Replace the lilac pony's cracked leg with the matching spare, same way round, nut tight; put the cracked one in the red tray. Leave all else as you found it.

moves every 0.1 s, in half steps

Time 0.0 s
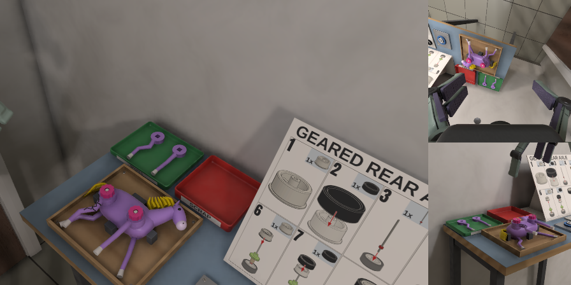C543 R423591343531593519411522539120e355603299

R500500500500500500496
R506504501498496500500e497490488
R517514502498488500485e496486483
R534526504494476501500e499480486
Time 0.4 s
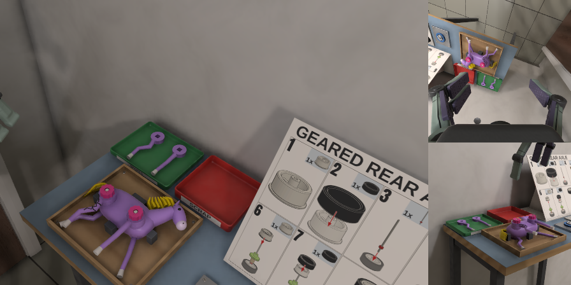C543 R425593343529594519408522534107e355601297

R551542508492462500482e504474491
R564550511490452500500e509466496
R571556512492446500478e515460501
R571556512494446499500e519454504
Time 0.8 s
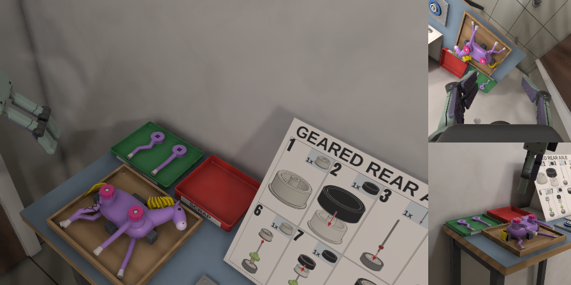C543 R439604345521595522403522498082e357594296

R573558511493446498482e526454514
R571556512493446498500e532478546
R571556512495446497483e541490566
R568552510498450499500e540490562
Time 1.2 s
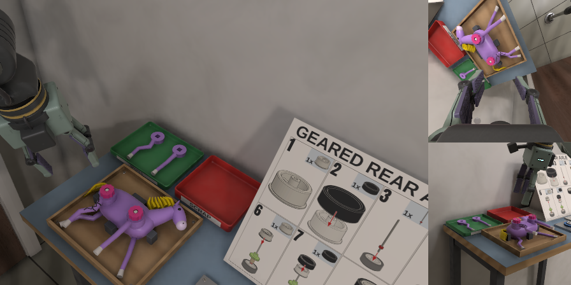C543 R452614347514596524409522465062e363588304

R562548510500454498493e543492560
R547538507500464498500e536498549
R532524505500476498500
R517512502500488498500
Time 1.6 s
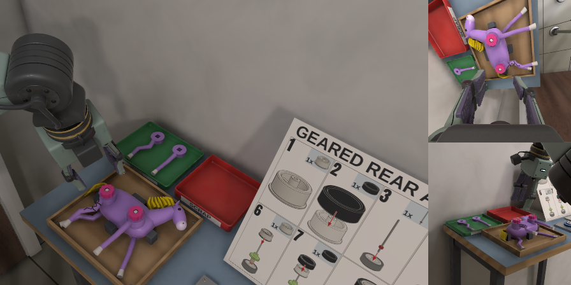C543 R462623349508596526422522441056e371586314

hold
hold
R500500500
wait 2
R500500500500502500500
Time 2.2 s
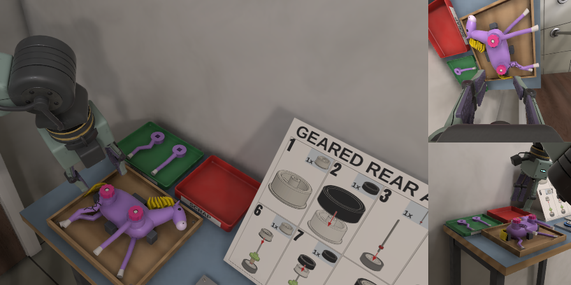C543 R463623349509596526423523441056e372586314

R500504502499516504500
R501508504497536511494
R503514505494564520500e515528536
R503518505493586524490e518534541
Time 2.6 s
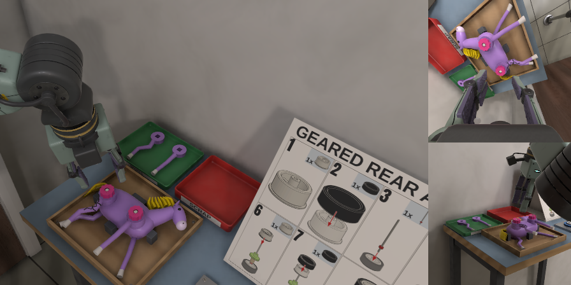C543 R463625350507598521406513470048e373589319

R504522507492602525500e521542544
R502524510489604521495e517522529
R502524510488608519500e518516524
R502520508489604515495e516502515
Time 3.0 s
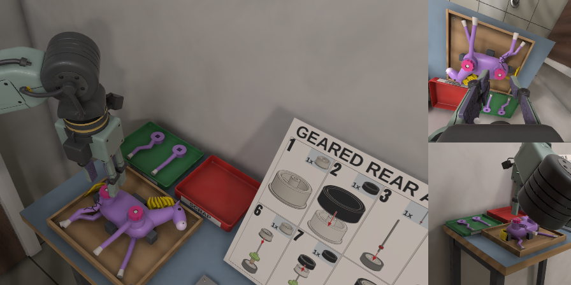C543 R464630352503600509410499543039e377595326

R503522505488598511500e515512519
R503522505488588509500e516526525
R501526506491562504500e512536524
R501526504496534501500e505528513
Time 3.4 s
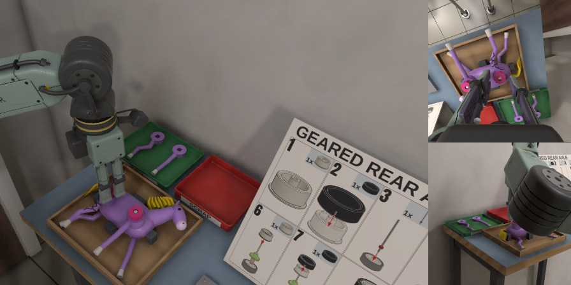C543 R464635353500600500444500583037e380600330

R500518500500514500500
R500514498500504500478
R500506500500498500500
R500502500500496500500
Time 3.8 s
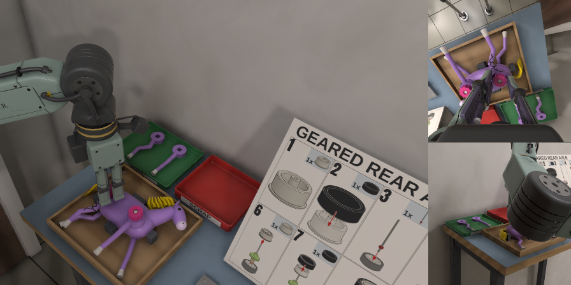C543 R464637353500600500447500585026e380602331

hold
R500500500
hold
hold
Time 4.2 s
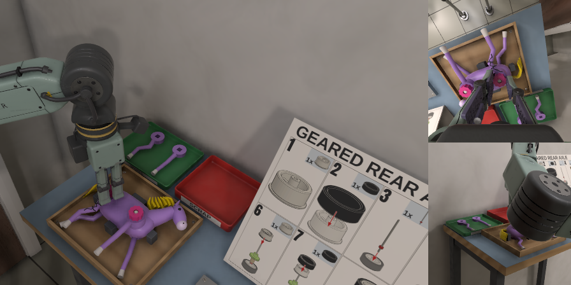C543 R464637353500600500446500584024e380602331

R500500500500470500500
R500500500500438500500e497470486
R500500502500410500500
R500500502500394500500e496448474
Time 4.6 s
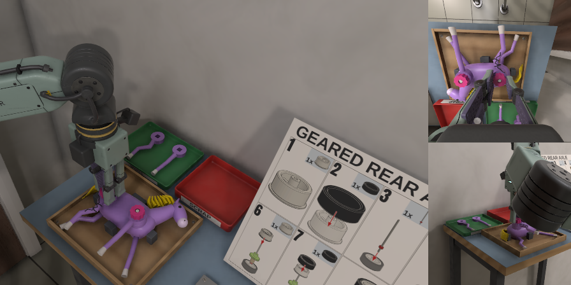C543 R464637353500600500419500559024e379597329

R500500500500384500500
R500500500500382500500
R500500500500386500500e499476488
R502500500500384500500e499492496
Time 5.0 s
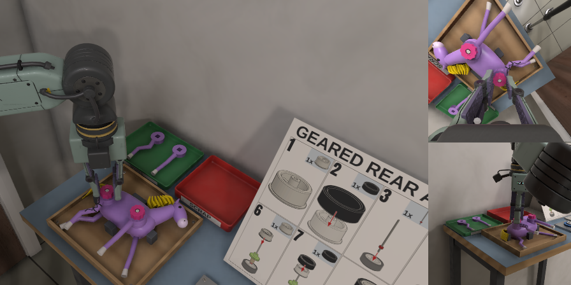C543 R464637353500600500402500480024e379589324

R502500500500384500500e499494496
R502500501500384498500e500502500
R502500501500382498500e498500499
R504500501501384498500e498502500
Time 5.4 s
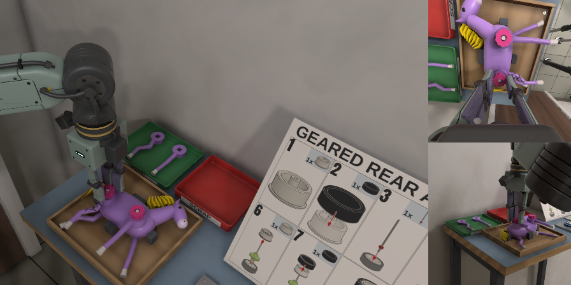C543 R464637353499600499459499409024e379588324

R504500501502382500500e499504502
R504500501502384500500e500500500
R504500501501384498500e498504500
R504500501501382498500e497512503
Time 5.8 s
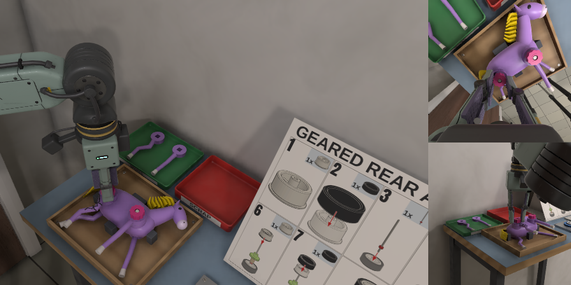C543 R464637353499600500530500405024e379588324

R502500501501384498500e498506500
R502502501500384500500e499506502
R502500500500384500500e500500500
R500500500500384500500e498502500
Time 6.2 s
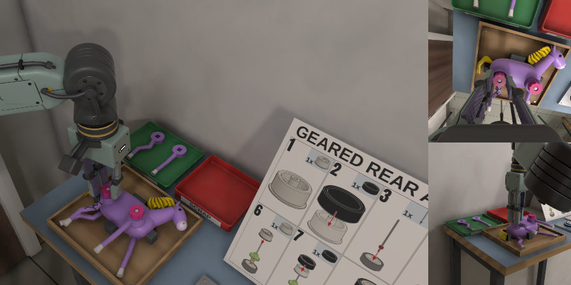C543 R464637353499600500595501468024e379588324

R500500500500384498500e498504500
R500500500500384498500e497498497
R500500500500386498500e498504500
R500500502500386500500e500498498
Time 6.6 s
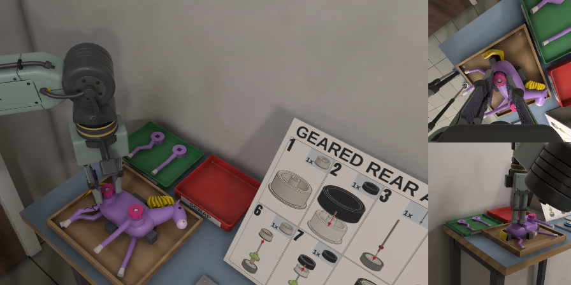C543 R464637353500600500587500549024e379588324

R500500502500400500500e499508504
R500500500500420500510
R500500500500454498508
hold
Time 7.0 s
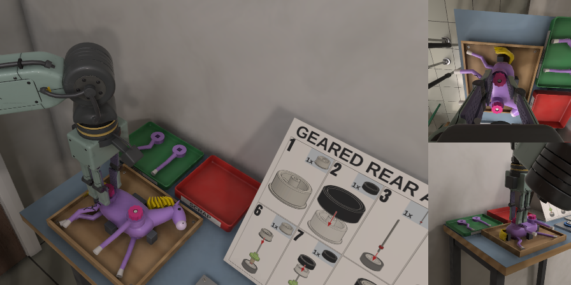C543 R464637353500600500556500583029e379587324

R500500500500498500500
hold
hold
hold
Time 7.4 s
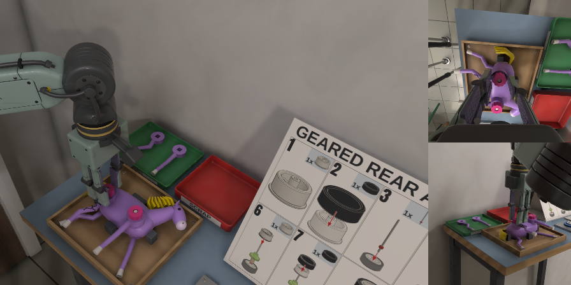C543 R464637353500600500555500584032e379587324

R500500500500530500500
R500500500500562500500
R500500500500588500500
R500500500500604500500e502548524
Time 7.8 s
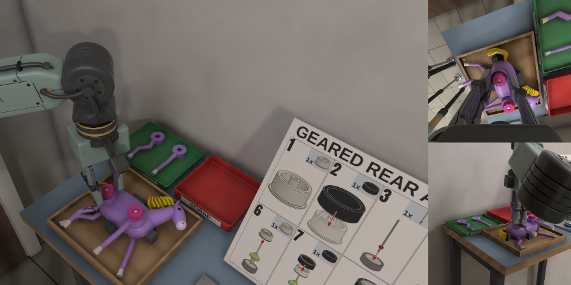C543 R464637353500600500587500549032e379593327

R500502500500614500500e500522510
R500500500500616500500e500504502
R500500500500616500500e500496498
R502500500500616500500e501506504
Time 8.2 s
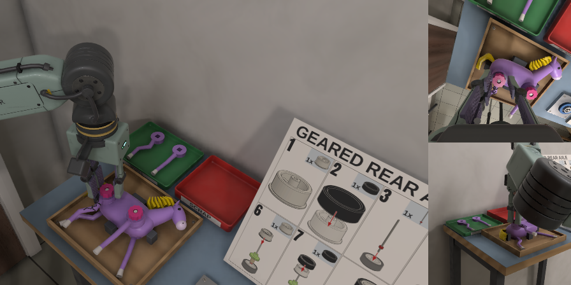C543 R464637353500600500595500469032e379596328

R500500500500616500500e500504502
R500500500500618500500e500496498
R500500500500616500500e500500500
R500500500500616500500e500496498
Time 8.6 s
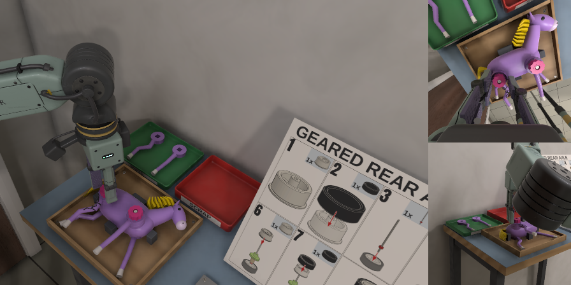C543 R464637353500600500540500408032e379597329

R500500500500616500500e500500500
R500500500500616500500e500496498
R502500500500616498500e500506502
R500500500500616500500e500500500
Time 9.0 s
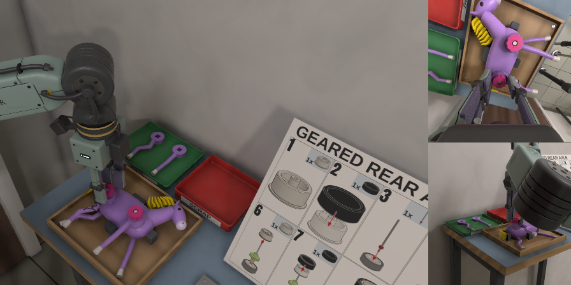C543 R464637353500600500458500409032e379597329

R500500500500616500500e500496498
R500500500500616500500e500498500
R500500500500614500500e498498499
R500500500500614500500e499506502
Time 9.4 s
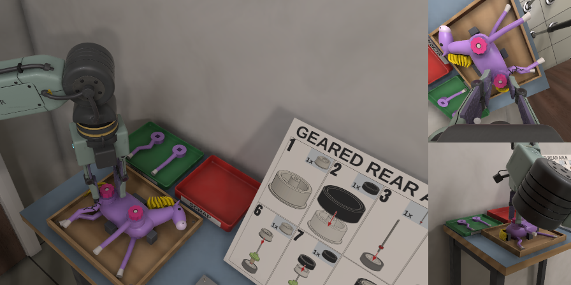C543 R464637353500600500405500469032e380596329

R500500500500618500500e498502500
R500500500500618498500e500502500
R500500500500618500500e500496498
R500500500500612500500e502516508
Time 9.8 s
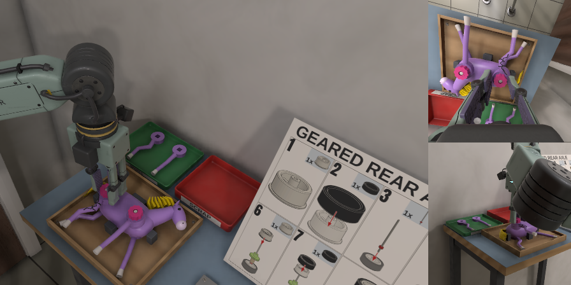C543 R464637353500600500414500551032e379597329

R500500500500596500500
R500500500500576500483e500520508
R500500500500546500500e500496498
hold
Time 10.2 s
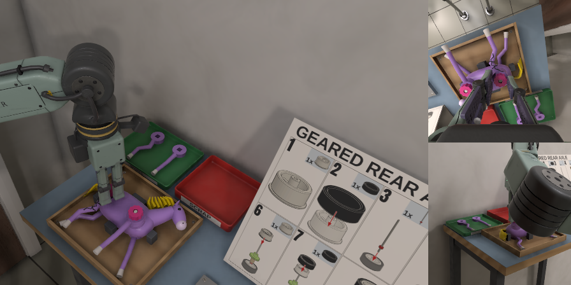C543 R464637353500600500445500584028e380600330

hold
hold
hold
hold
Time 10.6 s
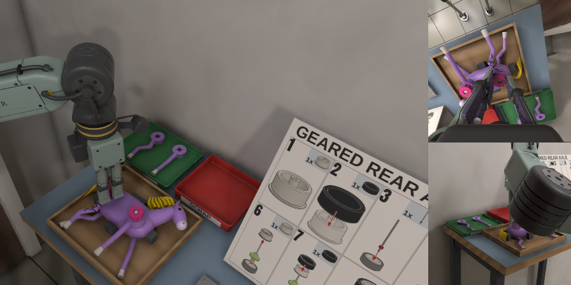C543 R464637353500600500446500584024e380600330

hold
R500500500500472500500
R500500500500440500500e495474487
R500500500500412500500
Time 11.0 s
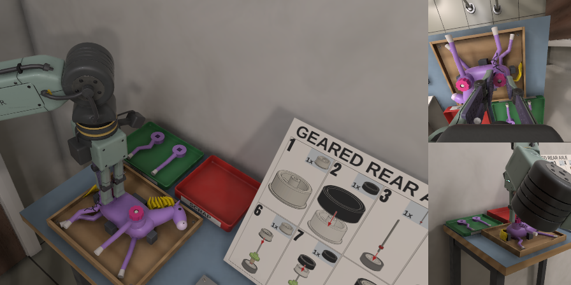C543 R464637353500600500425500566024e380597329

R500500500500394500500e496450474
R500500500500386500500
R500500500500382500500e500470484
R500500500500384500500e500486492
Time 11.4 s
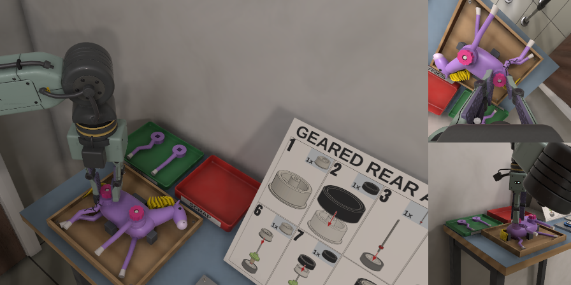C543 R464637353500600500401500489024e379589325

R502500500500384500500e501494498
R502500500500386500500e500502502
R502500500500386500500e502496500
R502500500500382500500e500502502
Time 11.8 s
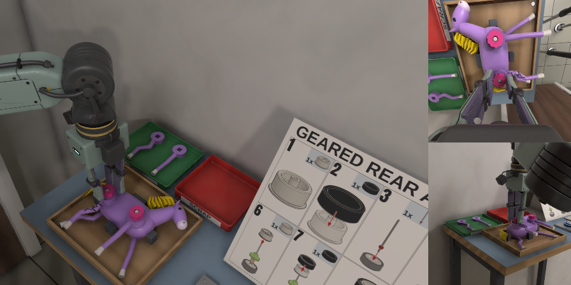C543 R464637353500600500441500420024e379588324

R502500500500384500500e500498498
R502500501500382500500e500500500
R502500501500386500500e500502502
R502500501500384500500e499506502
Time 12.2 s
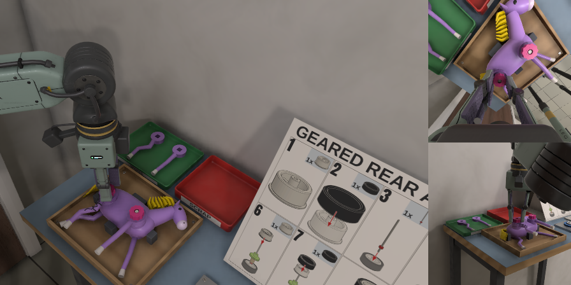C543 R464637353500600500521500402024e379588324

R502502500502386500500e499508502
R502502500502384500500e499508502
R502500501500384500500e498498499
R500500502500384500500e499504502
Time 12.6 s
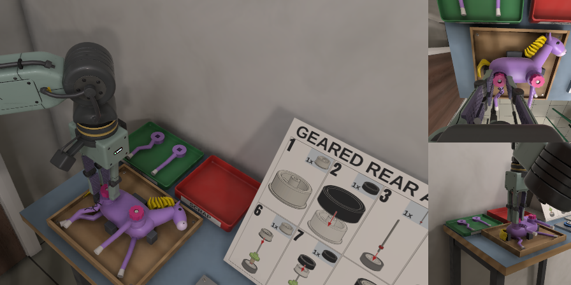C543 R464637353499600500587500450024e379588324

R500500500500386500500e498500499
R500500500500386498500e498500499
R500500500500386498500e500502500
R500500500500384500500e500498498
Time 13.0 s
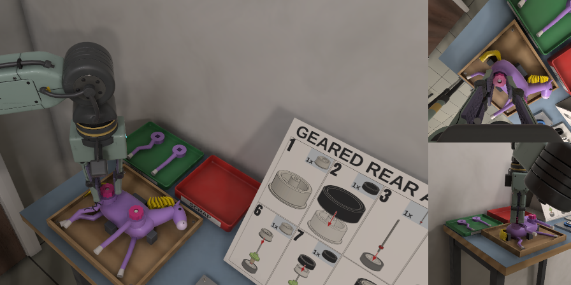C543 R464637353500600500595500531024e379588324

R500500500500388500500e500504502
R500500500500402500500
R500500500500420500510e500498498
R500500500500454500508
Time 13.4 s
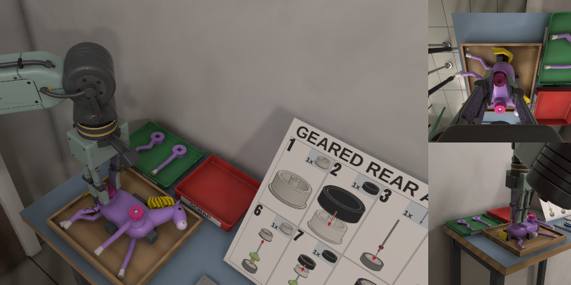C543 R464637353500600500558500582026e379587324

hold
hold
R500500500500500500500
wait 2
R500500500500530500500
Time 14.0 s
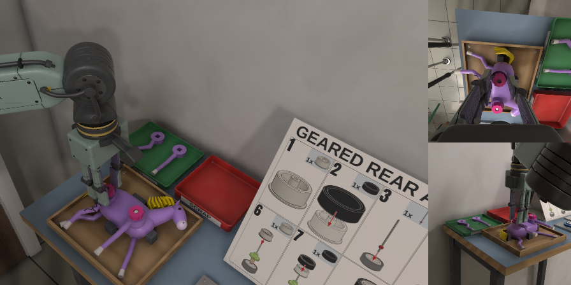C543 R464637353500600500555500583032e379587324

R500500500500562500500
R500502500500590498500
R500500500500604500500e502548524
R500500500500612500500e503520512
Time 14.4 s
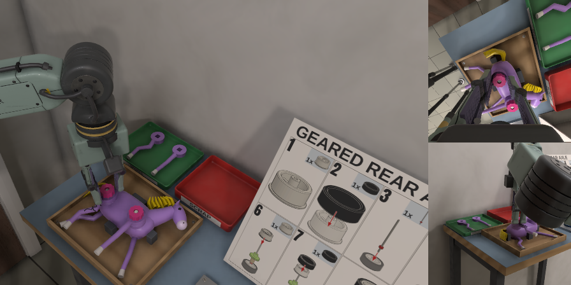C543 R464637353500600500592500540032e379596328

R500500500500616500500e501506504
R500500500500616500500e500496498
R500500500500618500500e500494498
R500500500500614500500e500500500
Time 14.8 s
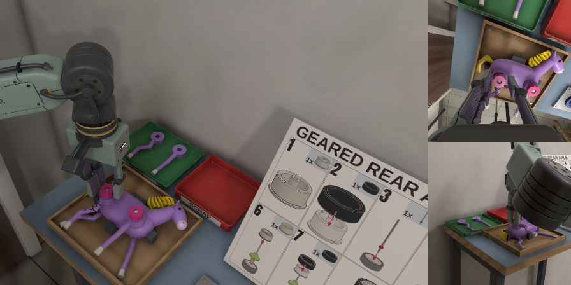C543 R464637353500600500591500458032e379596328

R500500500500614500500e500502502
R502500500500616500500e501506504
R500500500502618500500e500496498
R500502500500618500500e498500499
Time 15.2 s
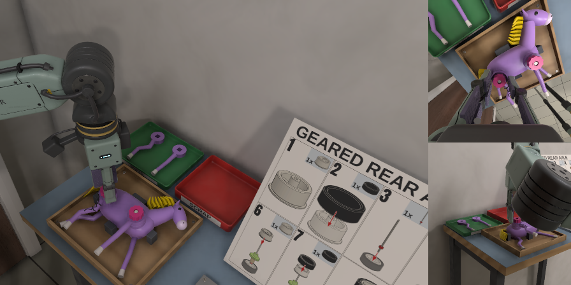C543 R464637353500600500540500408032e379597329

R500500500500616500500e500496498
R500500500500616500500e500496498
R500500500500616500500e500500500
R500500500500616500500e502502501
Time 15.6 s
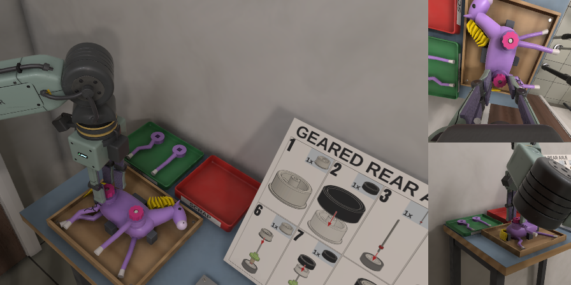C543 R464637353500600500450500414032e379596328

R500500500500618500500e501508504
R500498500500616500500e500496498
R500500500500616500500e500496498
R500500500500616500500e500498498
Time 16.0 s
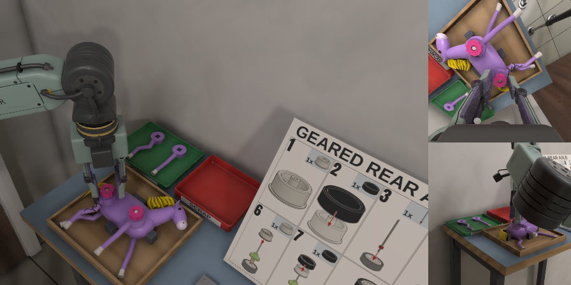C543 R464637353500600500402500480032e380596329

R500500500500616500500e500496498
R500500500500616500500e498502500
R500500500500612500500e500522510
R500500500500600500500e502516508
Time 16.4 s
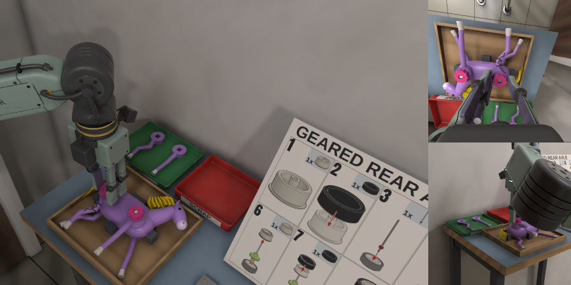C543 R464637353500600500420500560032e380598329

R500500500500576500483e500498498
R500500500500544500500
hold
hold
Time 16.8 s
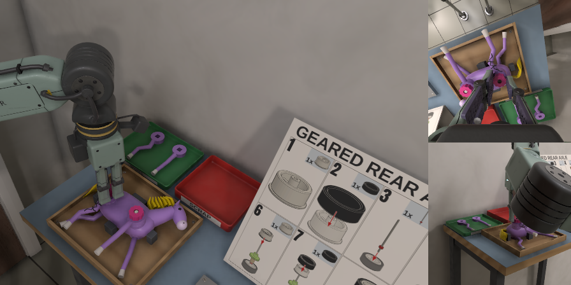C543 R464637353500600500446500584025e380598329

hold
hold
hold
hold
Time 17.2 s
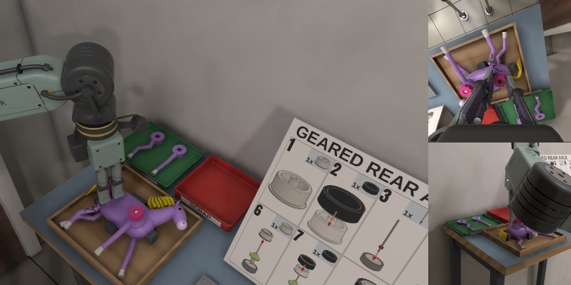C543 R464637353500600500446500584024e380598329

R500500500500472500500e498484492
R500500500500440500500
R500500500500410500500e497456478
R500500500500396500500e497446472
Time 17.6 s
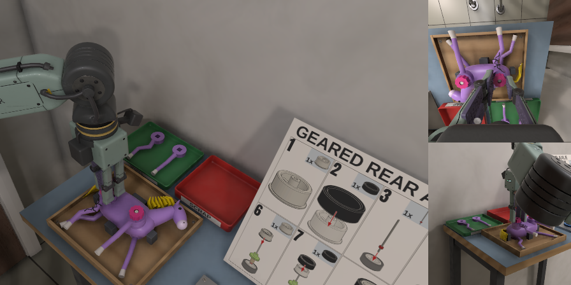C543 R464637353500600500418500558024e379593327

R500500500500388500500e497464480
R500500500500382500500e500482490
R500500500500382500500e500500500
R502500500500382500500e500498498
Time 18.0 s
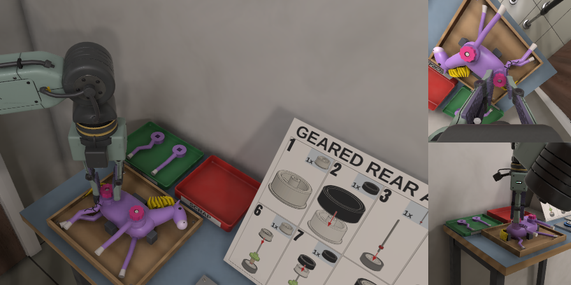C543 R464637353500600500400500490024e379588324

R502500500500384500500e500500500
R502500500500384500500e500502502
R502500500500384500500e499504502
R502500500500384500500e499506502
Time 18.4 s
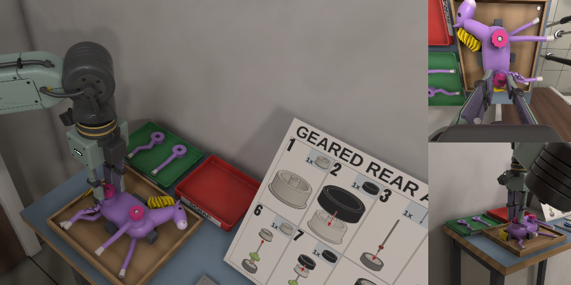C543 R464637353500600500449500414024e379588324

R502500501500382500500e499506502
R502500501500384500500e500498498
R502500501502384500500e498502500
R502500500502386500500e498498499
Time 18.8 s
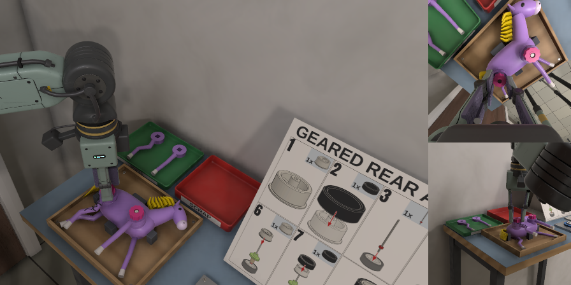C543 R464637353500600500531500405024e379588324

R502500501502384500500e498500499
R502500501500384500500e498502500
R500500502500384500500e500496498
R500500500500382500500e498502500
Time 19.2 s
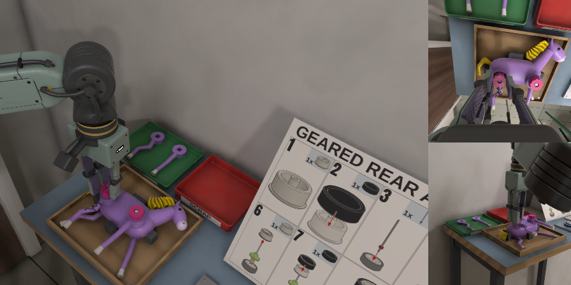C543 R464637353500600500591500459024e379588324

R500500500502384500500e497498497
R500500500500386500500e500498498
R500500500500384498500e499510504
R500500500500386498500e499508502
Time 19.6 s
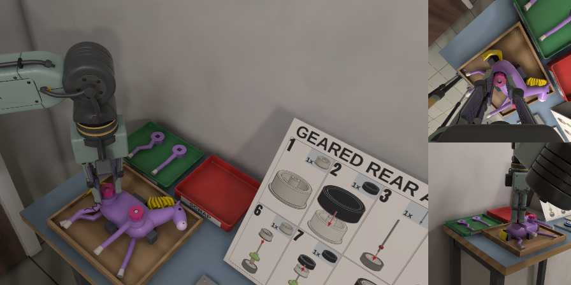C543 R464637353500600500592500539024e379588324

R500500500500400500500e499508504
R500500502500422500510
R500500502500454500508
R500500500500482500500
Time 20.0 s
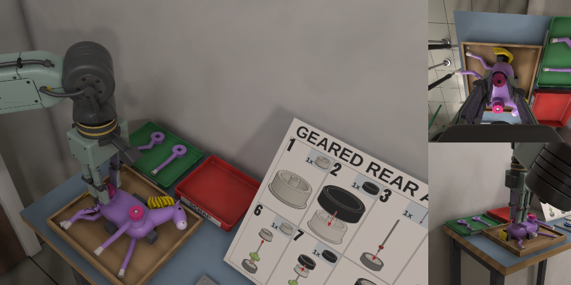C543 R464637353500600500557500582028e379587324

hold
hold
hold
R500500500500530500500
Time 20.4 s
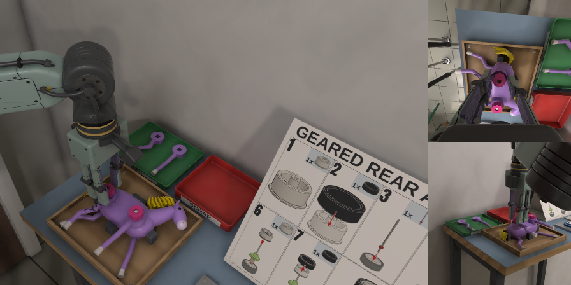C543 R464637353500600500556500583032e379587324

R500500500500562500500
R500500500500590500500
R500500500500606500500e504546524
R502502500500614500500e503522512
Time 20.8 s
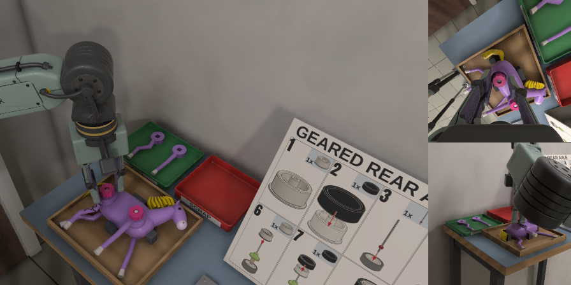C543 R464637353500600500595500530032e379596328

R500500500500614500500e501508504
R500500500500616500500e500498500
R500500500500618500500e500496498
R500500500500618500500e500500500
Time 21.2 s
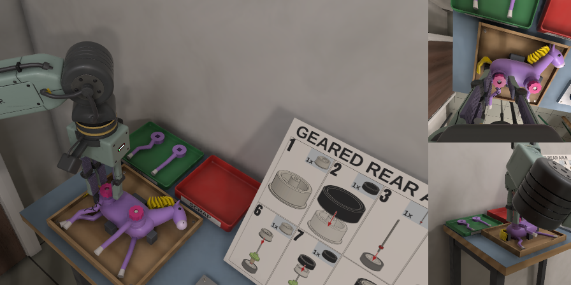C543 R464637353500600500591500458032e379596329

R500500500500616500500e499494496
R500500500500616500500e500504502
R500500500500614500500e500500500
R502500500500616500500e500502502
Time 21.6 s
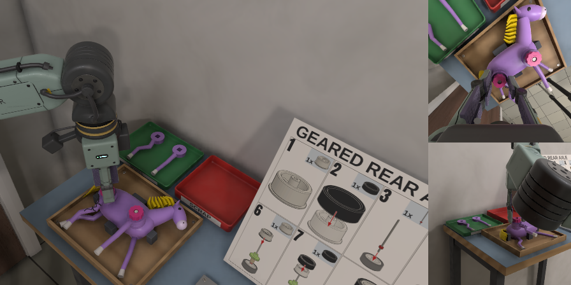C543 R464637353500600500530500404032e380597329

R500500500500614500500e500498500
R500500500500618500500e500496498
R500500500500616500500e500500500
R500500500500618500500e500496498
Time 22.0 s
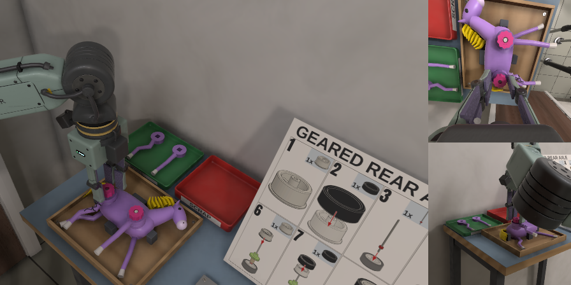C543 R464637353500600500440500420032e380596329

R500500500500616500500e499506502
R500500500500614500500e498502500
R500500500500618498500e498504500
R500500500500616500500e498498499
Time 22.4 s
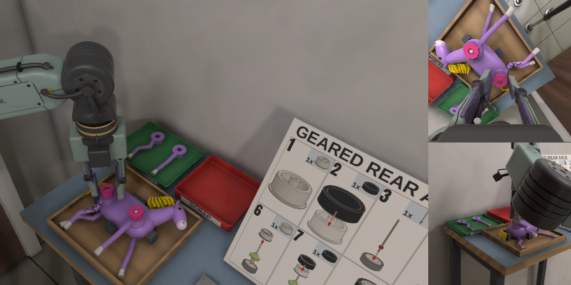C543 R464637353500600500400500490032e380597329

R500500500500616500500e500496498
R500500500500616500500e500502500
R500500500500612500500e499516506
R500500500500598500500e500504502
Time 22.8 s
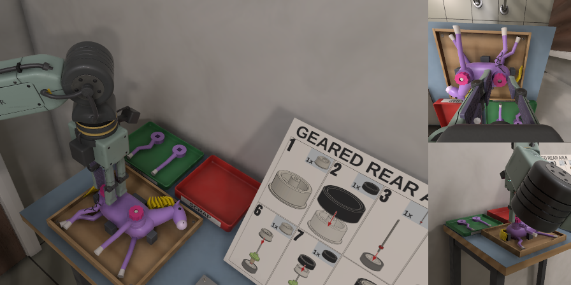C543 R464637353500600500425500566032e380598329

R500500500500580500483e498502500
R500500500500544500500
hold
R500500500500502500500
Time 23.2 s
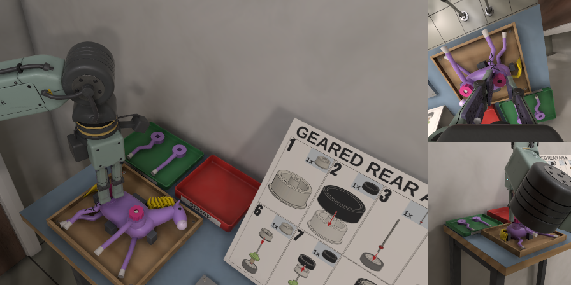C543 R464637353500600500446500584025e380598330

hold
hold
hold
hold
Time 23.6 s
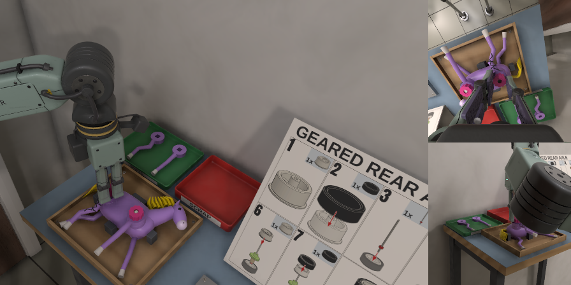C543 R464637353500600500446500584024e380598330

R500500500500472500500e498486492
R500500500500442500500
R500500500500414500500e495460479
R500500500500396500500e495448472
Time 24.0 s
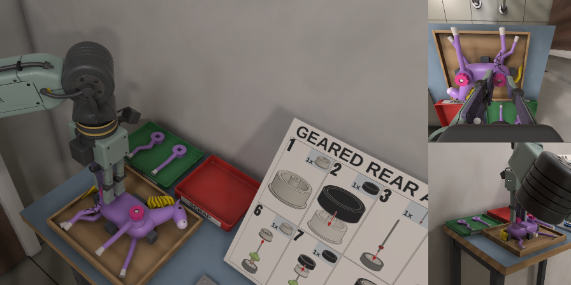C543 R464637353500600500414500551024e379594327

R500500500500386500500
R500500500500386500500e499478488
R500500500500384500500e500504502
R502500500500386500500e501506504
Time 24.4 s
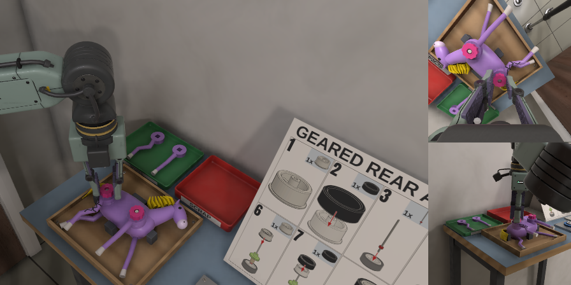C543 R464637353500600500404500471024e379588324

R502500500500386500500e500502502
R502500500500384500500e500500500
R502500501500384500500e500496498
R502500501500384500500e498502500
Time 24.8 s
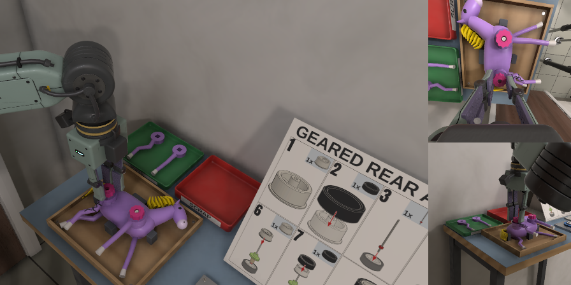C543 R464636353500600499457499410024e379588324

R502500501502386500500e500498498
R502500501502382500500e500498498
R502500501502382500500e500500500
R502500501502382500500e499504502
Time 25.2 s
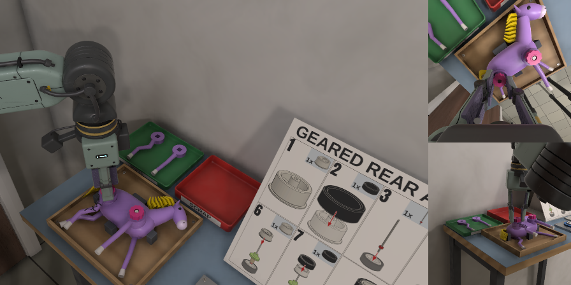C543 R464636353499600500530500404024e379588324

R502500501502386500500e497508503
R502500501502386500500e499506502
R502500501500384498500e500498498
R502500501500388498500e498504500
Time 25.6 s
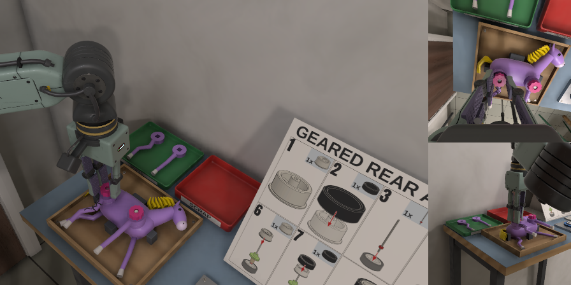C543 R464636353500600500595500468024e379588324

R502500500500404500500
R500500500500426500500e500502500
R500498500500458500500e499512506
R500496500e498522511
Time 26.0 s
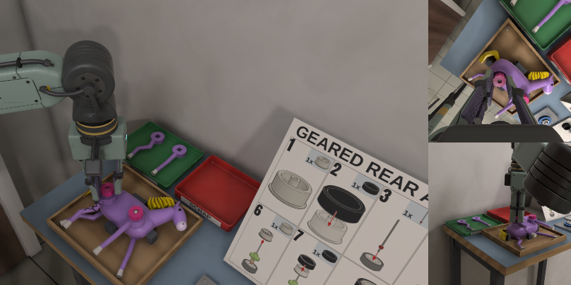C543 R464636353500600500599500511024e379589325

R500492500e502512508
R500490500
R500492500500500500500
R500494500
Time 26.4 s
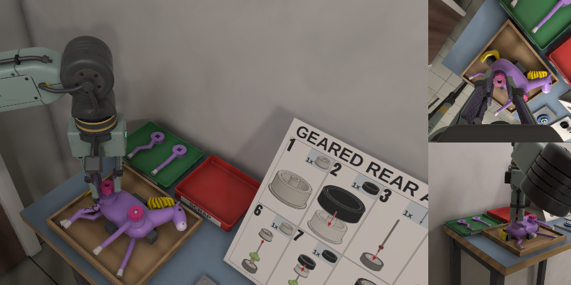C543 R464634353500600500599500511024e379590325

hold
hold
hold
R500492502500502500500
R501486504500510500500
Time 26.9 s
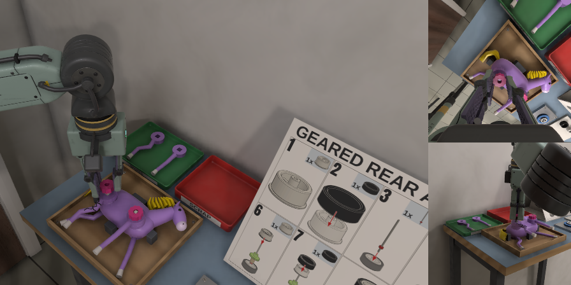C543 R464634353500600500599500511024e380590325

R502482508500534500500
R505484511500558500500
R505492513500582500500e512528524
R505498513502600500500e509510512
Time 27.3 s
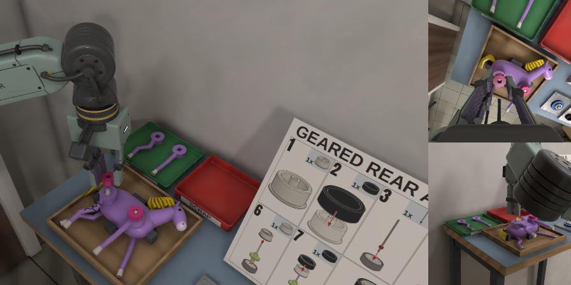C543 R465630355500600499596499472024e382594329

R503500512502604500500e508502506
R503500512500606500500e507494502
R505500513500606500500e508504508
R505500513502606500500e508500506
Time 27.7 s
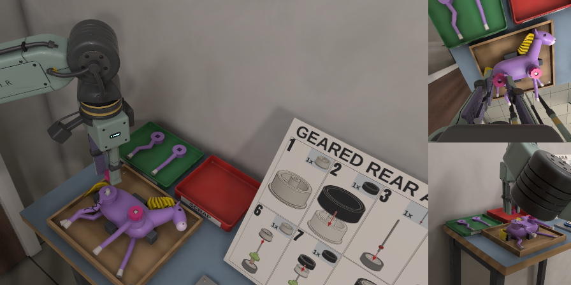C543 R466631358500600500550499414024e383594331

R505500511502604500500e508504506
R503500512500604500500e507496502
R503500514500608500500e508504506
R503500514500608500500e507498504
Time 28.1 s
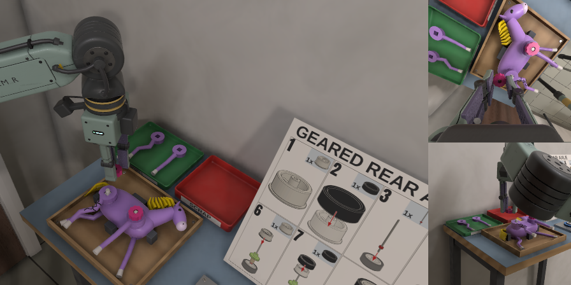C543 R467630360500600500476500403024e384595332

R505500511502606500500e508502506
R505500511502606500500e507494502
R505500511500606500500e508502506
R503500514500608500500e507498504
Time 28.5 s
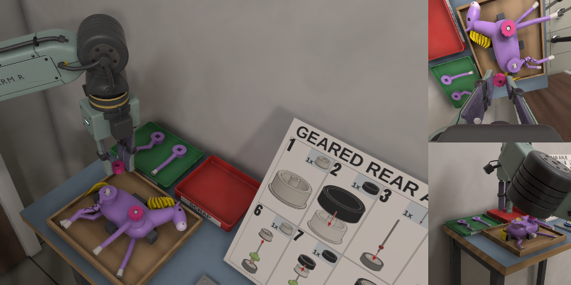C543 R467631363500600500421500439024e386594333

R503500514500606500500e505502505
R505500513502606500500e507496502
R505502511502606500500e508508508
R505504513500602500500e505498503
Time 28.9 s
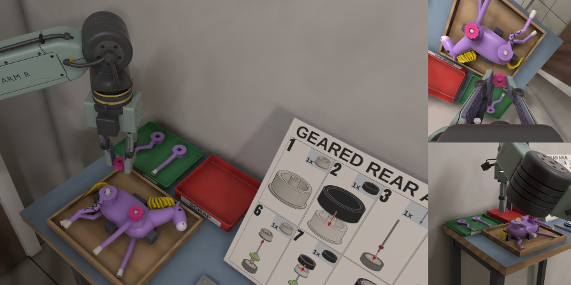C543 R468631366500600500402500520024e387595334

R504520516500582500500e505504505
R506542517500556500500e502522510
R505564513500530500500e499538513
R504578509500512500500e494540510
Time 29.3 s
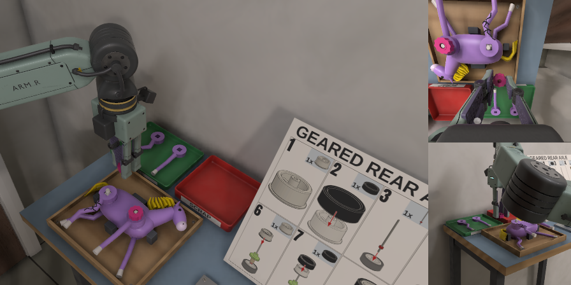C543 R470639369500600500420500560024e388599336

R501570506e493534506
R500556502e493530504
R500534500e494518501
R500518500500500500512
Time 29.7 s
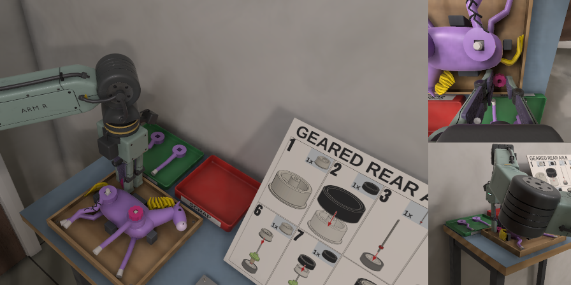C543 R470651369500600500421500561024e387605337

hold
hold
hold
hold
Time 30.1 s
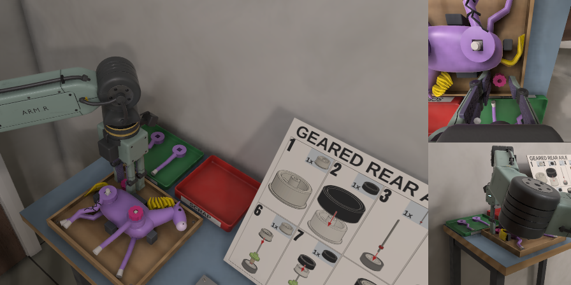C543 R470652370500600500421500561036e387605337

hold
R500486500
R500468500
R500444498500498500500e505470495
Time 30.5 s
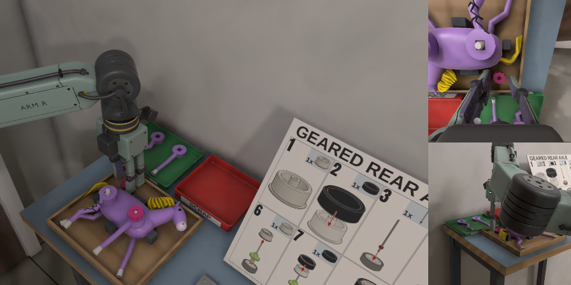C543 R470647370500600500421500561036e387604337

R499430496501490498500e504460491
R499436494503464497500e499460486
R498454490505438495500e491462480
R497470486504418493500e481462472
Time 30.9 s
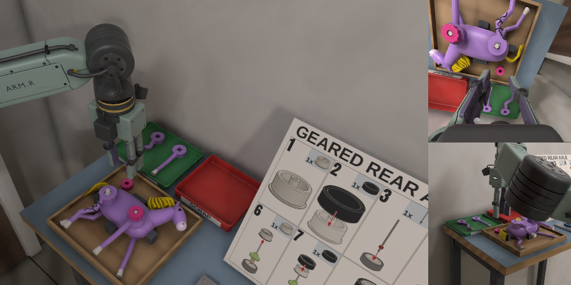C543 R469636368502600503409501541036e387596334

R494474483505404488503e475460465
R494478483505396486500e472462461
R494484483503396485504e475486473
R496488483500396484500e474498477
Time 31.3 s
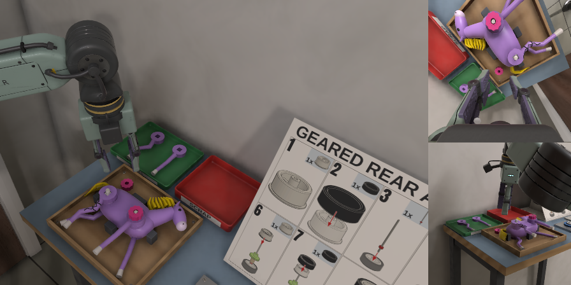C543 R468631365507599509405509472040e382589327

R496492483499396480500e474516486
R494496483499398480500e473508480
R494500483497398478500e474500476
R494500483494398477500e474508479
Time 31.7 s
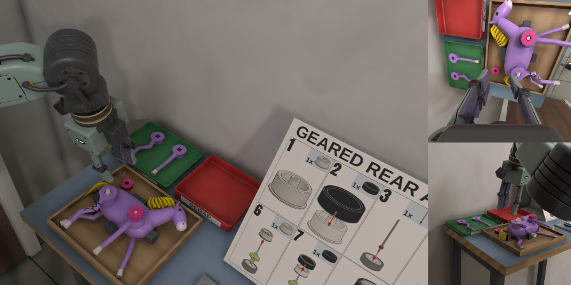C543 R467630361512598516452520415040e376590322

R496500483494400475504
R496502483493400473500
R493500481491400471505e474508476
R493498481490400467500
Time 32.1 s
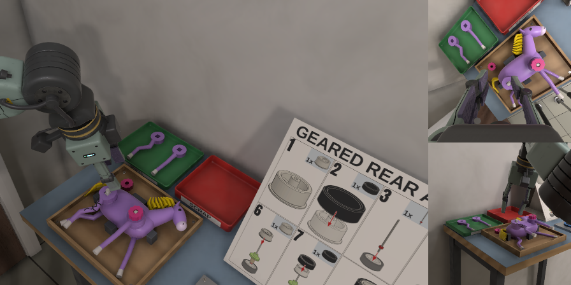C543 R466630357518595523533517407046e371591317

R494502483488404468500
R491512481490420474500
R489522480491442480500e477494464
R490532484495466487500
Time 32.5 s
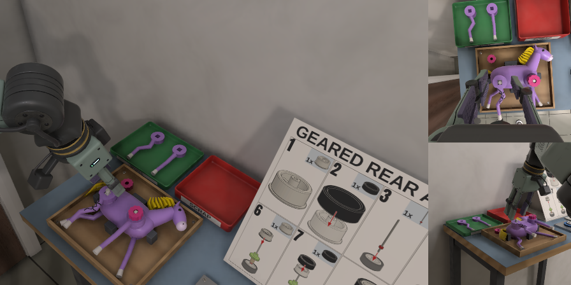C543 R464634353522593528577501436046e366591310

R491536488
R496528493
R498518499500500500479
R500508500500498500500
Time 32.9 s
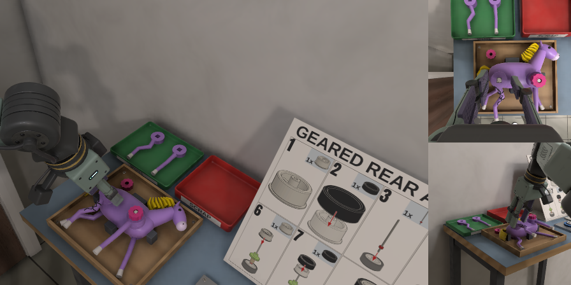C543 R463639352522593528578500438044e364593309

hold
hold
hold
hold
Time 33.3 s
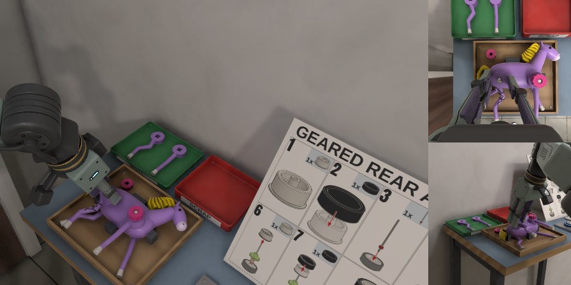C543 R463639352522593529579500438032e364593309

hold
R500500500500500500492
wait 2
R500498500497500503500
R502492501491502506500
R502484501490504509500
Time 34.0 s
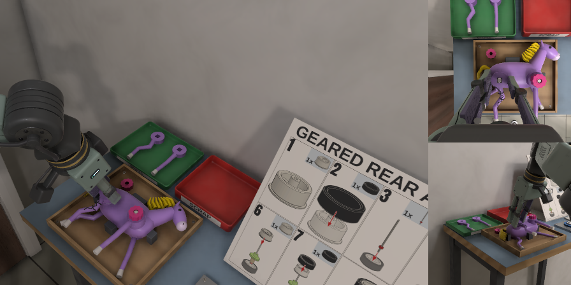C543 R463638352520594526579500438032e365592310

R505474503492504508500e521494526
R512464505e520506532
R523460511500500500500e524500531
R546464520503500497500e539494542
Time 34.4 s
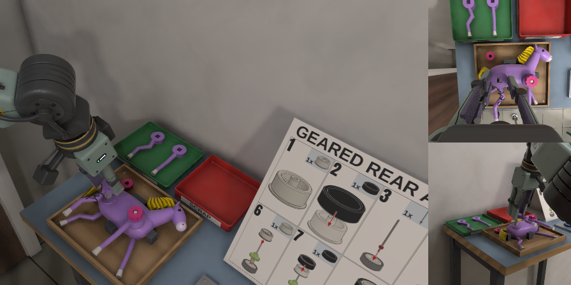C543 R466631353518596522577500437032e370591316

R567472529505500497500e556504563
R585486537503500497500
R595494543503498497500e584506574
R597498544503498497500e589512571
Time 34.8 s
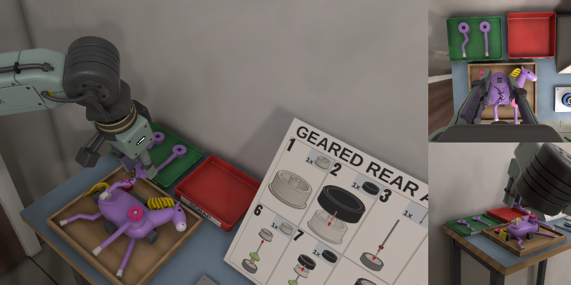C543 R482627360519595524578500437032e384591330

R599502542503498497500
R597506543
R592510540
R583526538e573504532
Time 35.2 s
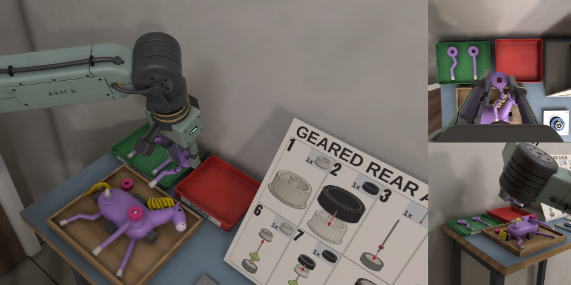C543 R500628368519595525578500438032e403592341

R574542534e566508525
R565550530500500500500e559516523
R560552529498500500500e557520521
R546542522
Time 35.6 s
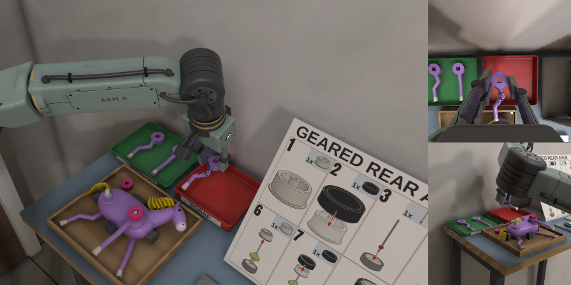C543 R517638376519595524578500438032e417595346

R528528516500500500500
R514514509
hold
hold
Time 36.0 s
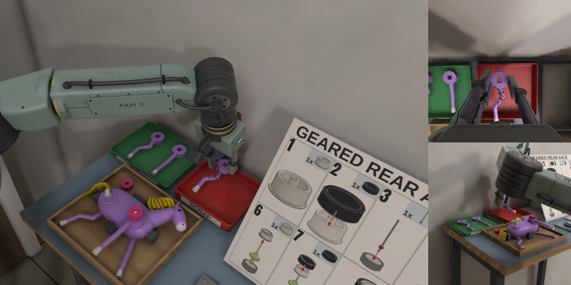C543 R521642378519595524578500438032e421596348

hold
hold
R500508500498500500500
R502518501497500503500
R503532503495500505500
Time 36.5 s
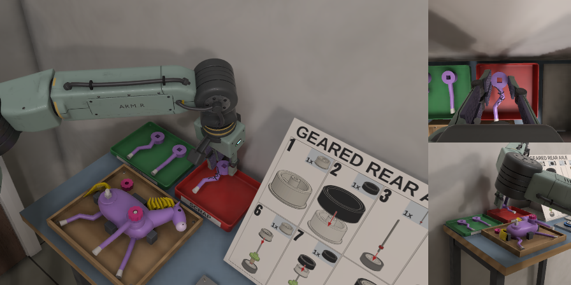C543 R521643378518595523578500438032e422597348

R503538505495498505500
R503536503497498503500
R500528502498500500500
R500520500
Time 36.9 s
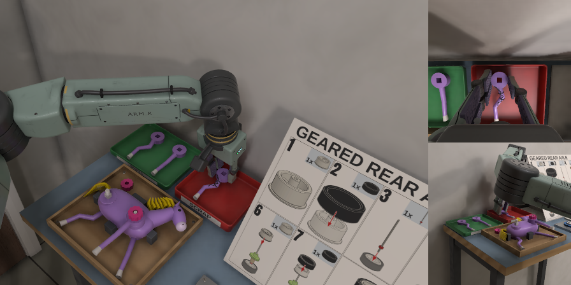C543 R521650379515597521579500439032e423601350

R500512500500500500510
R500504500
hold
hold
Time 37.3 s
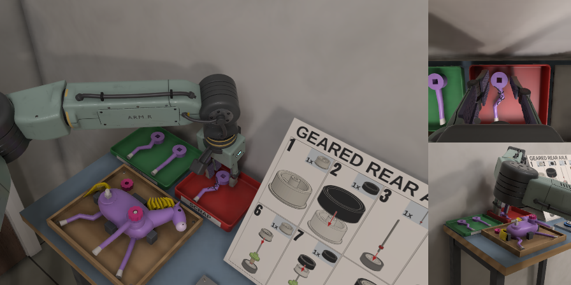C543 R521652379516597520579500438042e423602350

hold
hold
R500490498e501488498
R495478497e497482495
R486462501e488480493
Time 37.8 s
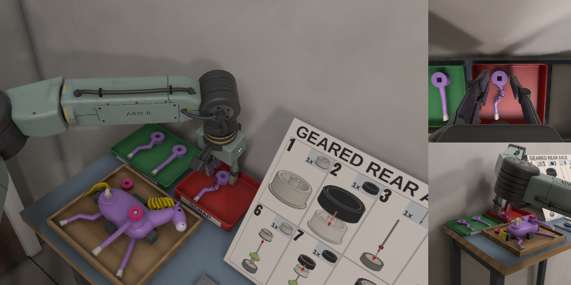C543 R521650378515597521579500438042e423600349

R471456507500500500503e477482491
R450458524501498498500e458486489
R430468542501498498504e443494487
R417480555501498498500e435502485
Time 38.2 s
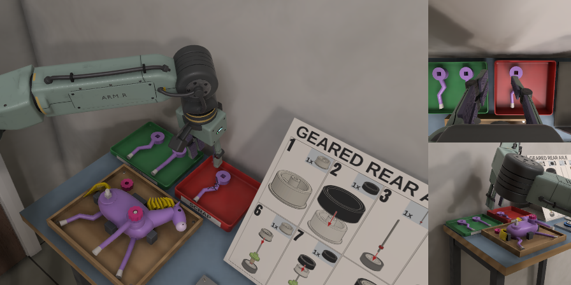C543 R511642383516596522579500439046e415597347

R412488560503498497500e434508483
R406496564503498497503e432514481
R408504561503498497505e436518481
R412514560503498497500e442520481
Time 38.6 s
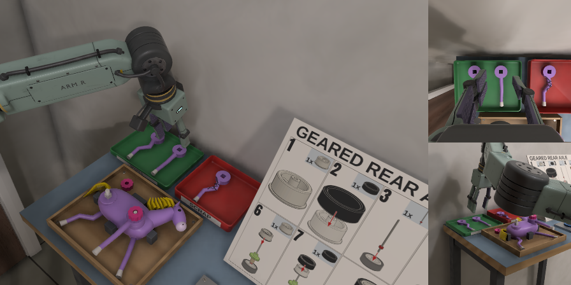C543 R490641397519595524580499440051e401600343

R419520555503498497500
R438516542504498499500
R458510529
R480504513
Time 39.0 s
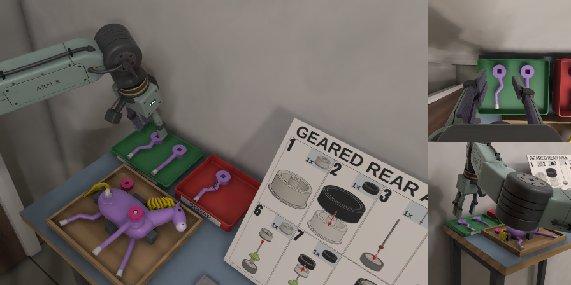C543 R478644405519595526581500441051e393604340

hold
hold
hold
hold
R505506505498500500497
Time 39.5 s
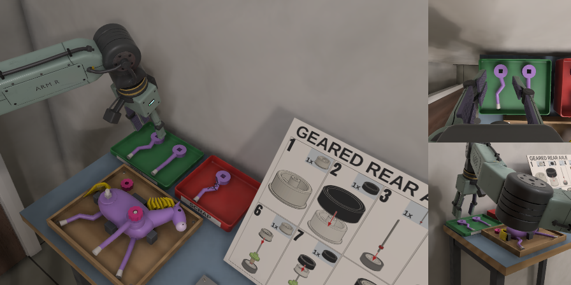C543 R478644405519595526581500441051e392604340

R511514510497502503493
R515524513493502506500
R516530515493500506500
R513530511495500503500e524506513
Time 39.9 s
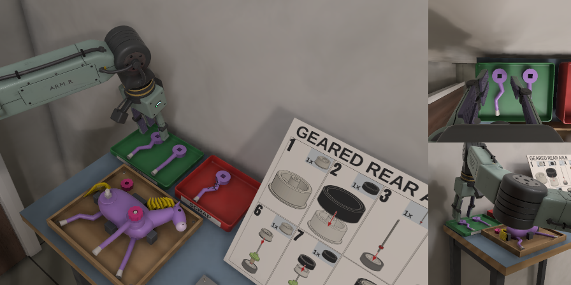C543 R481648408516596522580500440044e398606343

R508526506e512506507
R503516503e502502501
R500510500500500500500e500502500
R500504500e500500500
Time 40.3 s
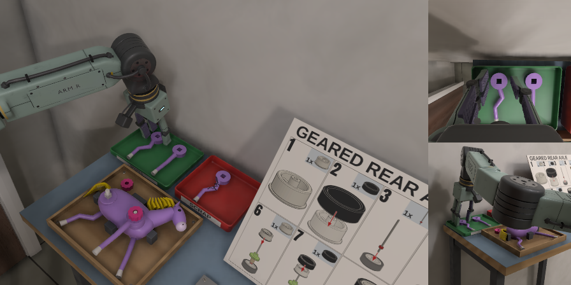C543 R482652409516597521580500440044e399607344

Re500500500
R500502500500500500481
hold
hold
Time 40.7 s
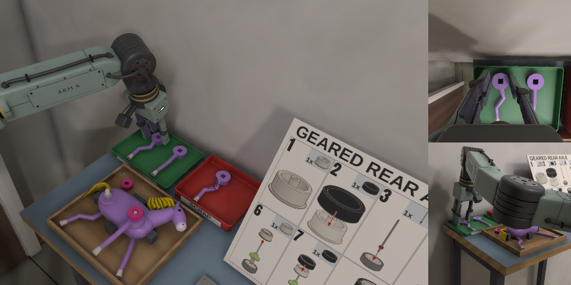C543 R482652409516597521580500440037e399607344

hold
hold
hold
R502502500500500500492
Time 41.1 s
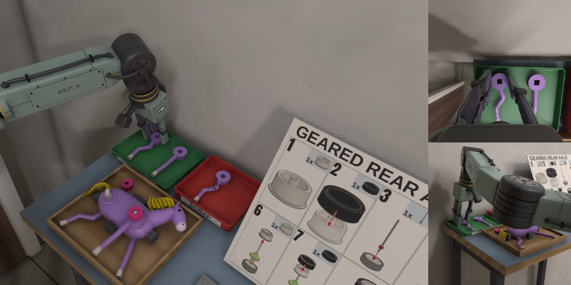C543 R482652409515597521580500440032e399607344

hold
hold
R500502500
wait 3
R500492500
R500480500
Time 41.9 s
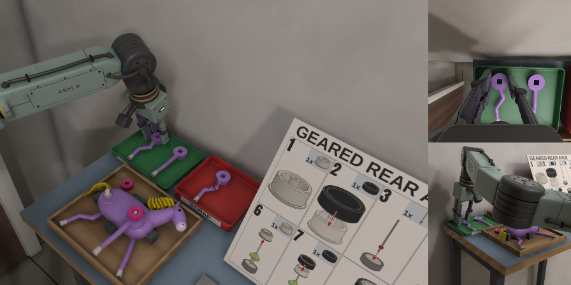C543 R482652409515597521580500440032e399606344

R499456496502500500500
R498436490501500498500
R491416481503500497500
R487412470505502497500e478458478
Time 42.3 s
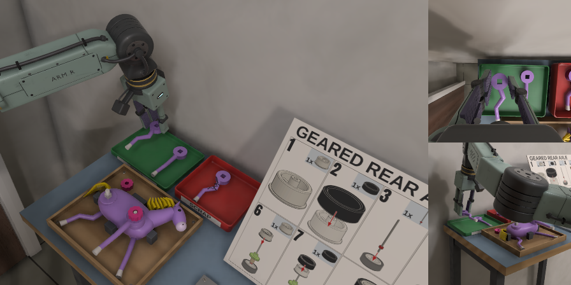C543 R481640406517596522580500440032e398602342

R481424453505504497500e461460468
R474442436505504497500
R466466420503504497500
R461484408501506498500e431500455
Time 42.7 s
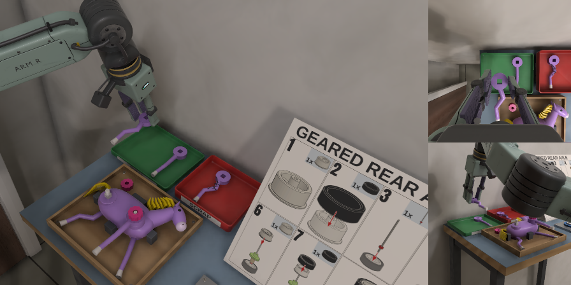C543 R476627394520594526579501438032e389596335

R457494399500506498500e428504449
R457498397498506499500e436504450
R459504397494504501500e445504452
R460510401491502504500e454502455
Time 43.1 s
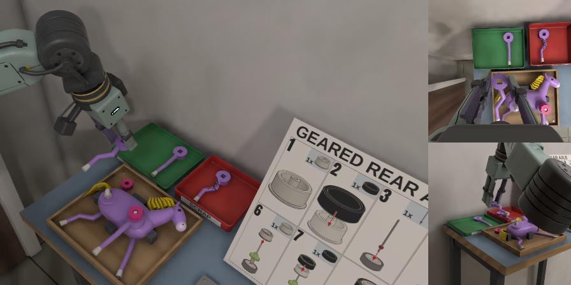C543 R467626373521594526576501435032e375596324

R465516414491500506500
R471518429491500506500
R482518453
R491514473495500503500
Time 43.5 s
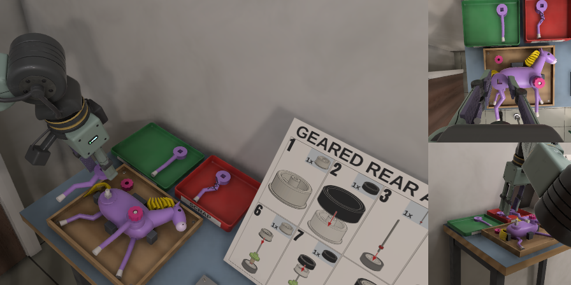C543 R461629358518596522576500435032e368598318

R496508491
hold
hold
hold
hold
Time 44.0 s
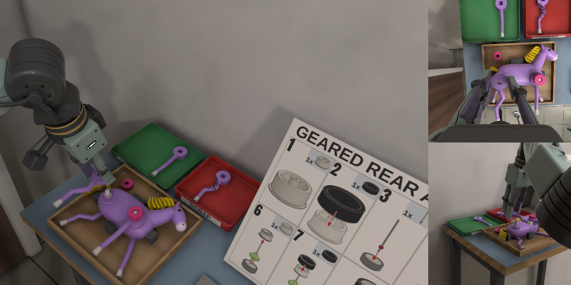C543 R461630356517596520576500435032e368598317

R505500495
R509502487
R512506483
R514512482e502494500
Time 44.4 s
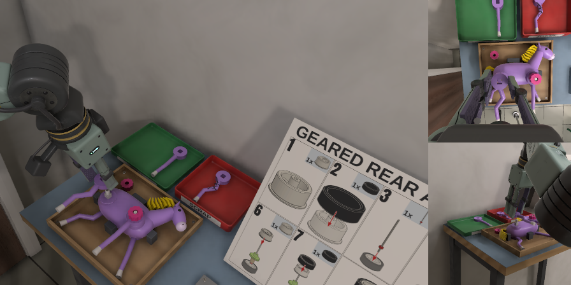C543 R463631354517596520576500435032e369597318

R509516487
R504518493
R501520498
R500520500
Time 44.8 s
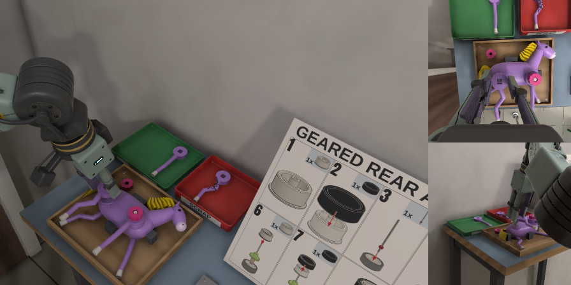C543 R464635352517596520576500435032e369598318

R500520500
R500518500
R500514500
R500510500500500500512
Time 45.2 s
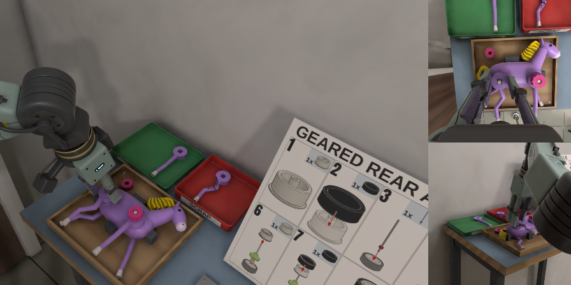C543 R464638352517596520576500435032e368600318

hold
hold
hold
hold
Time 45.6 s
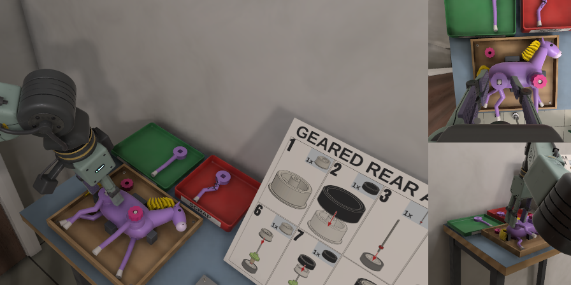C543 R464639352517596520576500435044e368600318

hold
R500490500
R500480502
R503468512498500500500
R508464523497498503497e519472512
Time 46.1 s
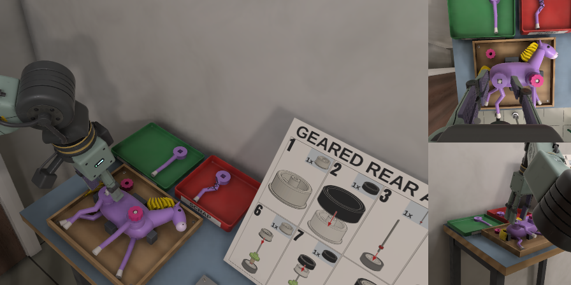C543 R464635353517597520576500435044e369599319

R517472543495496505500e535468525
R523486560494496508496e548472538
R523510562491496513500e556482544
R518528551487496515500e555486542
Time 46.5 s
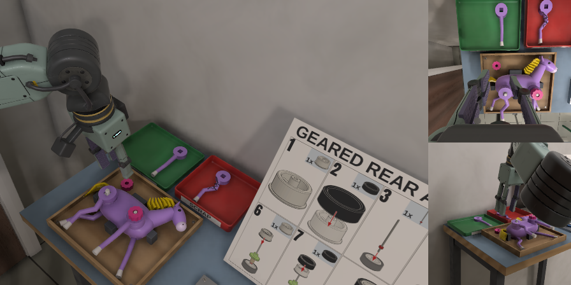C543 R467631363512598516578500437040e378593326

R512544534489496515500
R507550521492498510500
R502544510
R500530502
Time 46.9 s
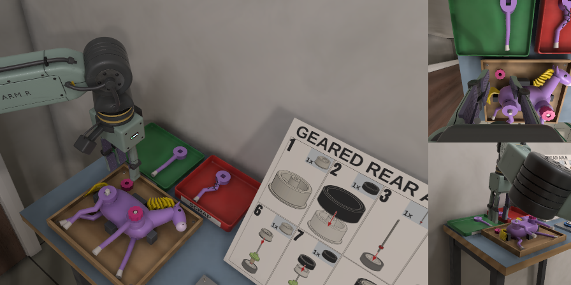C543 R470641369503600508579503439040e385595332

R500516498
hold
hold
hold
hold
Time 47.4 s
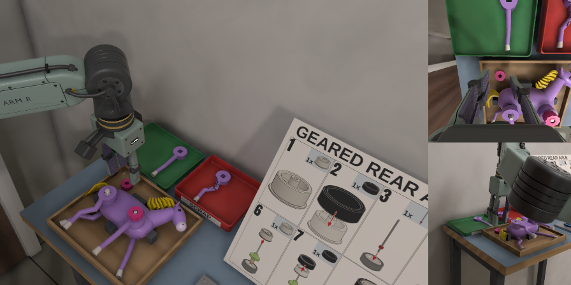C543 R470643369503600509579503439040e384596332

R502508501496498501497
R502516501491496504494
R502524501489494505500
R500528500488494503500
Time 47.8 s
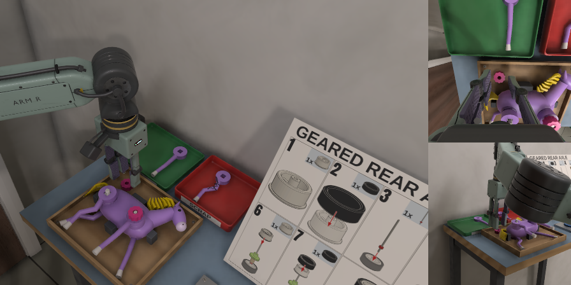C543 R470646369501600504580501440034e386597334

R500528500492496502500e506508507
R500524500
R500516500
R500512500500500500480
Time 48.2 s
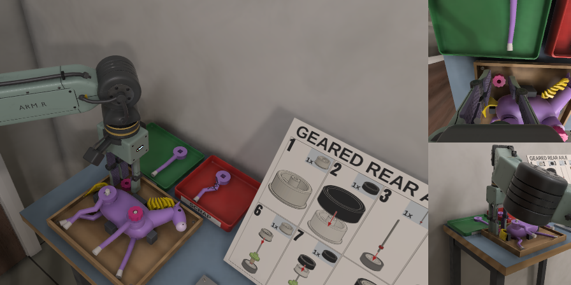C543 R470651369500600500581500442034e387599335

hold
R500502500500498500500
hold
hold
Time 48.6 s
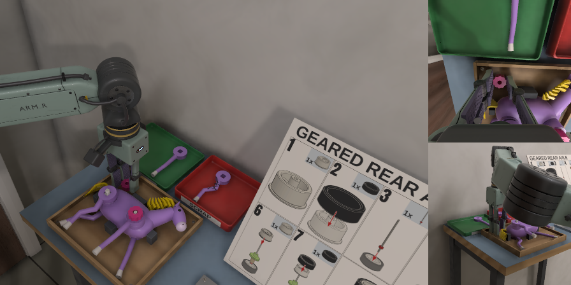C543 R470652369500600500582500443025e387599335

hold
hold
R500488500
R500472500
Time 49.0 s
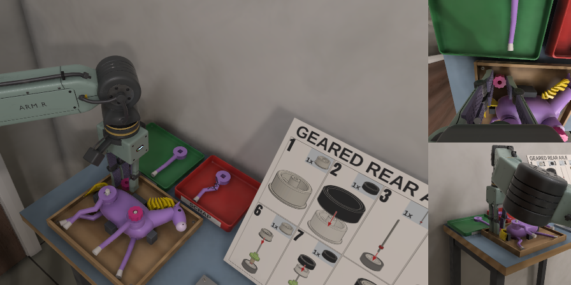C543 R470650369500600500582500443024e387599335

R500452500500496500500
R499436496500488500500e506464490
R497426488500468500500e504448481
R494428483500444500500e500444473
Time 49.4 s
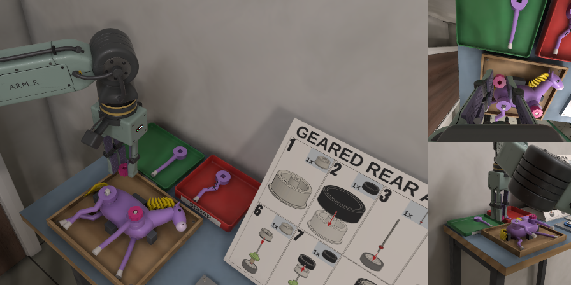C543 R469637368500600500590500457024e387592333

R490450476500424500500e493472481
R489472472498410500500e489492488
R489490470498404500500e484508494
R491496469498404500500e485500489
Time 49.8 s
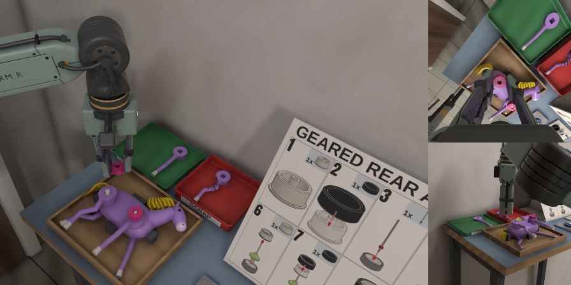C543 R467631362500600500598500519024e385588329

R491498469500402500500e483502488
R489498470500400500500e484494483
R489504470500406500500e483504488
R491506471498412500500e484496485
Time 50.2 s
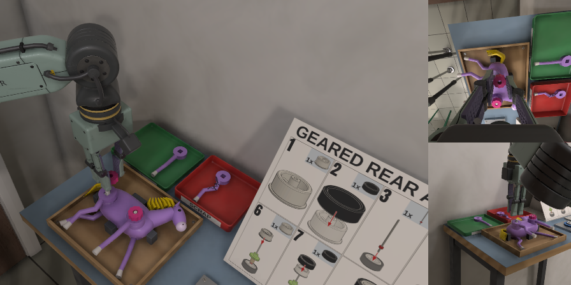C543 R465632355500600501563499578024e382588326

R493510479498434500500e488492486
R495510487500458500500e492500494
R499508494500478500500e494508499
hold
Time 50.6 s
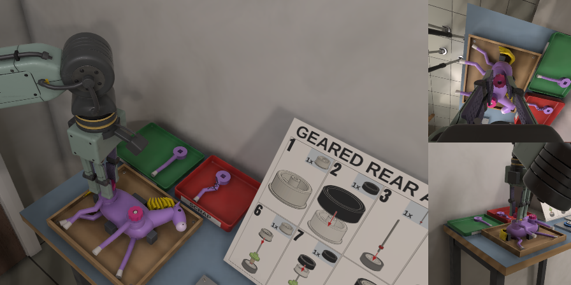C543 R464633353500600500539500592024e380588325

hold
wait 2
R500502500
R500504500
R500508500
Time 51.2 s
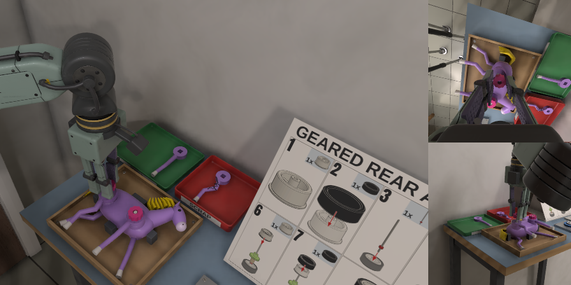C543 R464634353500600500539500592024e380588325

R500510500
R500512500
R500512500
R500512500
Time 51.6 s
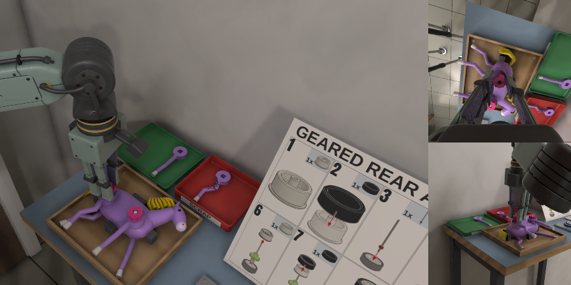C543 R464635353500600500539500592024e380589325

R500514500500506500500
R500512500500530500500
R500512500500558500500
R498512500500588500500e501544520
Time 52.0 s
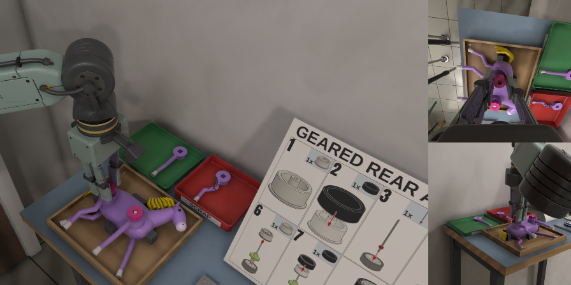C543 R465635353500600500557499582024e380592327

R498512500500606500500e501528512
R499512502500616500500e500520508
R499512502500618502500e501508504
R499512502500616502500e499512504
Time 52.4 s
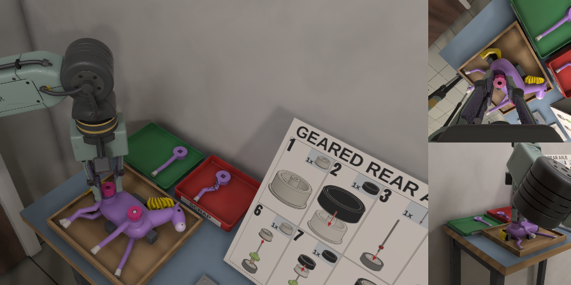C543 R465635353501600500599500517024e380596329

R499512504502616500500e498502499
R499512506500616500500e496504499
R497514505500618500500e498502499
R499514504502616500500e497500497
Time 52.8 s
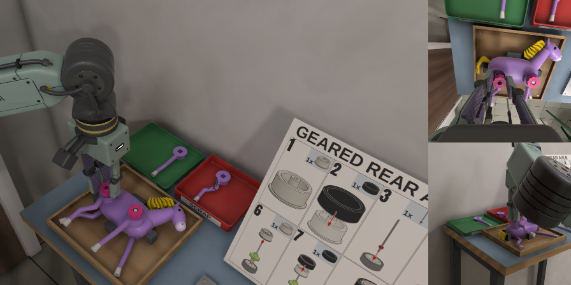C543 R464635352500600499579500439024e380596329

R499514506502618500500e498506500
R501514506500618500500e499508502
R503514505500618500500e499514506
R505514505501618498500e498504500
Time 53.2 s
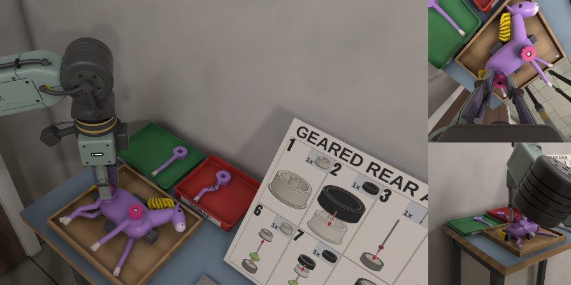C543 R464635353499600500507500400024e380596329

R505514505501616498500e498506500
R505514505500616498500e498506500
R507516502500618498500e499514504
R507516502500620498500e499510502
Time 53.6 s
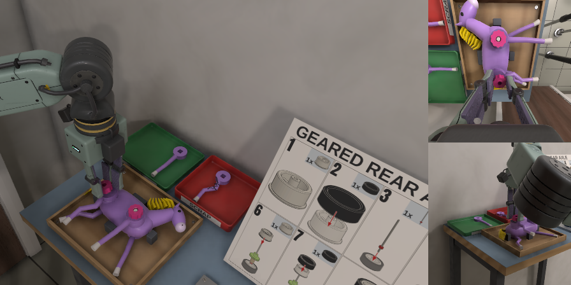C543 R463635353499600500432500427024e380596329

R509516502500620498500e498504500
R508516500498618499500e501508504
R508516498498620499500e498504500
R508516498498618499500e499508502
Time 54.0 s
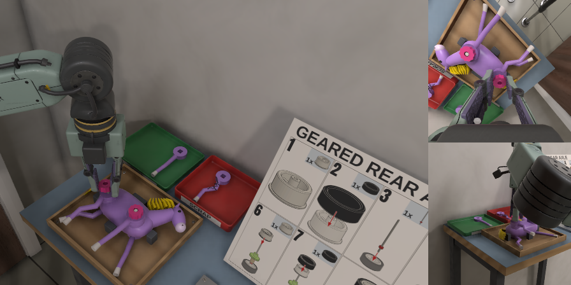C543 R463635354499600501400499493024e380595328

R508516498498614499500e498506500
R507516496496600499500e500518508
R505516497498580499510e501528512
R502508500500546500508
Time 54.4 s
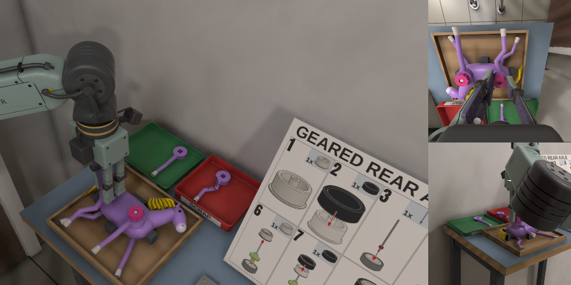C543 R464637353500600500423500563025e380598330

hold
R500500500500502500500
hold
hold
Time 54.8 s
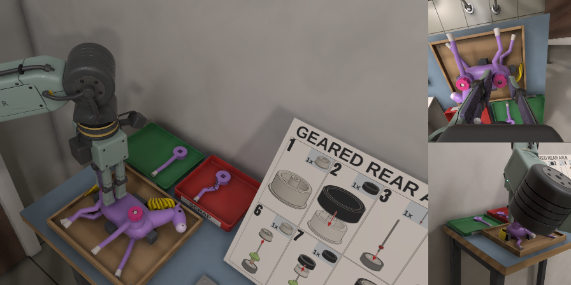C543 R464637353500600500432500573032e380599330

hold
R500500500500472500500
R500500500500440500500e497472486
R500500500500412500500e494456477
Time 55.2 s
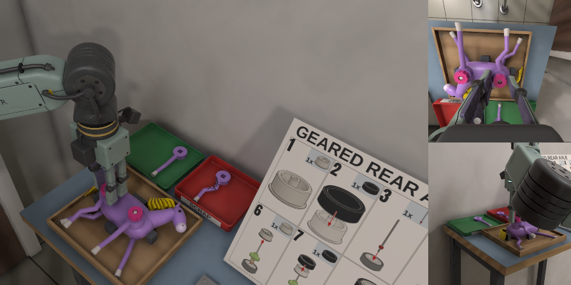C543 R464637353500600500414500551032e380597329

R500500500500394500500
R500498500500386500500
R500500500500386500500e499476486
R500500500500384500500e499492494
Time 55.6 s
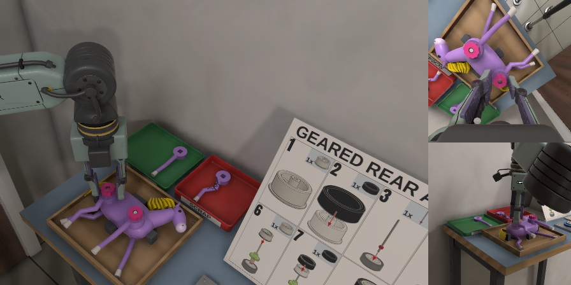C543 R464637353500600500404500473032e380589325

R500500500500384500500e500496498
R500500500500382500500e498502500
R500500500500382500500e500496498
R500500500500386500500e500500500
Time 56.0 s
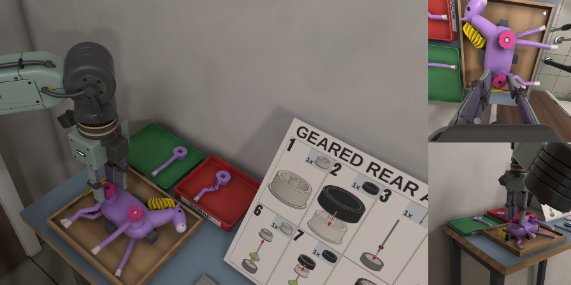C543 R464637353500600500457500410032e379588324

R500500500500386500500e498502500
R500500500500386500500e500498498
R500500500500382500500e500502500
R500500500500384500500e500498498
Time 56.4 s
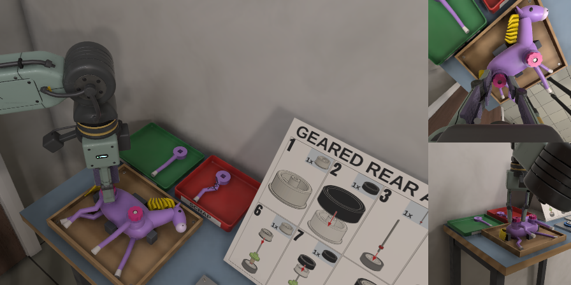C543 R464637353500600500538500407032e379588324

R500500500500382500500e500500500
R500500500500384500500e500502502
R500500500500386500500e500496498
R500500500500384500500e500500500
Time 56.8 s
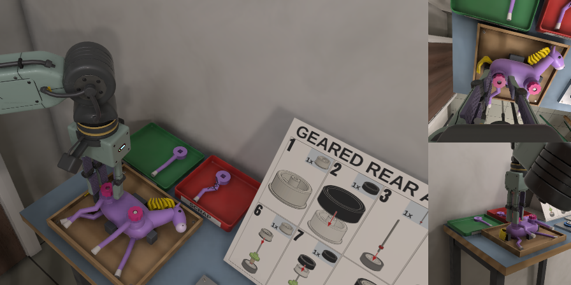C543 R464637353500600500594500467032e379588324

R500500500500384500500e499508504
R500500500500386500500e500502502
R500500500500386500500e500502502
R500500500500386500500e500498498
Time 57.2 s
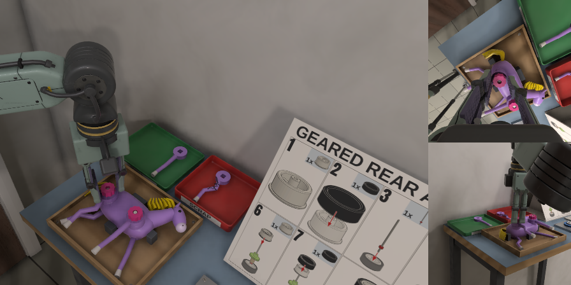C543 R464637353500600500588500547032e379588325

R500500500500388500500e500502500
R500500500500400500500
R500500500500424500483e499508504
R500500500500456500500
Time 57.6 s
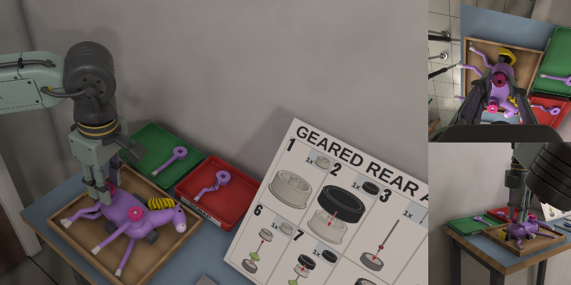C543 R464637353500600500542500591030e379588324

hold
R500500500500498500500
hold
hold
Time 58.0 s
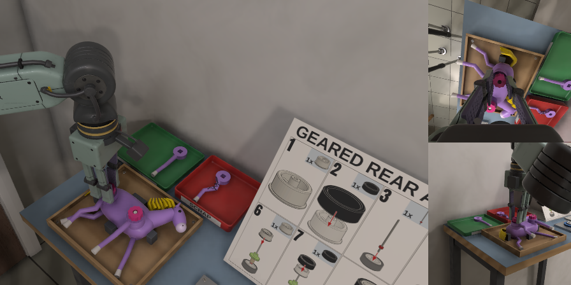C543 R464637353500600500539500592024e379589325

hold
hold
R500500500500528500500
R500500500500560500500
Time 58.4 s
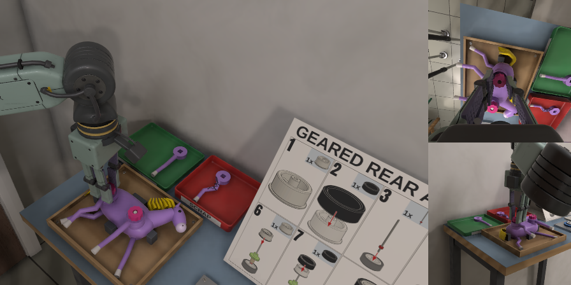C543 R464637353500600500551500586024e379590325

R500500500500588500500
R500500500500606500500e504532517
R500500500500614500500e502516508
R500500500500618500500e500496498
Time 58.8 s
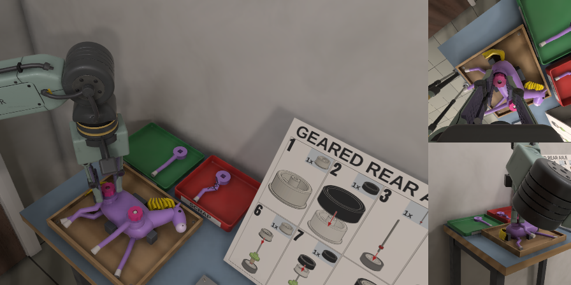C543 R464637353500600500596500528024e380597329

R502500500500618500500e500498500
R502500500500618500500e500498500
R502500500500616500500e501506504
R500500500500616500500e500502500
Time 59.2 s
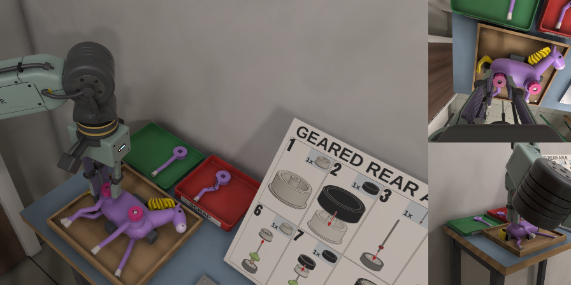C543 R464637353500600500585500447024e380597329

R500500500500618500500e500498498
R500500500500618500500e500502500
R502500500500616500500e500494498
R502500500500616500500e501506504
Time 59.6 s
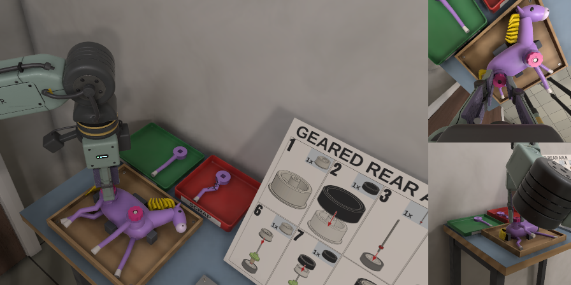C543 R464637353500600500528500404024e380596329

R502500500500616498500e498502500
R500500500500616498500e498506500
R500500500500616500500e500498498
R502500500500614500500e500496498
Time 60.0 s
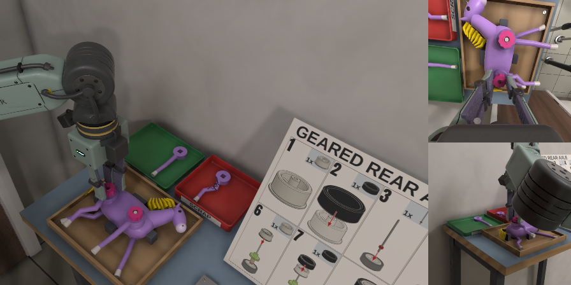C543 R464637353500600500438500421024e380597329

R502500500500618500500e500498500
R502500500500618500500e500494498
R500500500500614498500e500506502
R500500498500614498500e498502499
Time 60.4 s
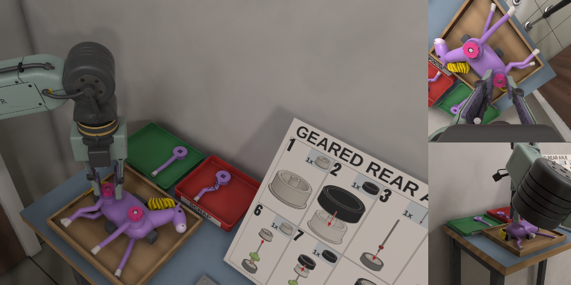C543 R464637353500600500400500493024e380597329

R500500498500616500500e498504500
R502500500500614500500e498498499
R502500500500600500500e501508504
R500500500500576498510
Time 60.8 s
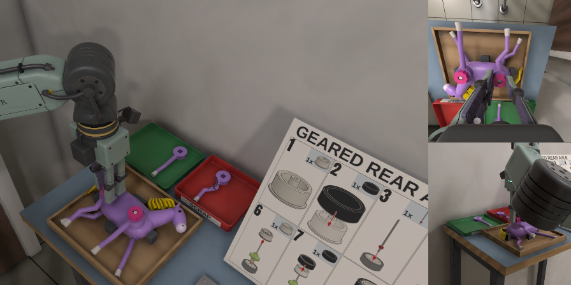C543 R464637353500600501423499563024e380597329

R500500500500546498507
R500500500
hold
hold
hold
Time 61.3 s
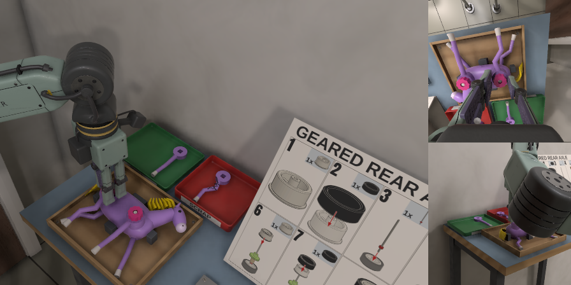C543 R464637353501600500432500573031e380600330

R500500500500470500500e500480492
R500500500500438500500
R500500500500412500500e497458480
R500500500498394500500e498448474
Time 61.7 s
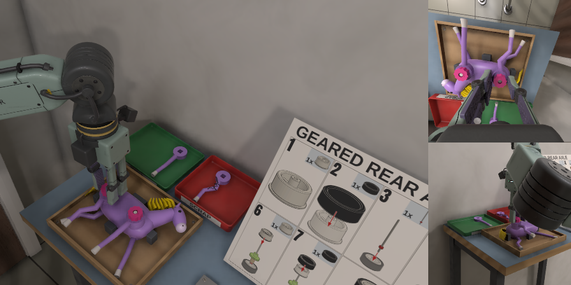C543 R464637353500600500414500551031e379595328

R500500500500388500500
R498500500500384500500e499474486
R500500500500384500500e501486494
R500500500500384500500e500496498
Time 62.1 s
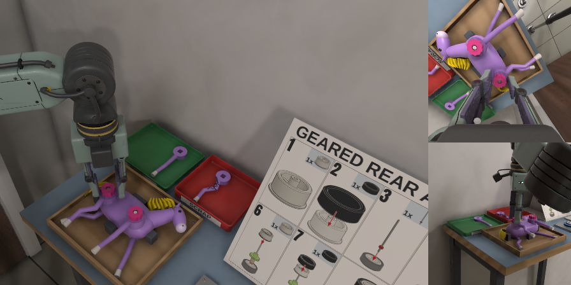C543 R464637353500600500407500463031e379588324

R500500500500384500500e500502500
R500500500500384500500e500504502
R500500500500384500500e501506504
R500500500500382500500e499506504
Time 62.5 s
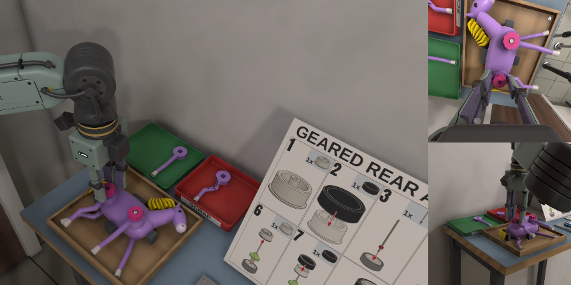C543 R464637353500600500456500410031e379588325

R500500500500384500500e500496498
R500500500500384500500e500500500
R500500500500384500500e500498498
R500500500500382498500e500500500
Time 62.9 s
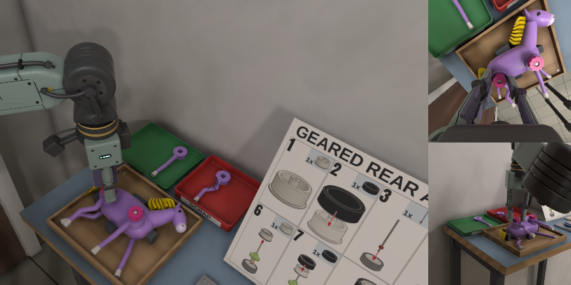C543 R464637353500600500547500412031e379588325

R500500500500384500500e498502500
R500500500500384500500e502498500
R500500500500386500500e500504502
R500500500500384500500e500496498
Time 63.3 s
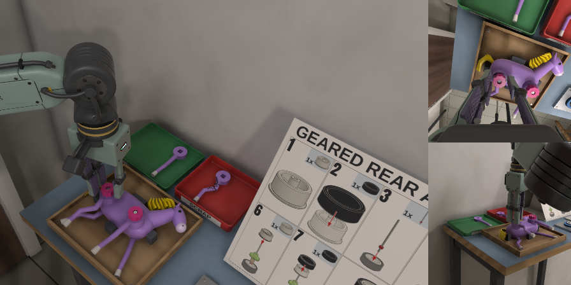C543 R464637353500600500594500467031e379588324

R500500500500384500500e500498498
R500500500500384500500e500500500
R500500500500384498500e500498498
R500500500500386500500e500502502
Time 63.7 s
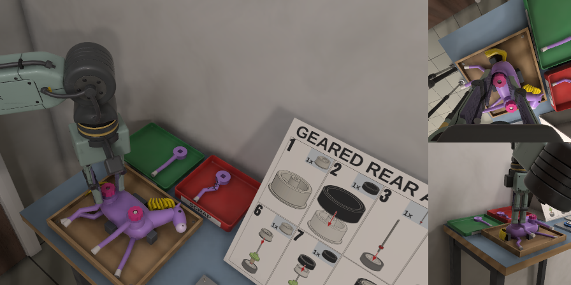C543 R464637353500600500582500557031e379588324

R500500500500402500500
R500500500500422500483e500498498
R500500500500454500500
R500500500
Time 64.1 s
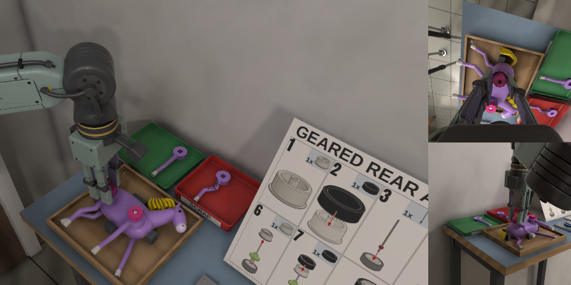C543 R464637353500600500540500592026e379587324

hold
hold
hold
hold
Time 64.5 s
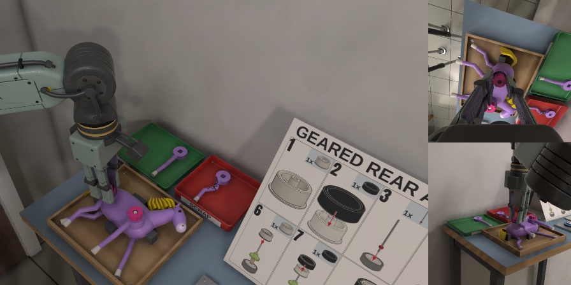C543 R464637353500600500539500592024e379587324

hold
R500500500500530500500
R500500500500562500500
R500500500500588500500
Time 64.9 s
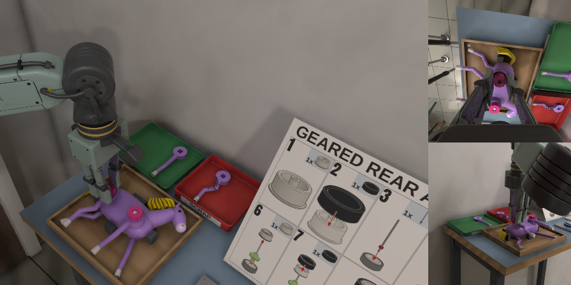C543 R464637353500600500558500582024e379591326

R500500500500604500500e504548526
R502500500500614500500e503522512
R502500500500616500500e503504503
R502500500500618500500e502496500
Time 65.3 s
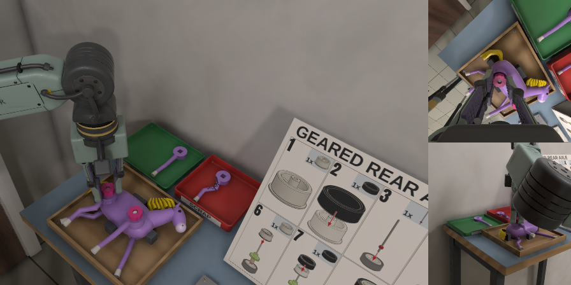C543 R464637353500600500599500516024e380597329

R500500500500614500500e501506504
R500500500500616500500e500504502
R502500500500616500500e500496498
R502500500500616500500e500498500
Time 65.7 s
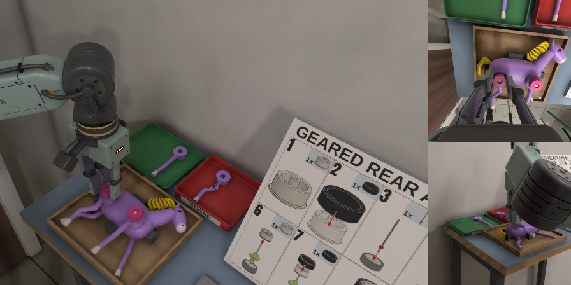C543 R464637353500600500579500439024e380597329

R502500500500618500500e500494498
R502500500500616498500e500498498
R502500500500616498500e497498497
R502500500500616498500e499508502
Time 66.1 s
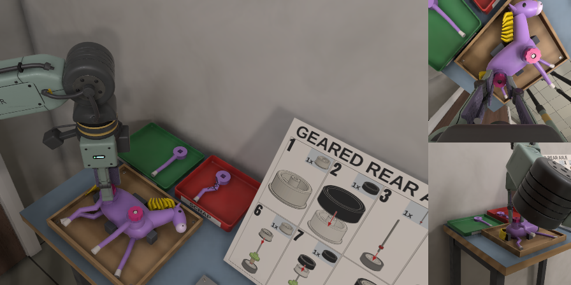C543 R464637353500600500506500400024e380596329

R502500500500616500500e500502502
R502500500500618500500e498498499
R502500500500614498500e498504500
R501500498500618498500e497498497
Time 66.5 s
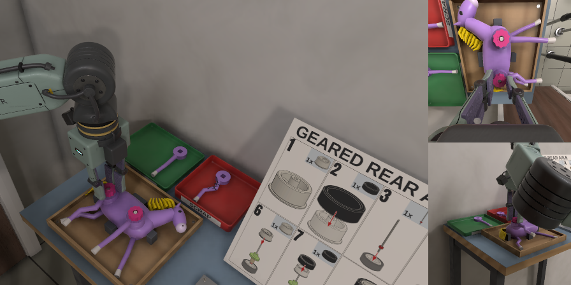C543 R464637353500600500430500428024e380597329

R501500498500616498500e500506502
R501500498500618500500e500500500
R502500500500614498500e500504502
R502500500500616498500e498500499
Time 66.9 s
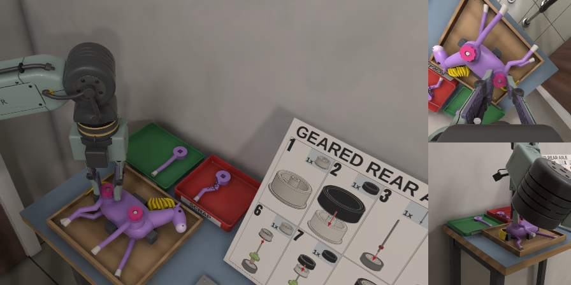C543 R464637353500600500400500504024e380597329

R502500500500612498500e499494496
R500500498500598500500e499494496
R500500498500578500510
R500500500500544498508e501514506
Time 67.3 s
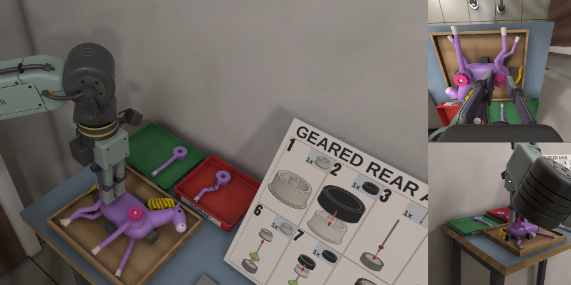C543 R464637353500600500423499564024e380597329

R502500500500516498500
R500500500500502500500
hold
hold
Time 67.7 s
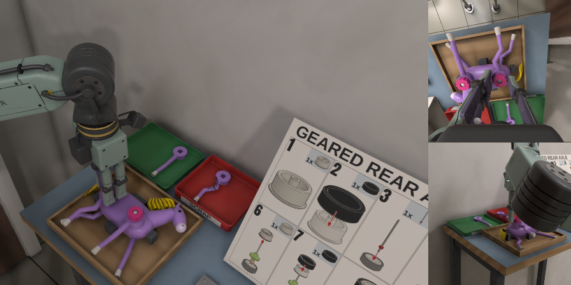C543 R464637353500600500432500573032e380598329

R500500500500470500500
R500500500500438500500e497472486
R500500500500412500500e497456478
R498500500500394500500e497448472
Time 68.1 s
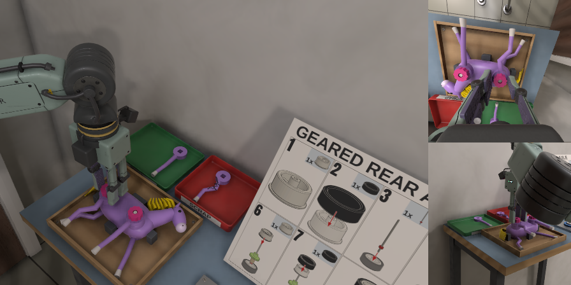C543 R465637353500600500410500543032e379593327

R498500500500384500500e499464480
R500498500500382500500e501488494
R500500500500384500500e500504502
R500500500500386500500e499508504
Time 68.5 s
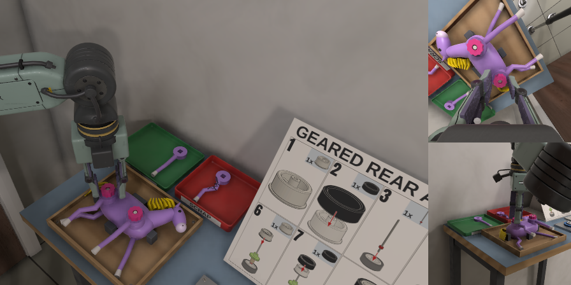C543 R464637353500600500407500462032e379588325

R500500500500384500500e500498498
R500500500500384500500e498502500
R500500500500382500500e500498498
R502500500500384500500e500498500
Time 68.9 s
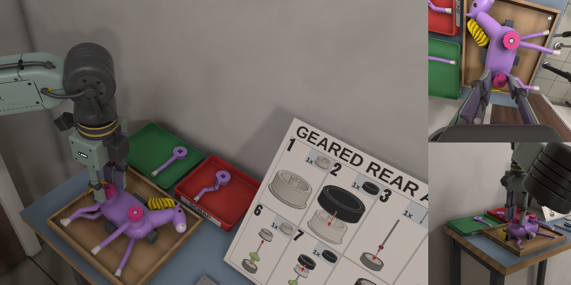C543 R464637353500600500466500406032e379589325

R500500500500384500500e498502500
R500500500500386500500e500496498
R500500500500384500500e498502500
R500500500500384500500e500498498
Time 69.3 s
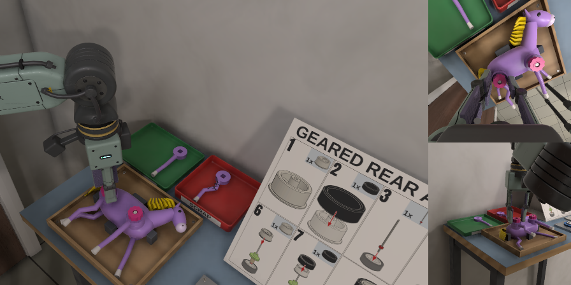C543 R464637353500600500548500412032e379588325

R500500500500386500500e500500500
R500500500500384500500e498502500
R500500500500386500500e500496498
R500500500500384500500e500500500
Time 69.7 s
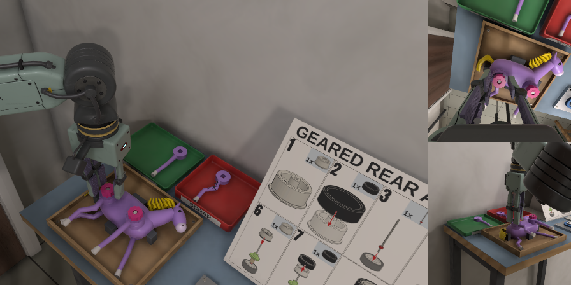C543 R464637353500600500597500477032e379588324

R500500500500386500500e500498498
R500500500500386498500e500502500
R500500500500384500500e498502500
R500500500500388500500e500496498
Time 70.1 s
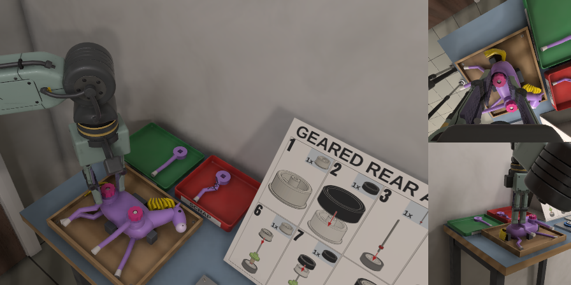C543 R464637353500600500583500556032e379588324

R500500500500400500500e500500500
R500500500500420500482e499506502
R500500500500454500500
R500500500500484500500
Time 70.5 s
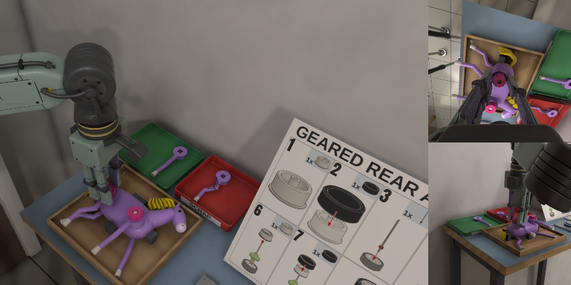C543 R464637353500600500541500591031e379588324

hold
hold
hold
hold
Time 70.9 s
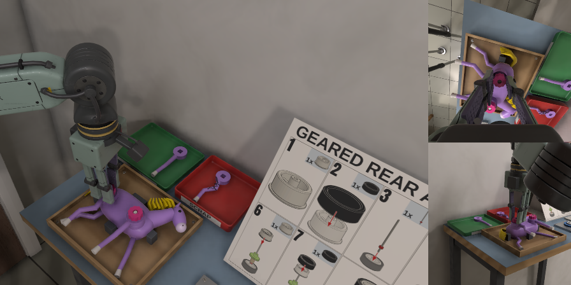C543 R464637353500600500539500592024e379588324

hold
R500500500500522500500
R500500500500548500500
R500500500500578500500
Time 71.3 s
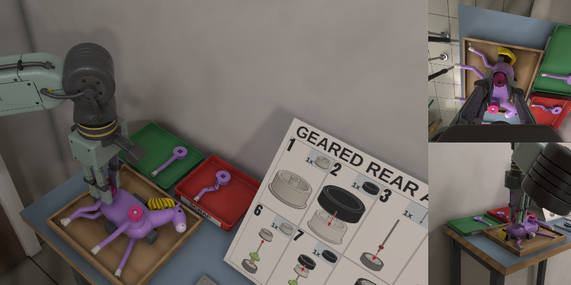C543 R464637353500600500553500585024e379591326

R500500500500600500500e504546524
R500500500500610500500e503526514
R500500500500610500500e501510506
R500500500500612500500e502496500
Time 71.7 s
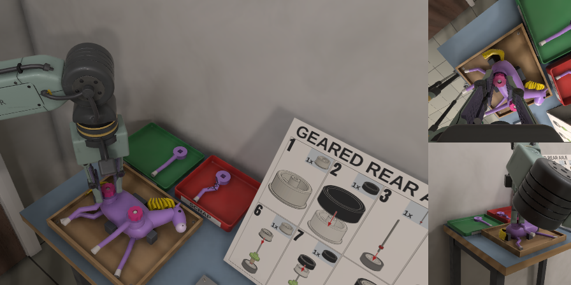C543 R464637353500600500597500526024e379597329

R500500500500612500500e503504503
R502500500500612500500e502496500
R502500500500610500500e502496500
R502500500500612500500e500494498
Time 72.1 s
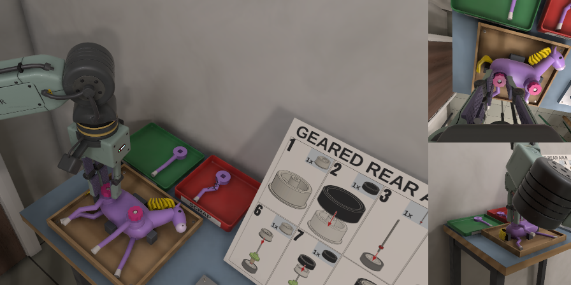C543 R464637353500600500586500449024e380596329

R502500500500612500500e499506502
R502500500500612500500e498502500
R502500500500612498500e500506502
R502500500500610498500e498504500
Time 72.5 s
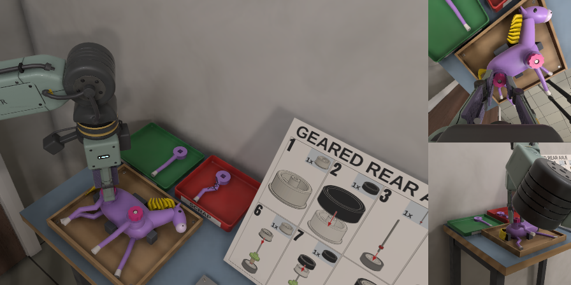C543 R464637353500600500522500402024e380597329

R502500500500610498500e497496497
R502500500500610498500e498500499
R502500500500610498500e500500500
R502500500500604500500e498502500
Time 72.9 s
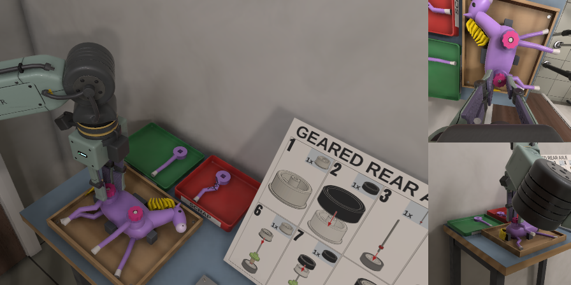C543 R464637353500600500455500411024e380597329

R501500498500588500500e501508504
R501500498500578498500e497498497
R501502498500572498500e500498498
R501500498500568498500e499508502
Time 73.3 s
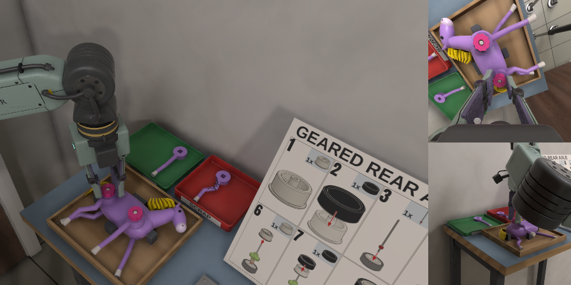C543 R464637353500600500408500461024e380597329

R502500500500564500500e500496498
R502500500500562500500e500494498
R501500498500560498500
R502500500500558498500e499512504
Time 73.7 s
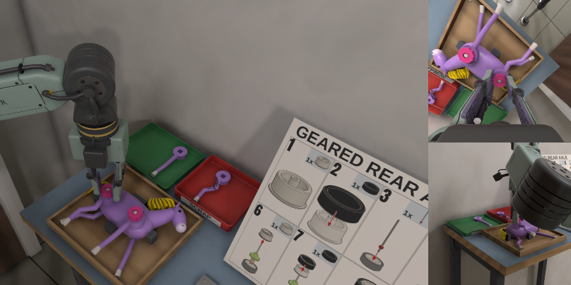C543 R464637353500600500400500505024e380597329

R502500500500554498500e499492494
R501500498500552500500e497492495
R500500498500550500500e500506502
R502500500500546498500e500500500
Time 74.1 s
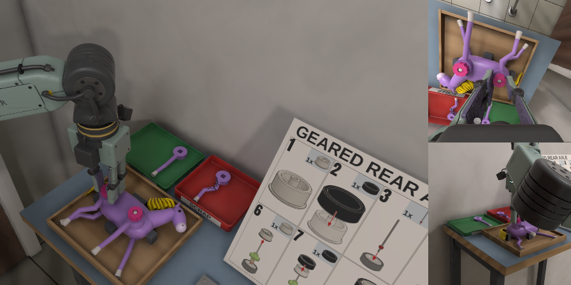C543 R464637353500600500409500542024e380597329

R502500500500538498500e498486492
R502500500500524500500
R500500498
hold
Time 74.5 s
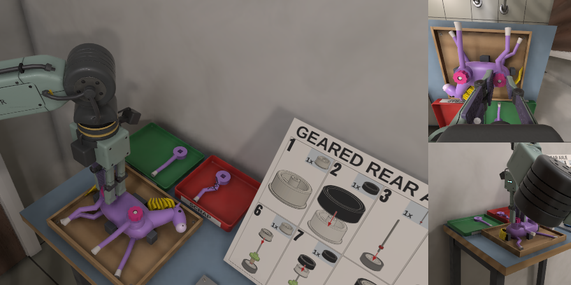C543 R464637353500600500418500558024e380595328

hold
hold
R502500500500508498500
R502500500500518498500e500504502
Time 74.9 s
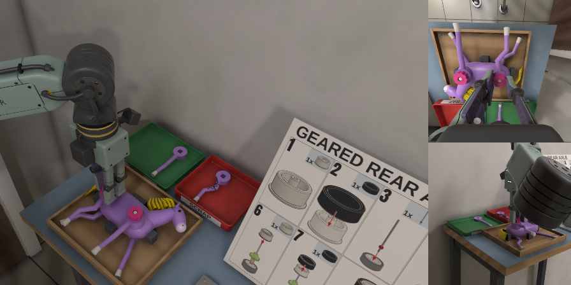C543 R464637353500600500421500561024e379596328

R502500500500530500500
R500500500500538500500
R500500500500534500500
R500500500500524500500
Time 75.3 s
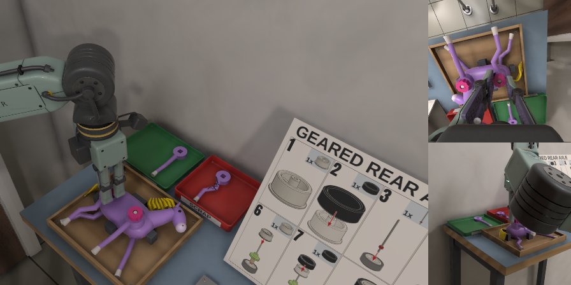C543 R464637353500600500437500578024e380599330

R500500500500512500500
hold
hold
R500500500500500500510
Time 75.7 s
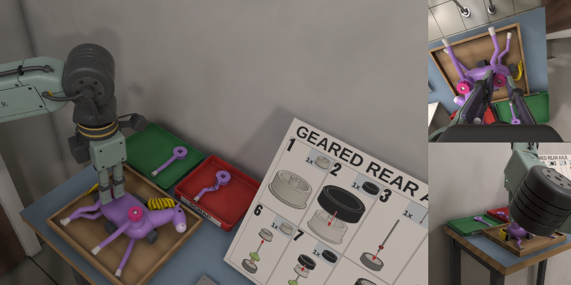C543 R464637353500600500440500580024e380600330

R500500500500500500508
hold
hold
R500500500500496500500
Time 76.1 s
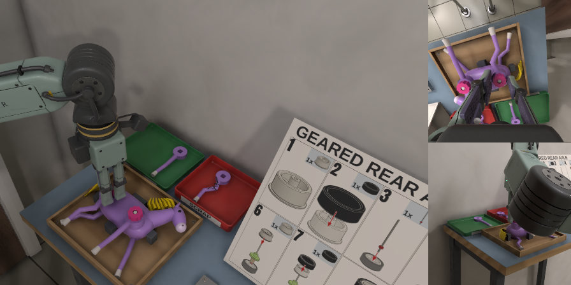C543 R464637353500600500439500580032e380600330

R500500500500472500500e498480490
R500500500500442500500
R500498500500412500500e495458479
R502498500500394498500e498450474
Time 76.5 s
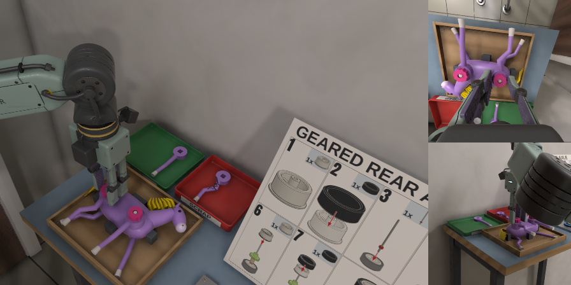C543 R464637353500600500410500544032e379594328

R500500500500386500500
R500500500500382500500e499478488
R500500500500384500500e500500500
R500500500500384500500e498500499
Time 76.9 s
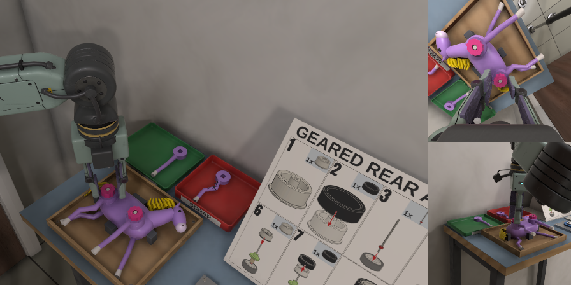C543 R464637353500600500404500472032e379589325

R500500500500384500500e498502500
R500500500500384500500e498498499
R500500500500386500500e500500500
R500500500500384500500e500500500
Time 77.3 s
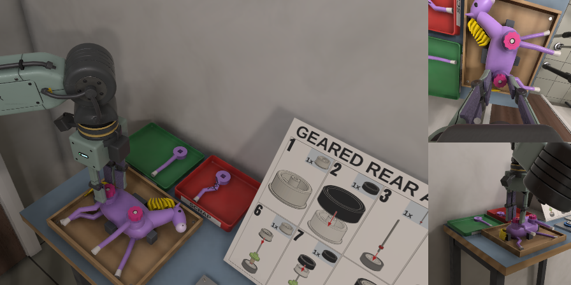C543 R464637353500600500466500406032e379588324

R500500500500386500500e500496498
R500500500500382500500e498502500
R500500498500384500500e500498498
R500500500500386500500e500500500
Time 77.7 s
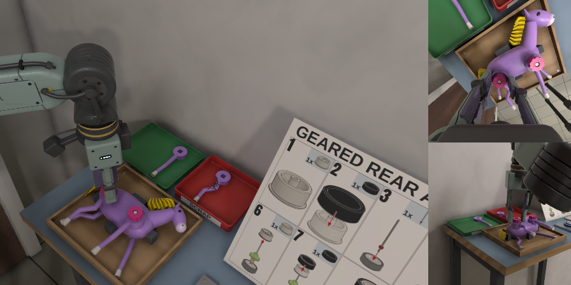C543 R464637353500600500538500407032e379588324

R500500500500384500500e500502502
R500500500500384498500e498504500
R500500500500382500500e499506502
R500500500500384500500e501506504
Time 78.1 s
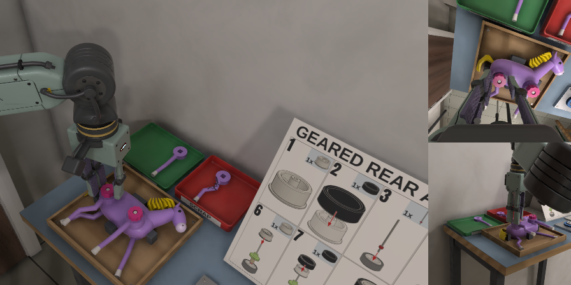C543 R464637353500600500597500476032e379589324

R500500500500384500500e500500500
R500500500500384500500e500500500
R500498500500382500500e500496498
R500500500500386500500e500500500
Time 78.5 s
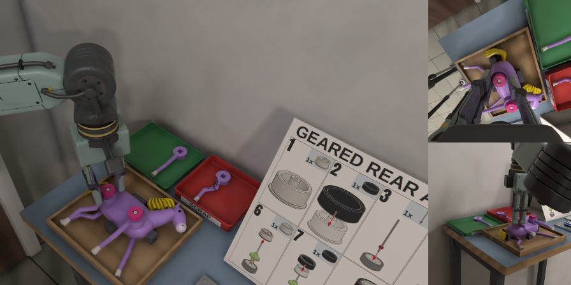C543 R464637353500600500583500556032e379589325

R500500500500402500500
R500500500500424500483e499510504
R500498500500454500500
hold
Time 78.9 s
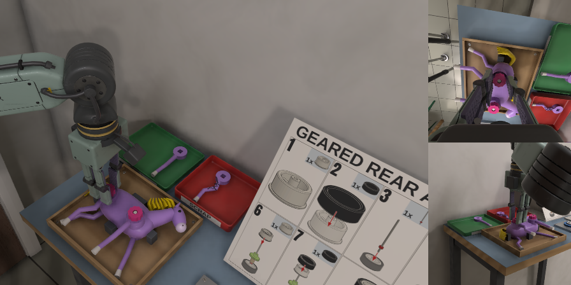C543 R464637353500600500549500587025e379589325

R500500500500496500500
hold
hold
hold
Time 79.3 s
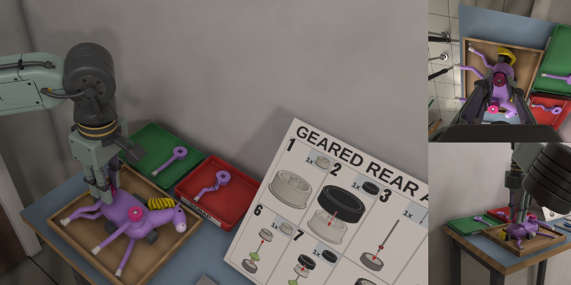C543 R464637353500600500548500588024e379589325

hold
R500500500500528500500
R500500500500558500500
R500500500500584500500
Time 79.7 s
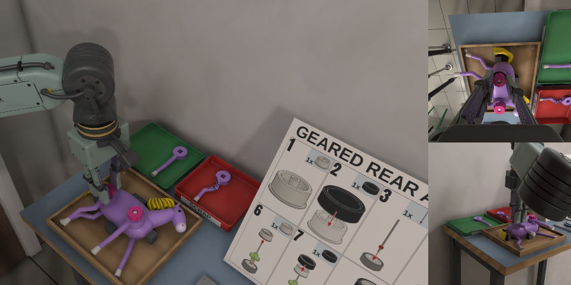C543 R464637353500600500564500577024e379592326

R500500500500604500500e502530516
R500500500500612500500e502514508
R500500500500616500500e500504502
R500500500500618500500e503506503
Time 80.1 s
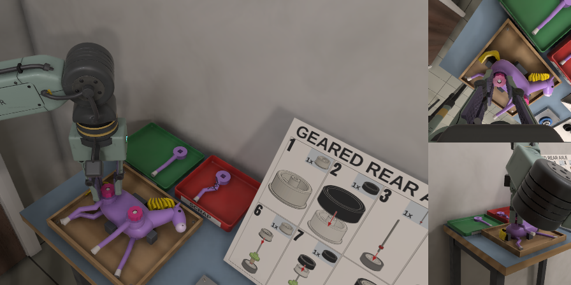C543 R464637353500600500599500510024e380597329

R502500500500618500500e500496498
R502500500500616500500e500498500
R500500500500618500500e500496498
R500500500500616500500e500504502
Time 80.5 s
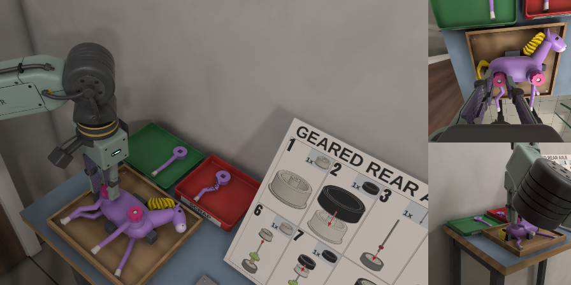C543 R464637353500600500566500425024e380597329

R500500500500616498500e500502500
R502500500500618500500e500498500
R502500500500616500500e500502502
R502500500500616498500e500496498
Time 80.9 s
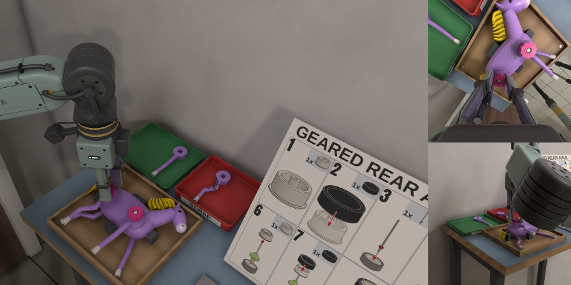C543 R464637353500600500499500400024e380597329

R502502500500614498500e500506502
R502502500500606498500e500498498
R502500500500594500500e500500500
R502500500500584500500e501508504
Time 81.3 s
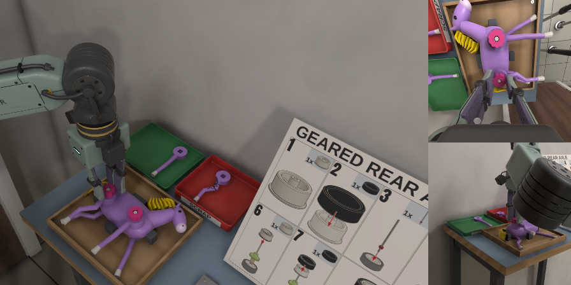C543 R464637353500600500426500433024e380596329

R502500500500576500500e500500500
R502502500500570498500e498500499
R501500498500566498500e499508502
R501500498500564500500e500496498
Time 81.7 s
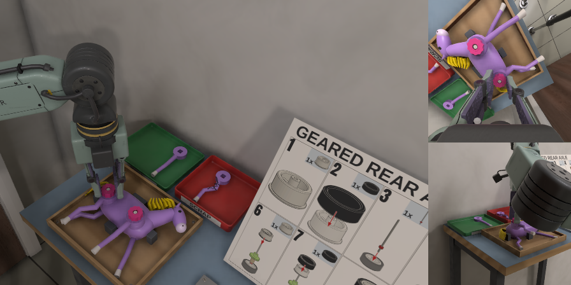C543 R464637353500600500405500470024e380597329

R500500500500564500500e501494498
R502500500500560500500
R502500500500558500500e500504502
R502500500500554500500e499488494
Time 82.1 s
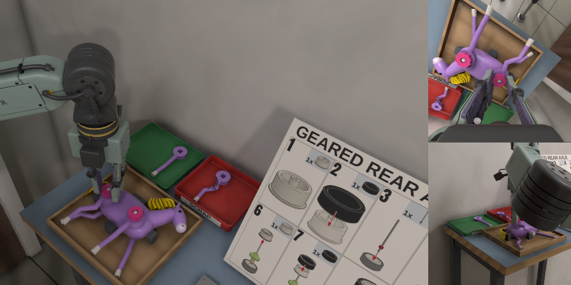C543 R464637353500600500401500517024e380597329

R501500498500552498500
R500500498500550498500e501514506
R500500498498542500500
R502500500500524500500
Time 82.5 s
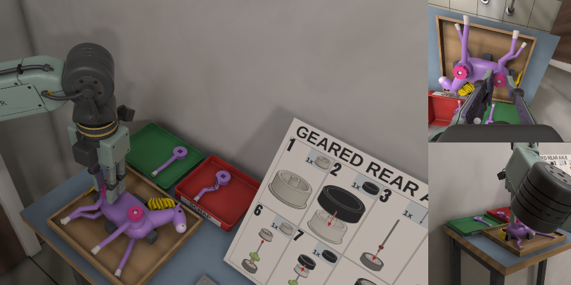C543 R464637353500600500411500546024e380598329

R502500500500510500500
hold
hold
R502500500500500500510
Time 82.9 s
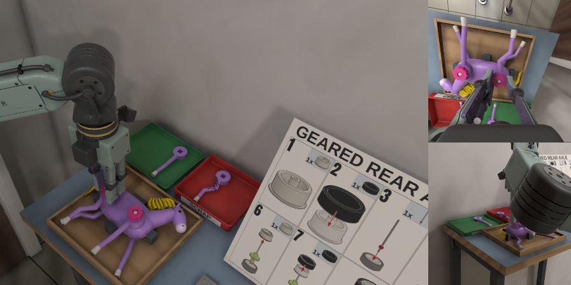C543 R464637353500600500412500548024e380599330

hold
hold
hold
R498500500500500498503
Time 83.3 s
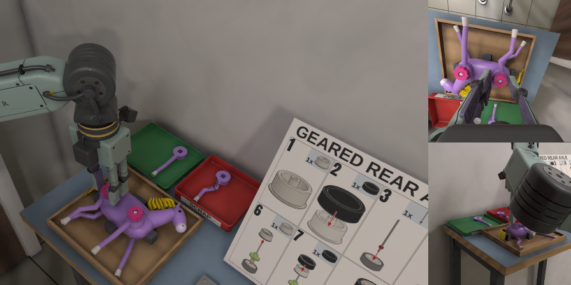C543 R465637353500600500412500548035e380599330

R498492500
R500482498500500500511
R498464492502500500500e500478492
R496450484506500499520e494470483
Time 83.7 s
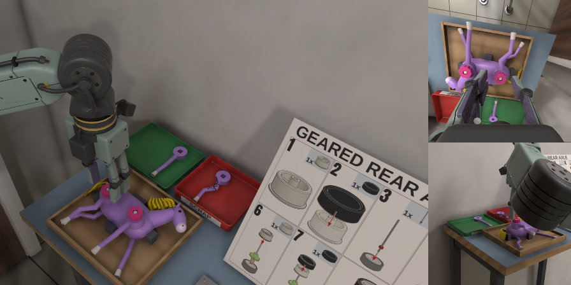C543 R464632352501600501413500548051e380597329

R490444474512500497500e486470475
R487440462517500496520e477472466
R485438454519500493500e472474461
R484438452519500493522e474476461
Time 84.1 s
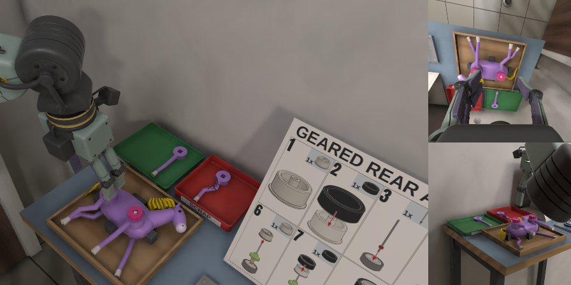C543 R461619344505599514413497549075e376591322

R485442454519500493500e477480464
R485446456517500494511e480484468
R488458468514500497500e488486476
R493474481508500498500e494490485
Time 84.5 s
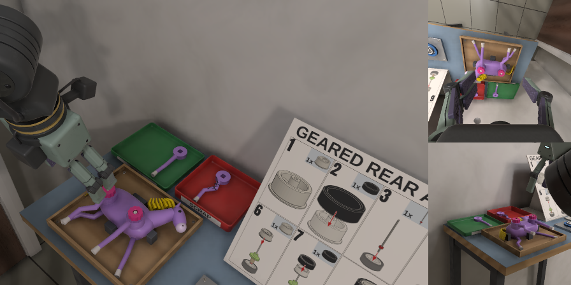C543 R459609336508596526412494548090e371587316

R498488490
hold
R500500500
hold
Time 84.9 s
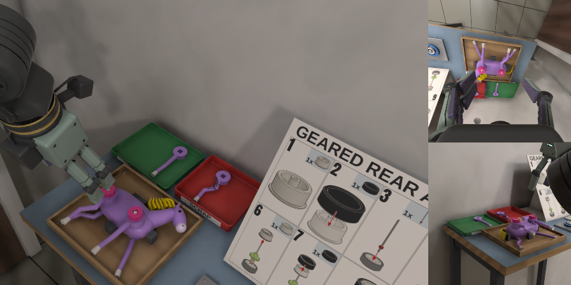C543 R459608335508596526412495548090e371587315

hold
hold
hold
hold
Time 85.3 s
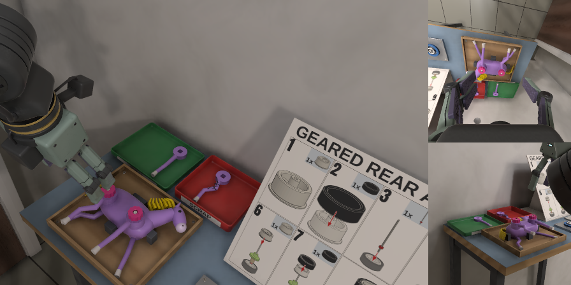C543 R459608335508596526412495548090e371587315

hold
hold
hold
hold
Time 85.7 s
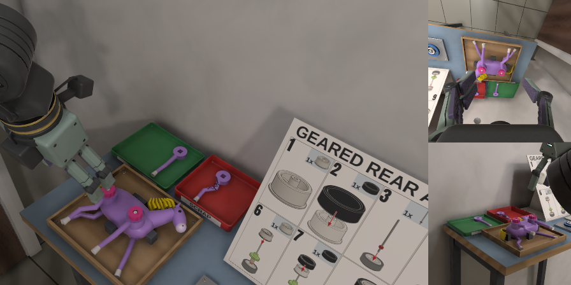C543 R459608335508596526412495548090e371587315

done
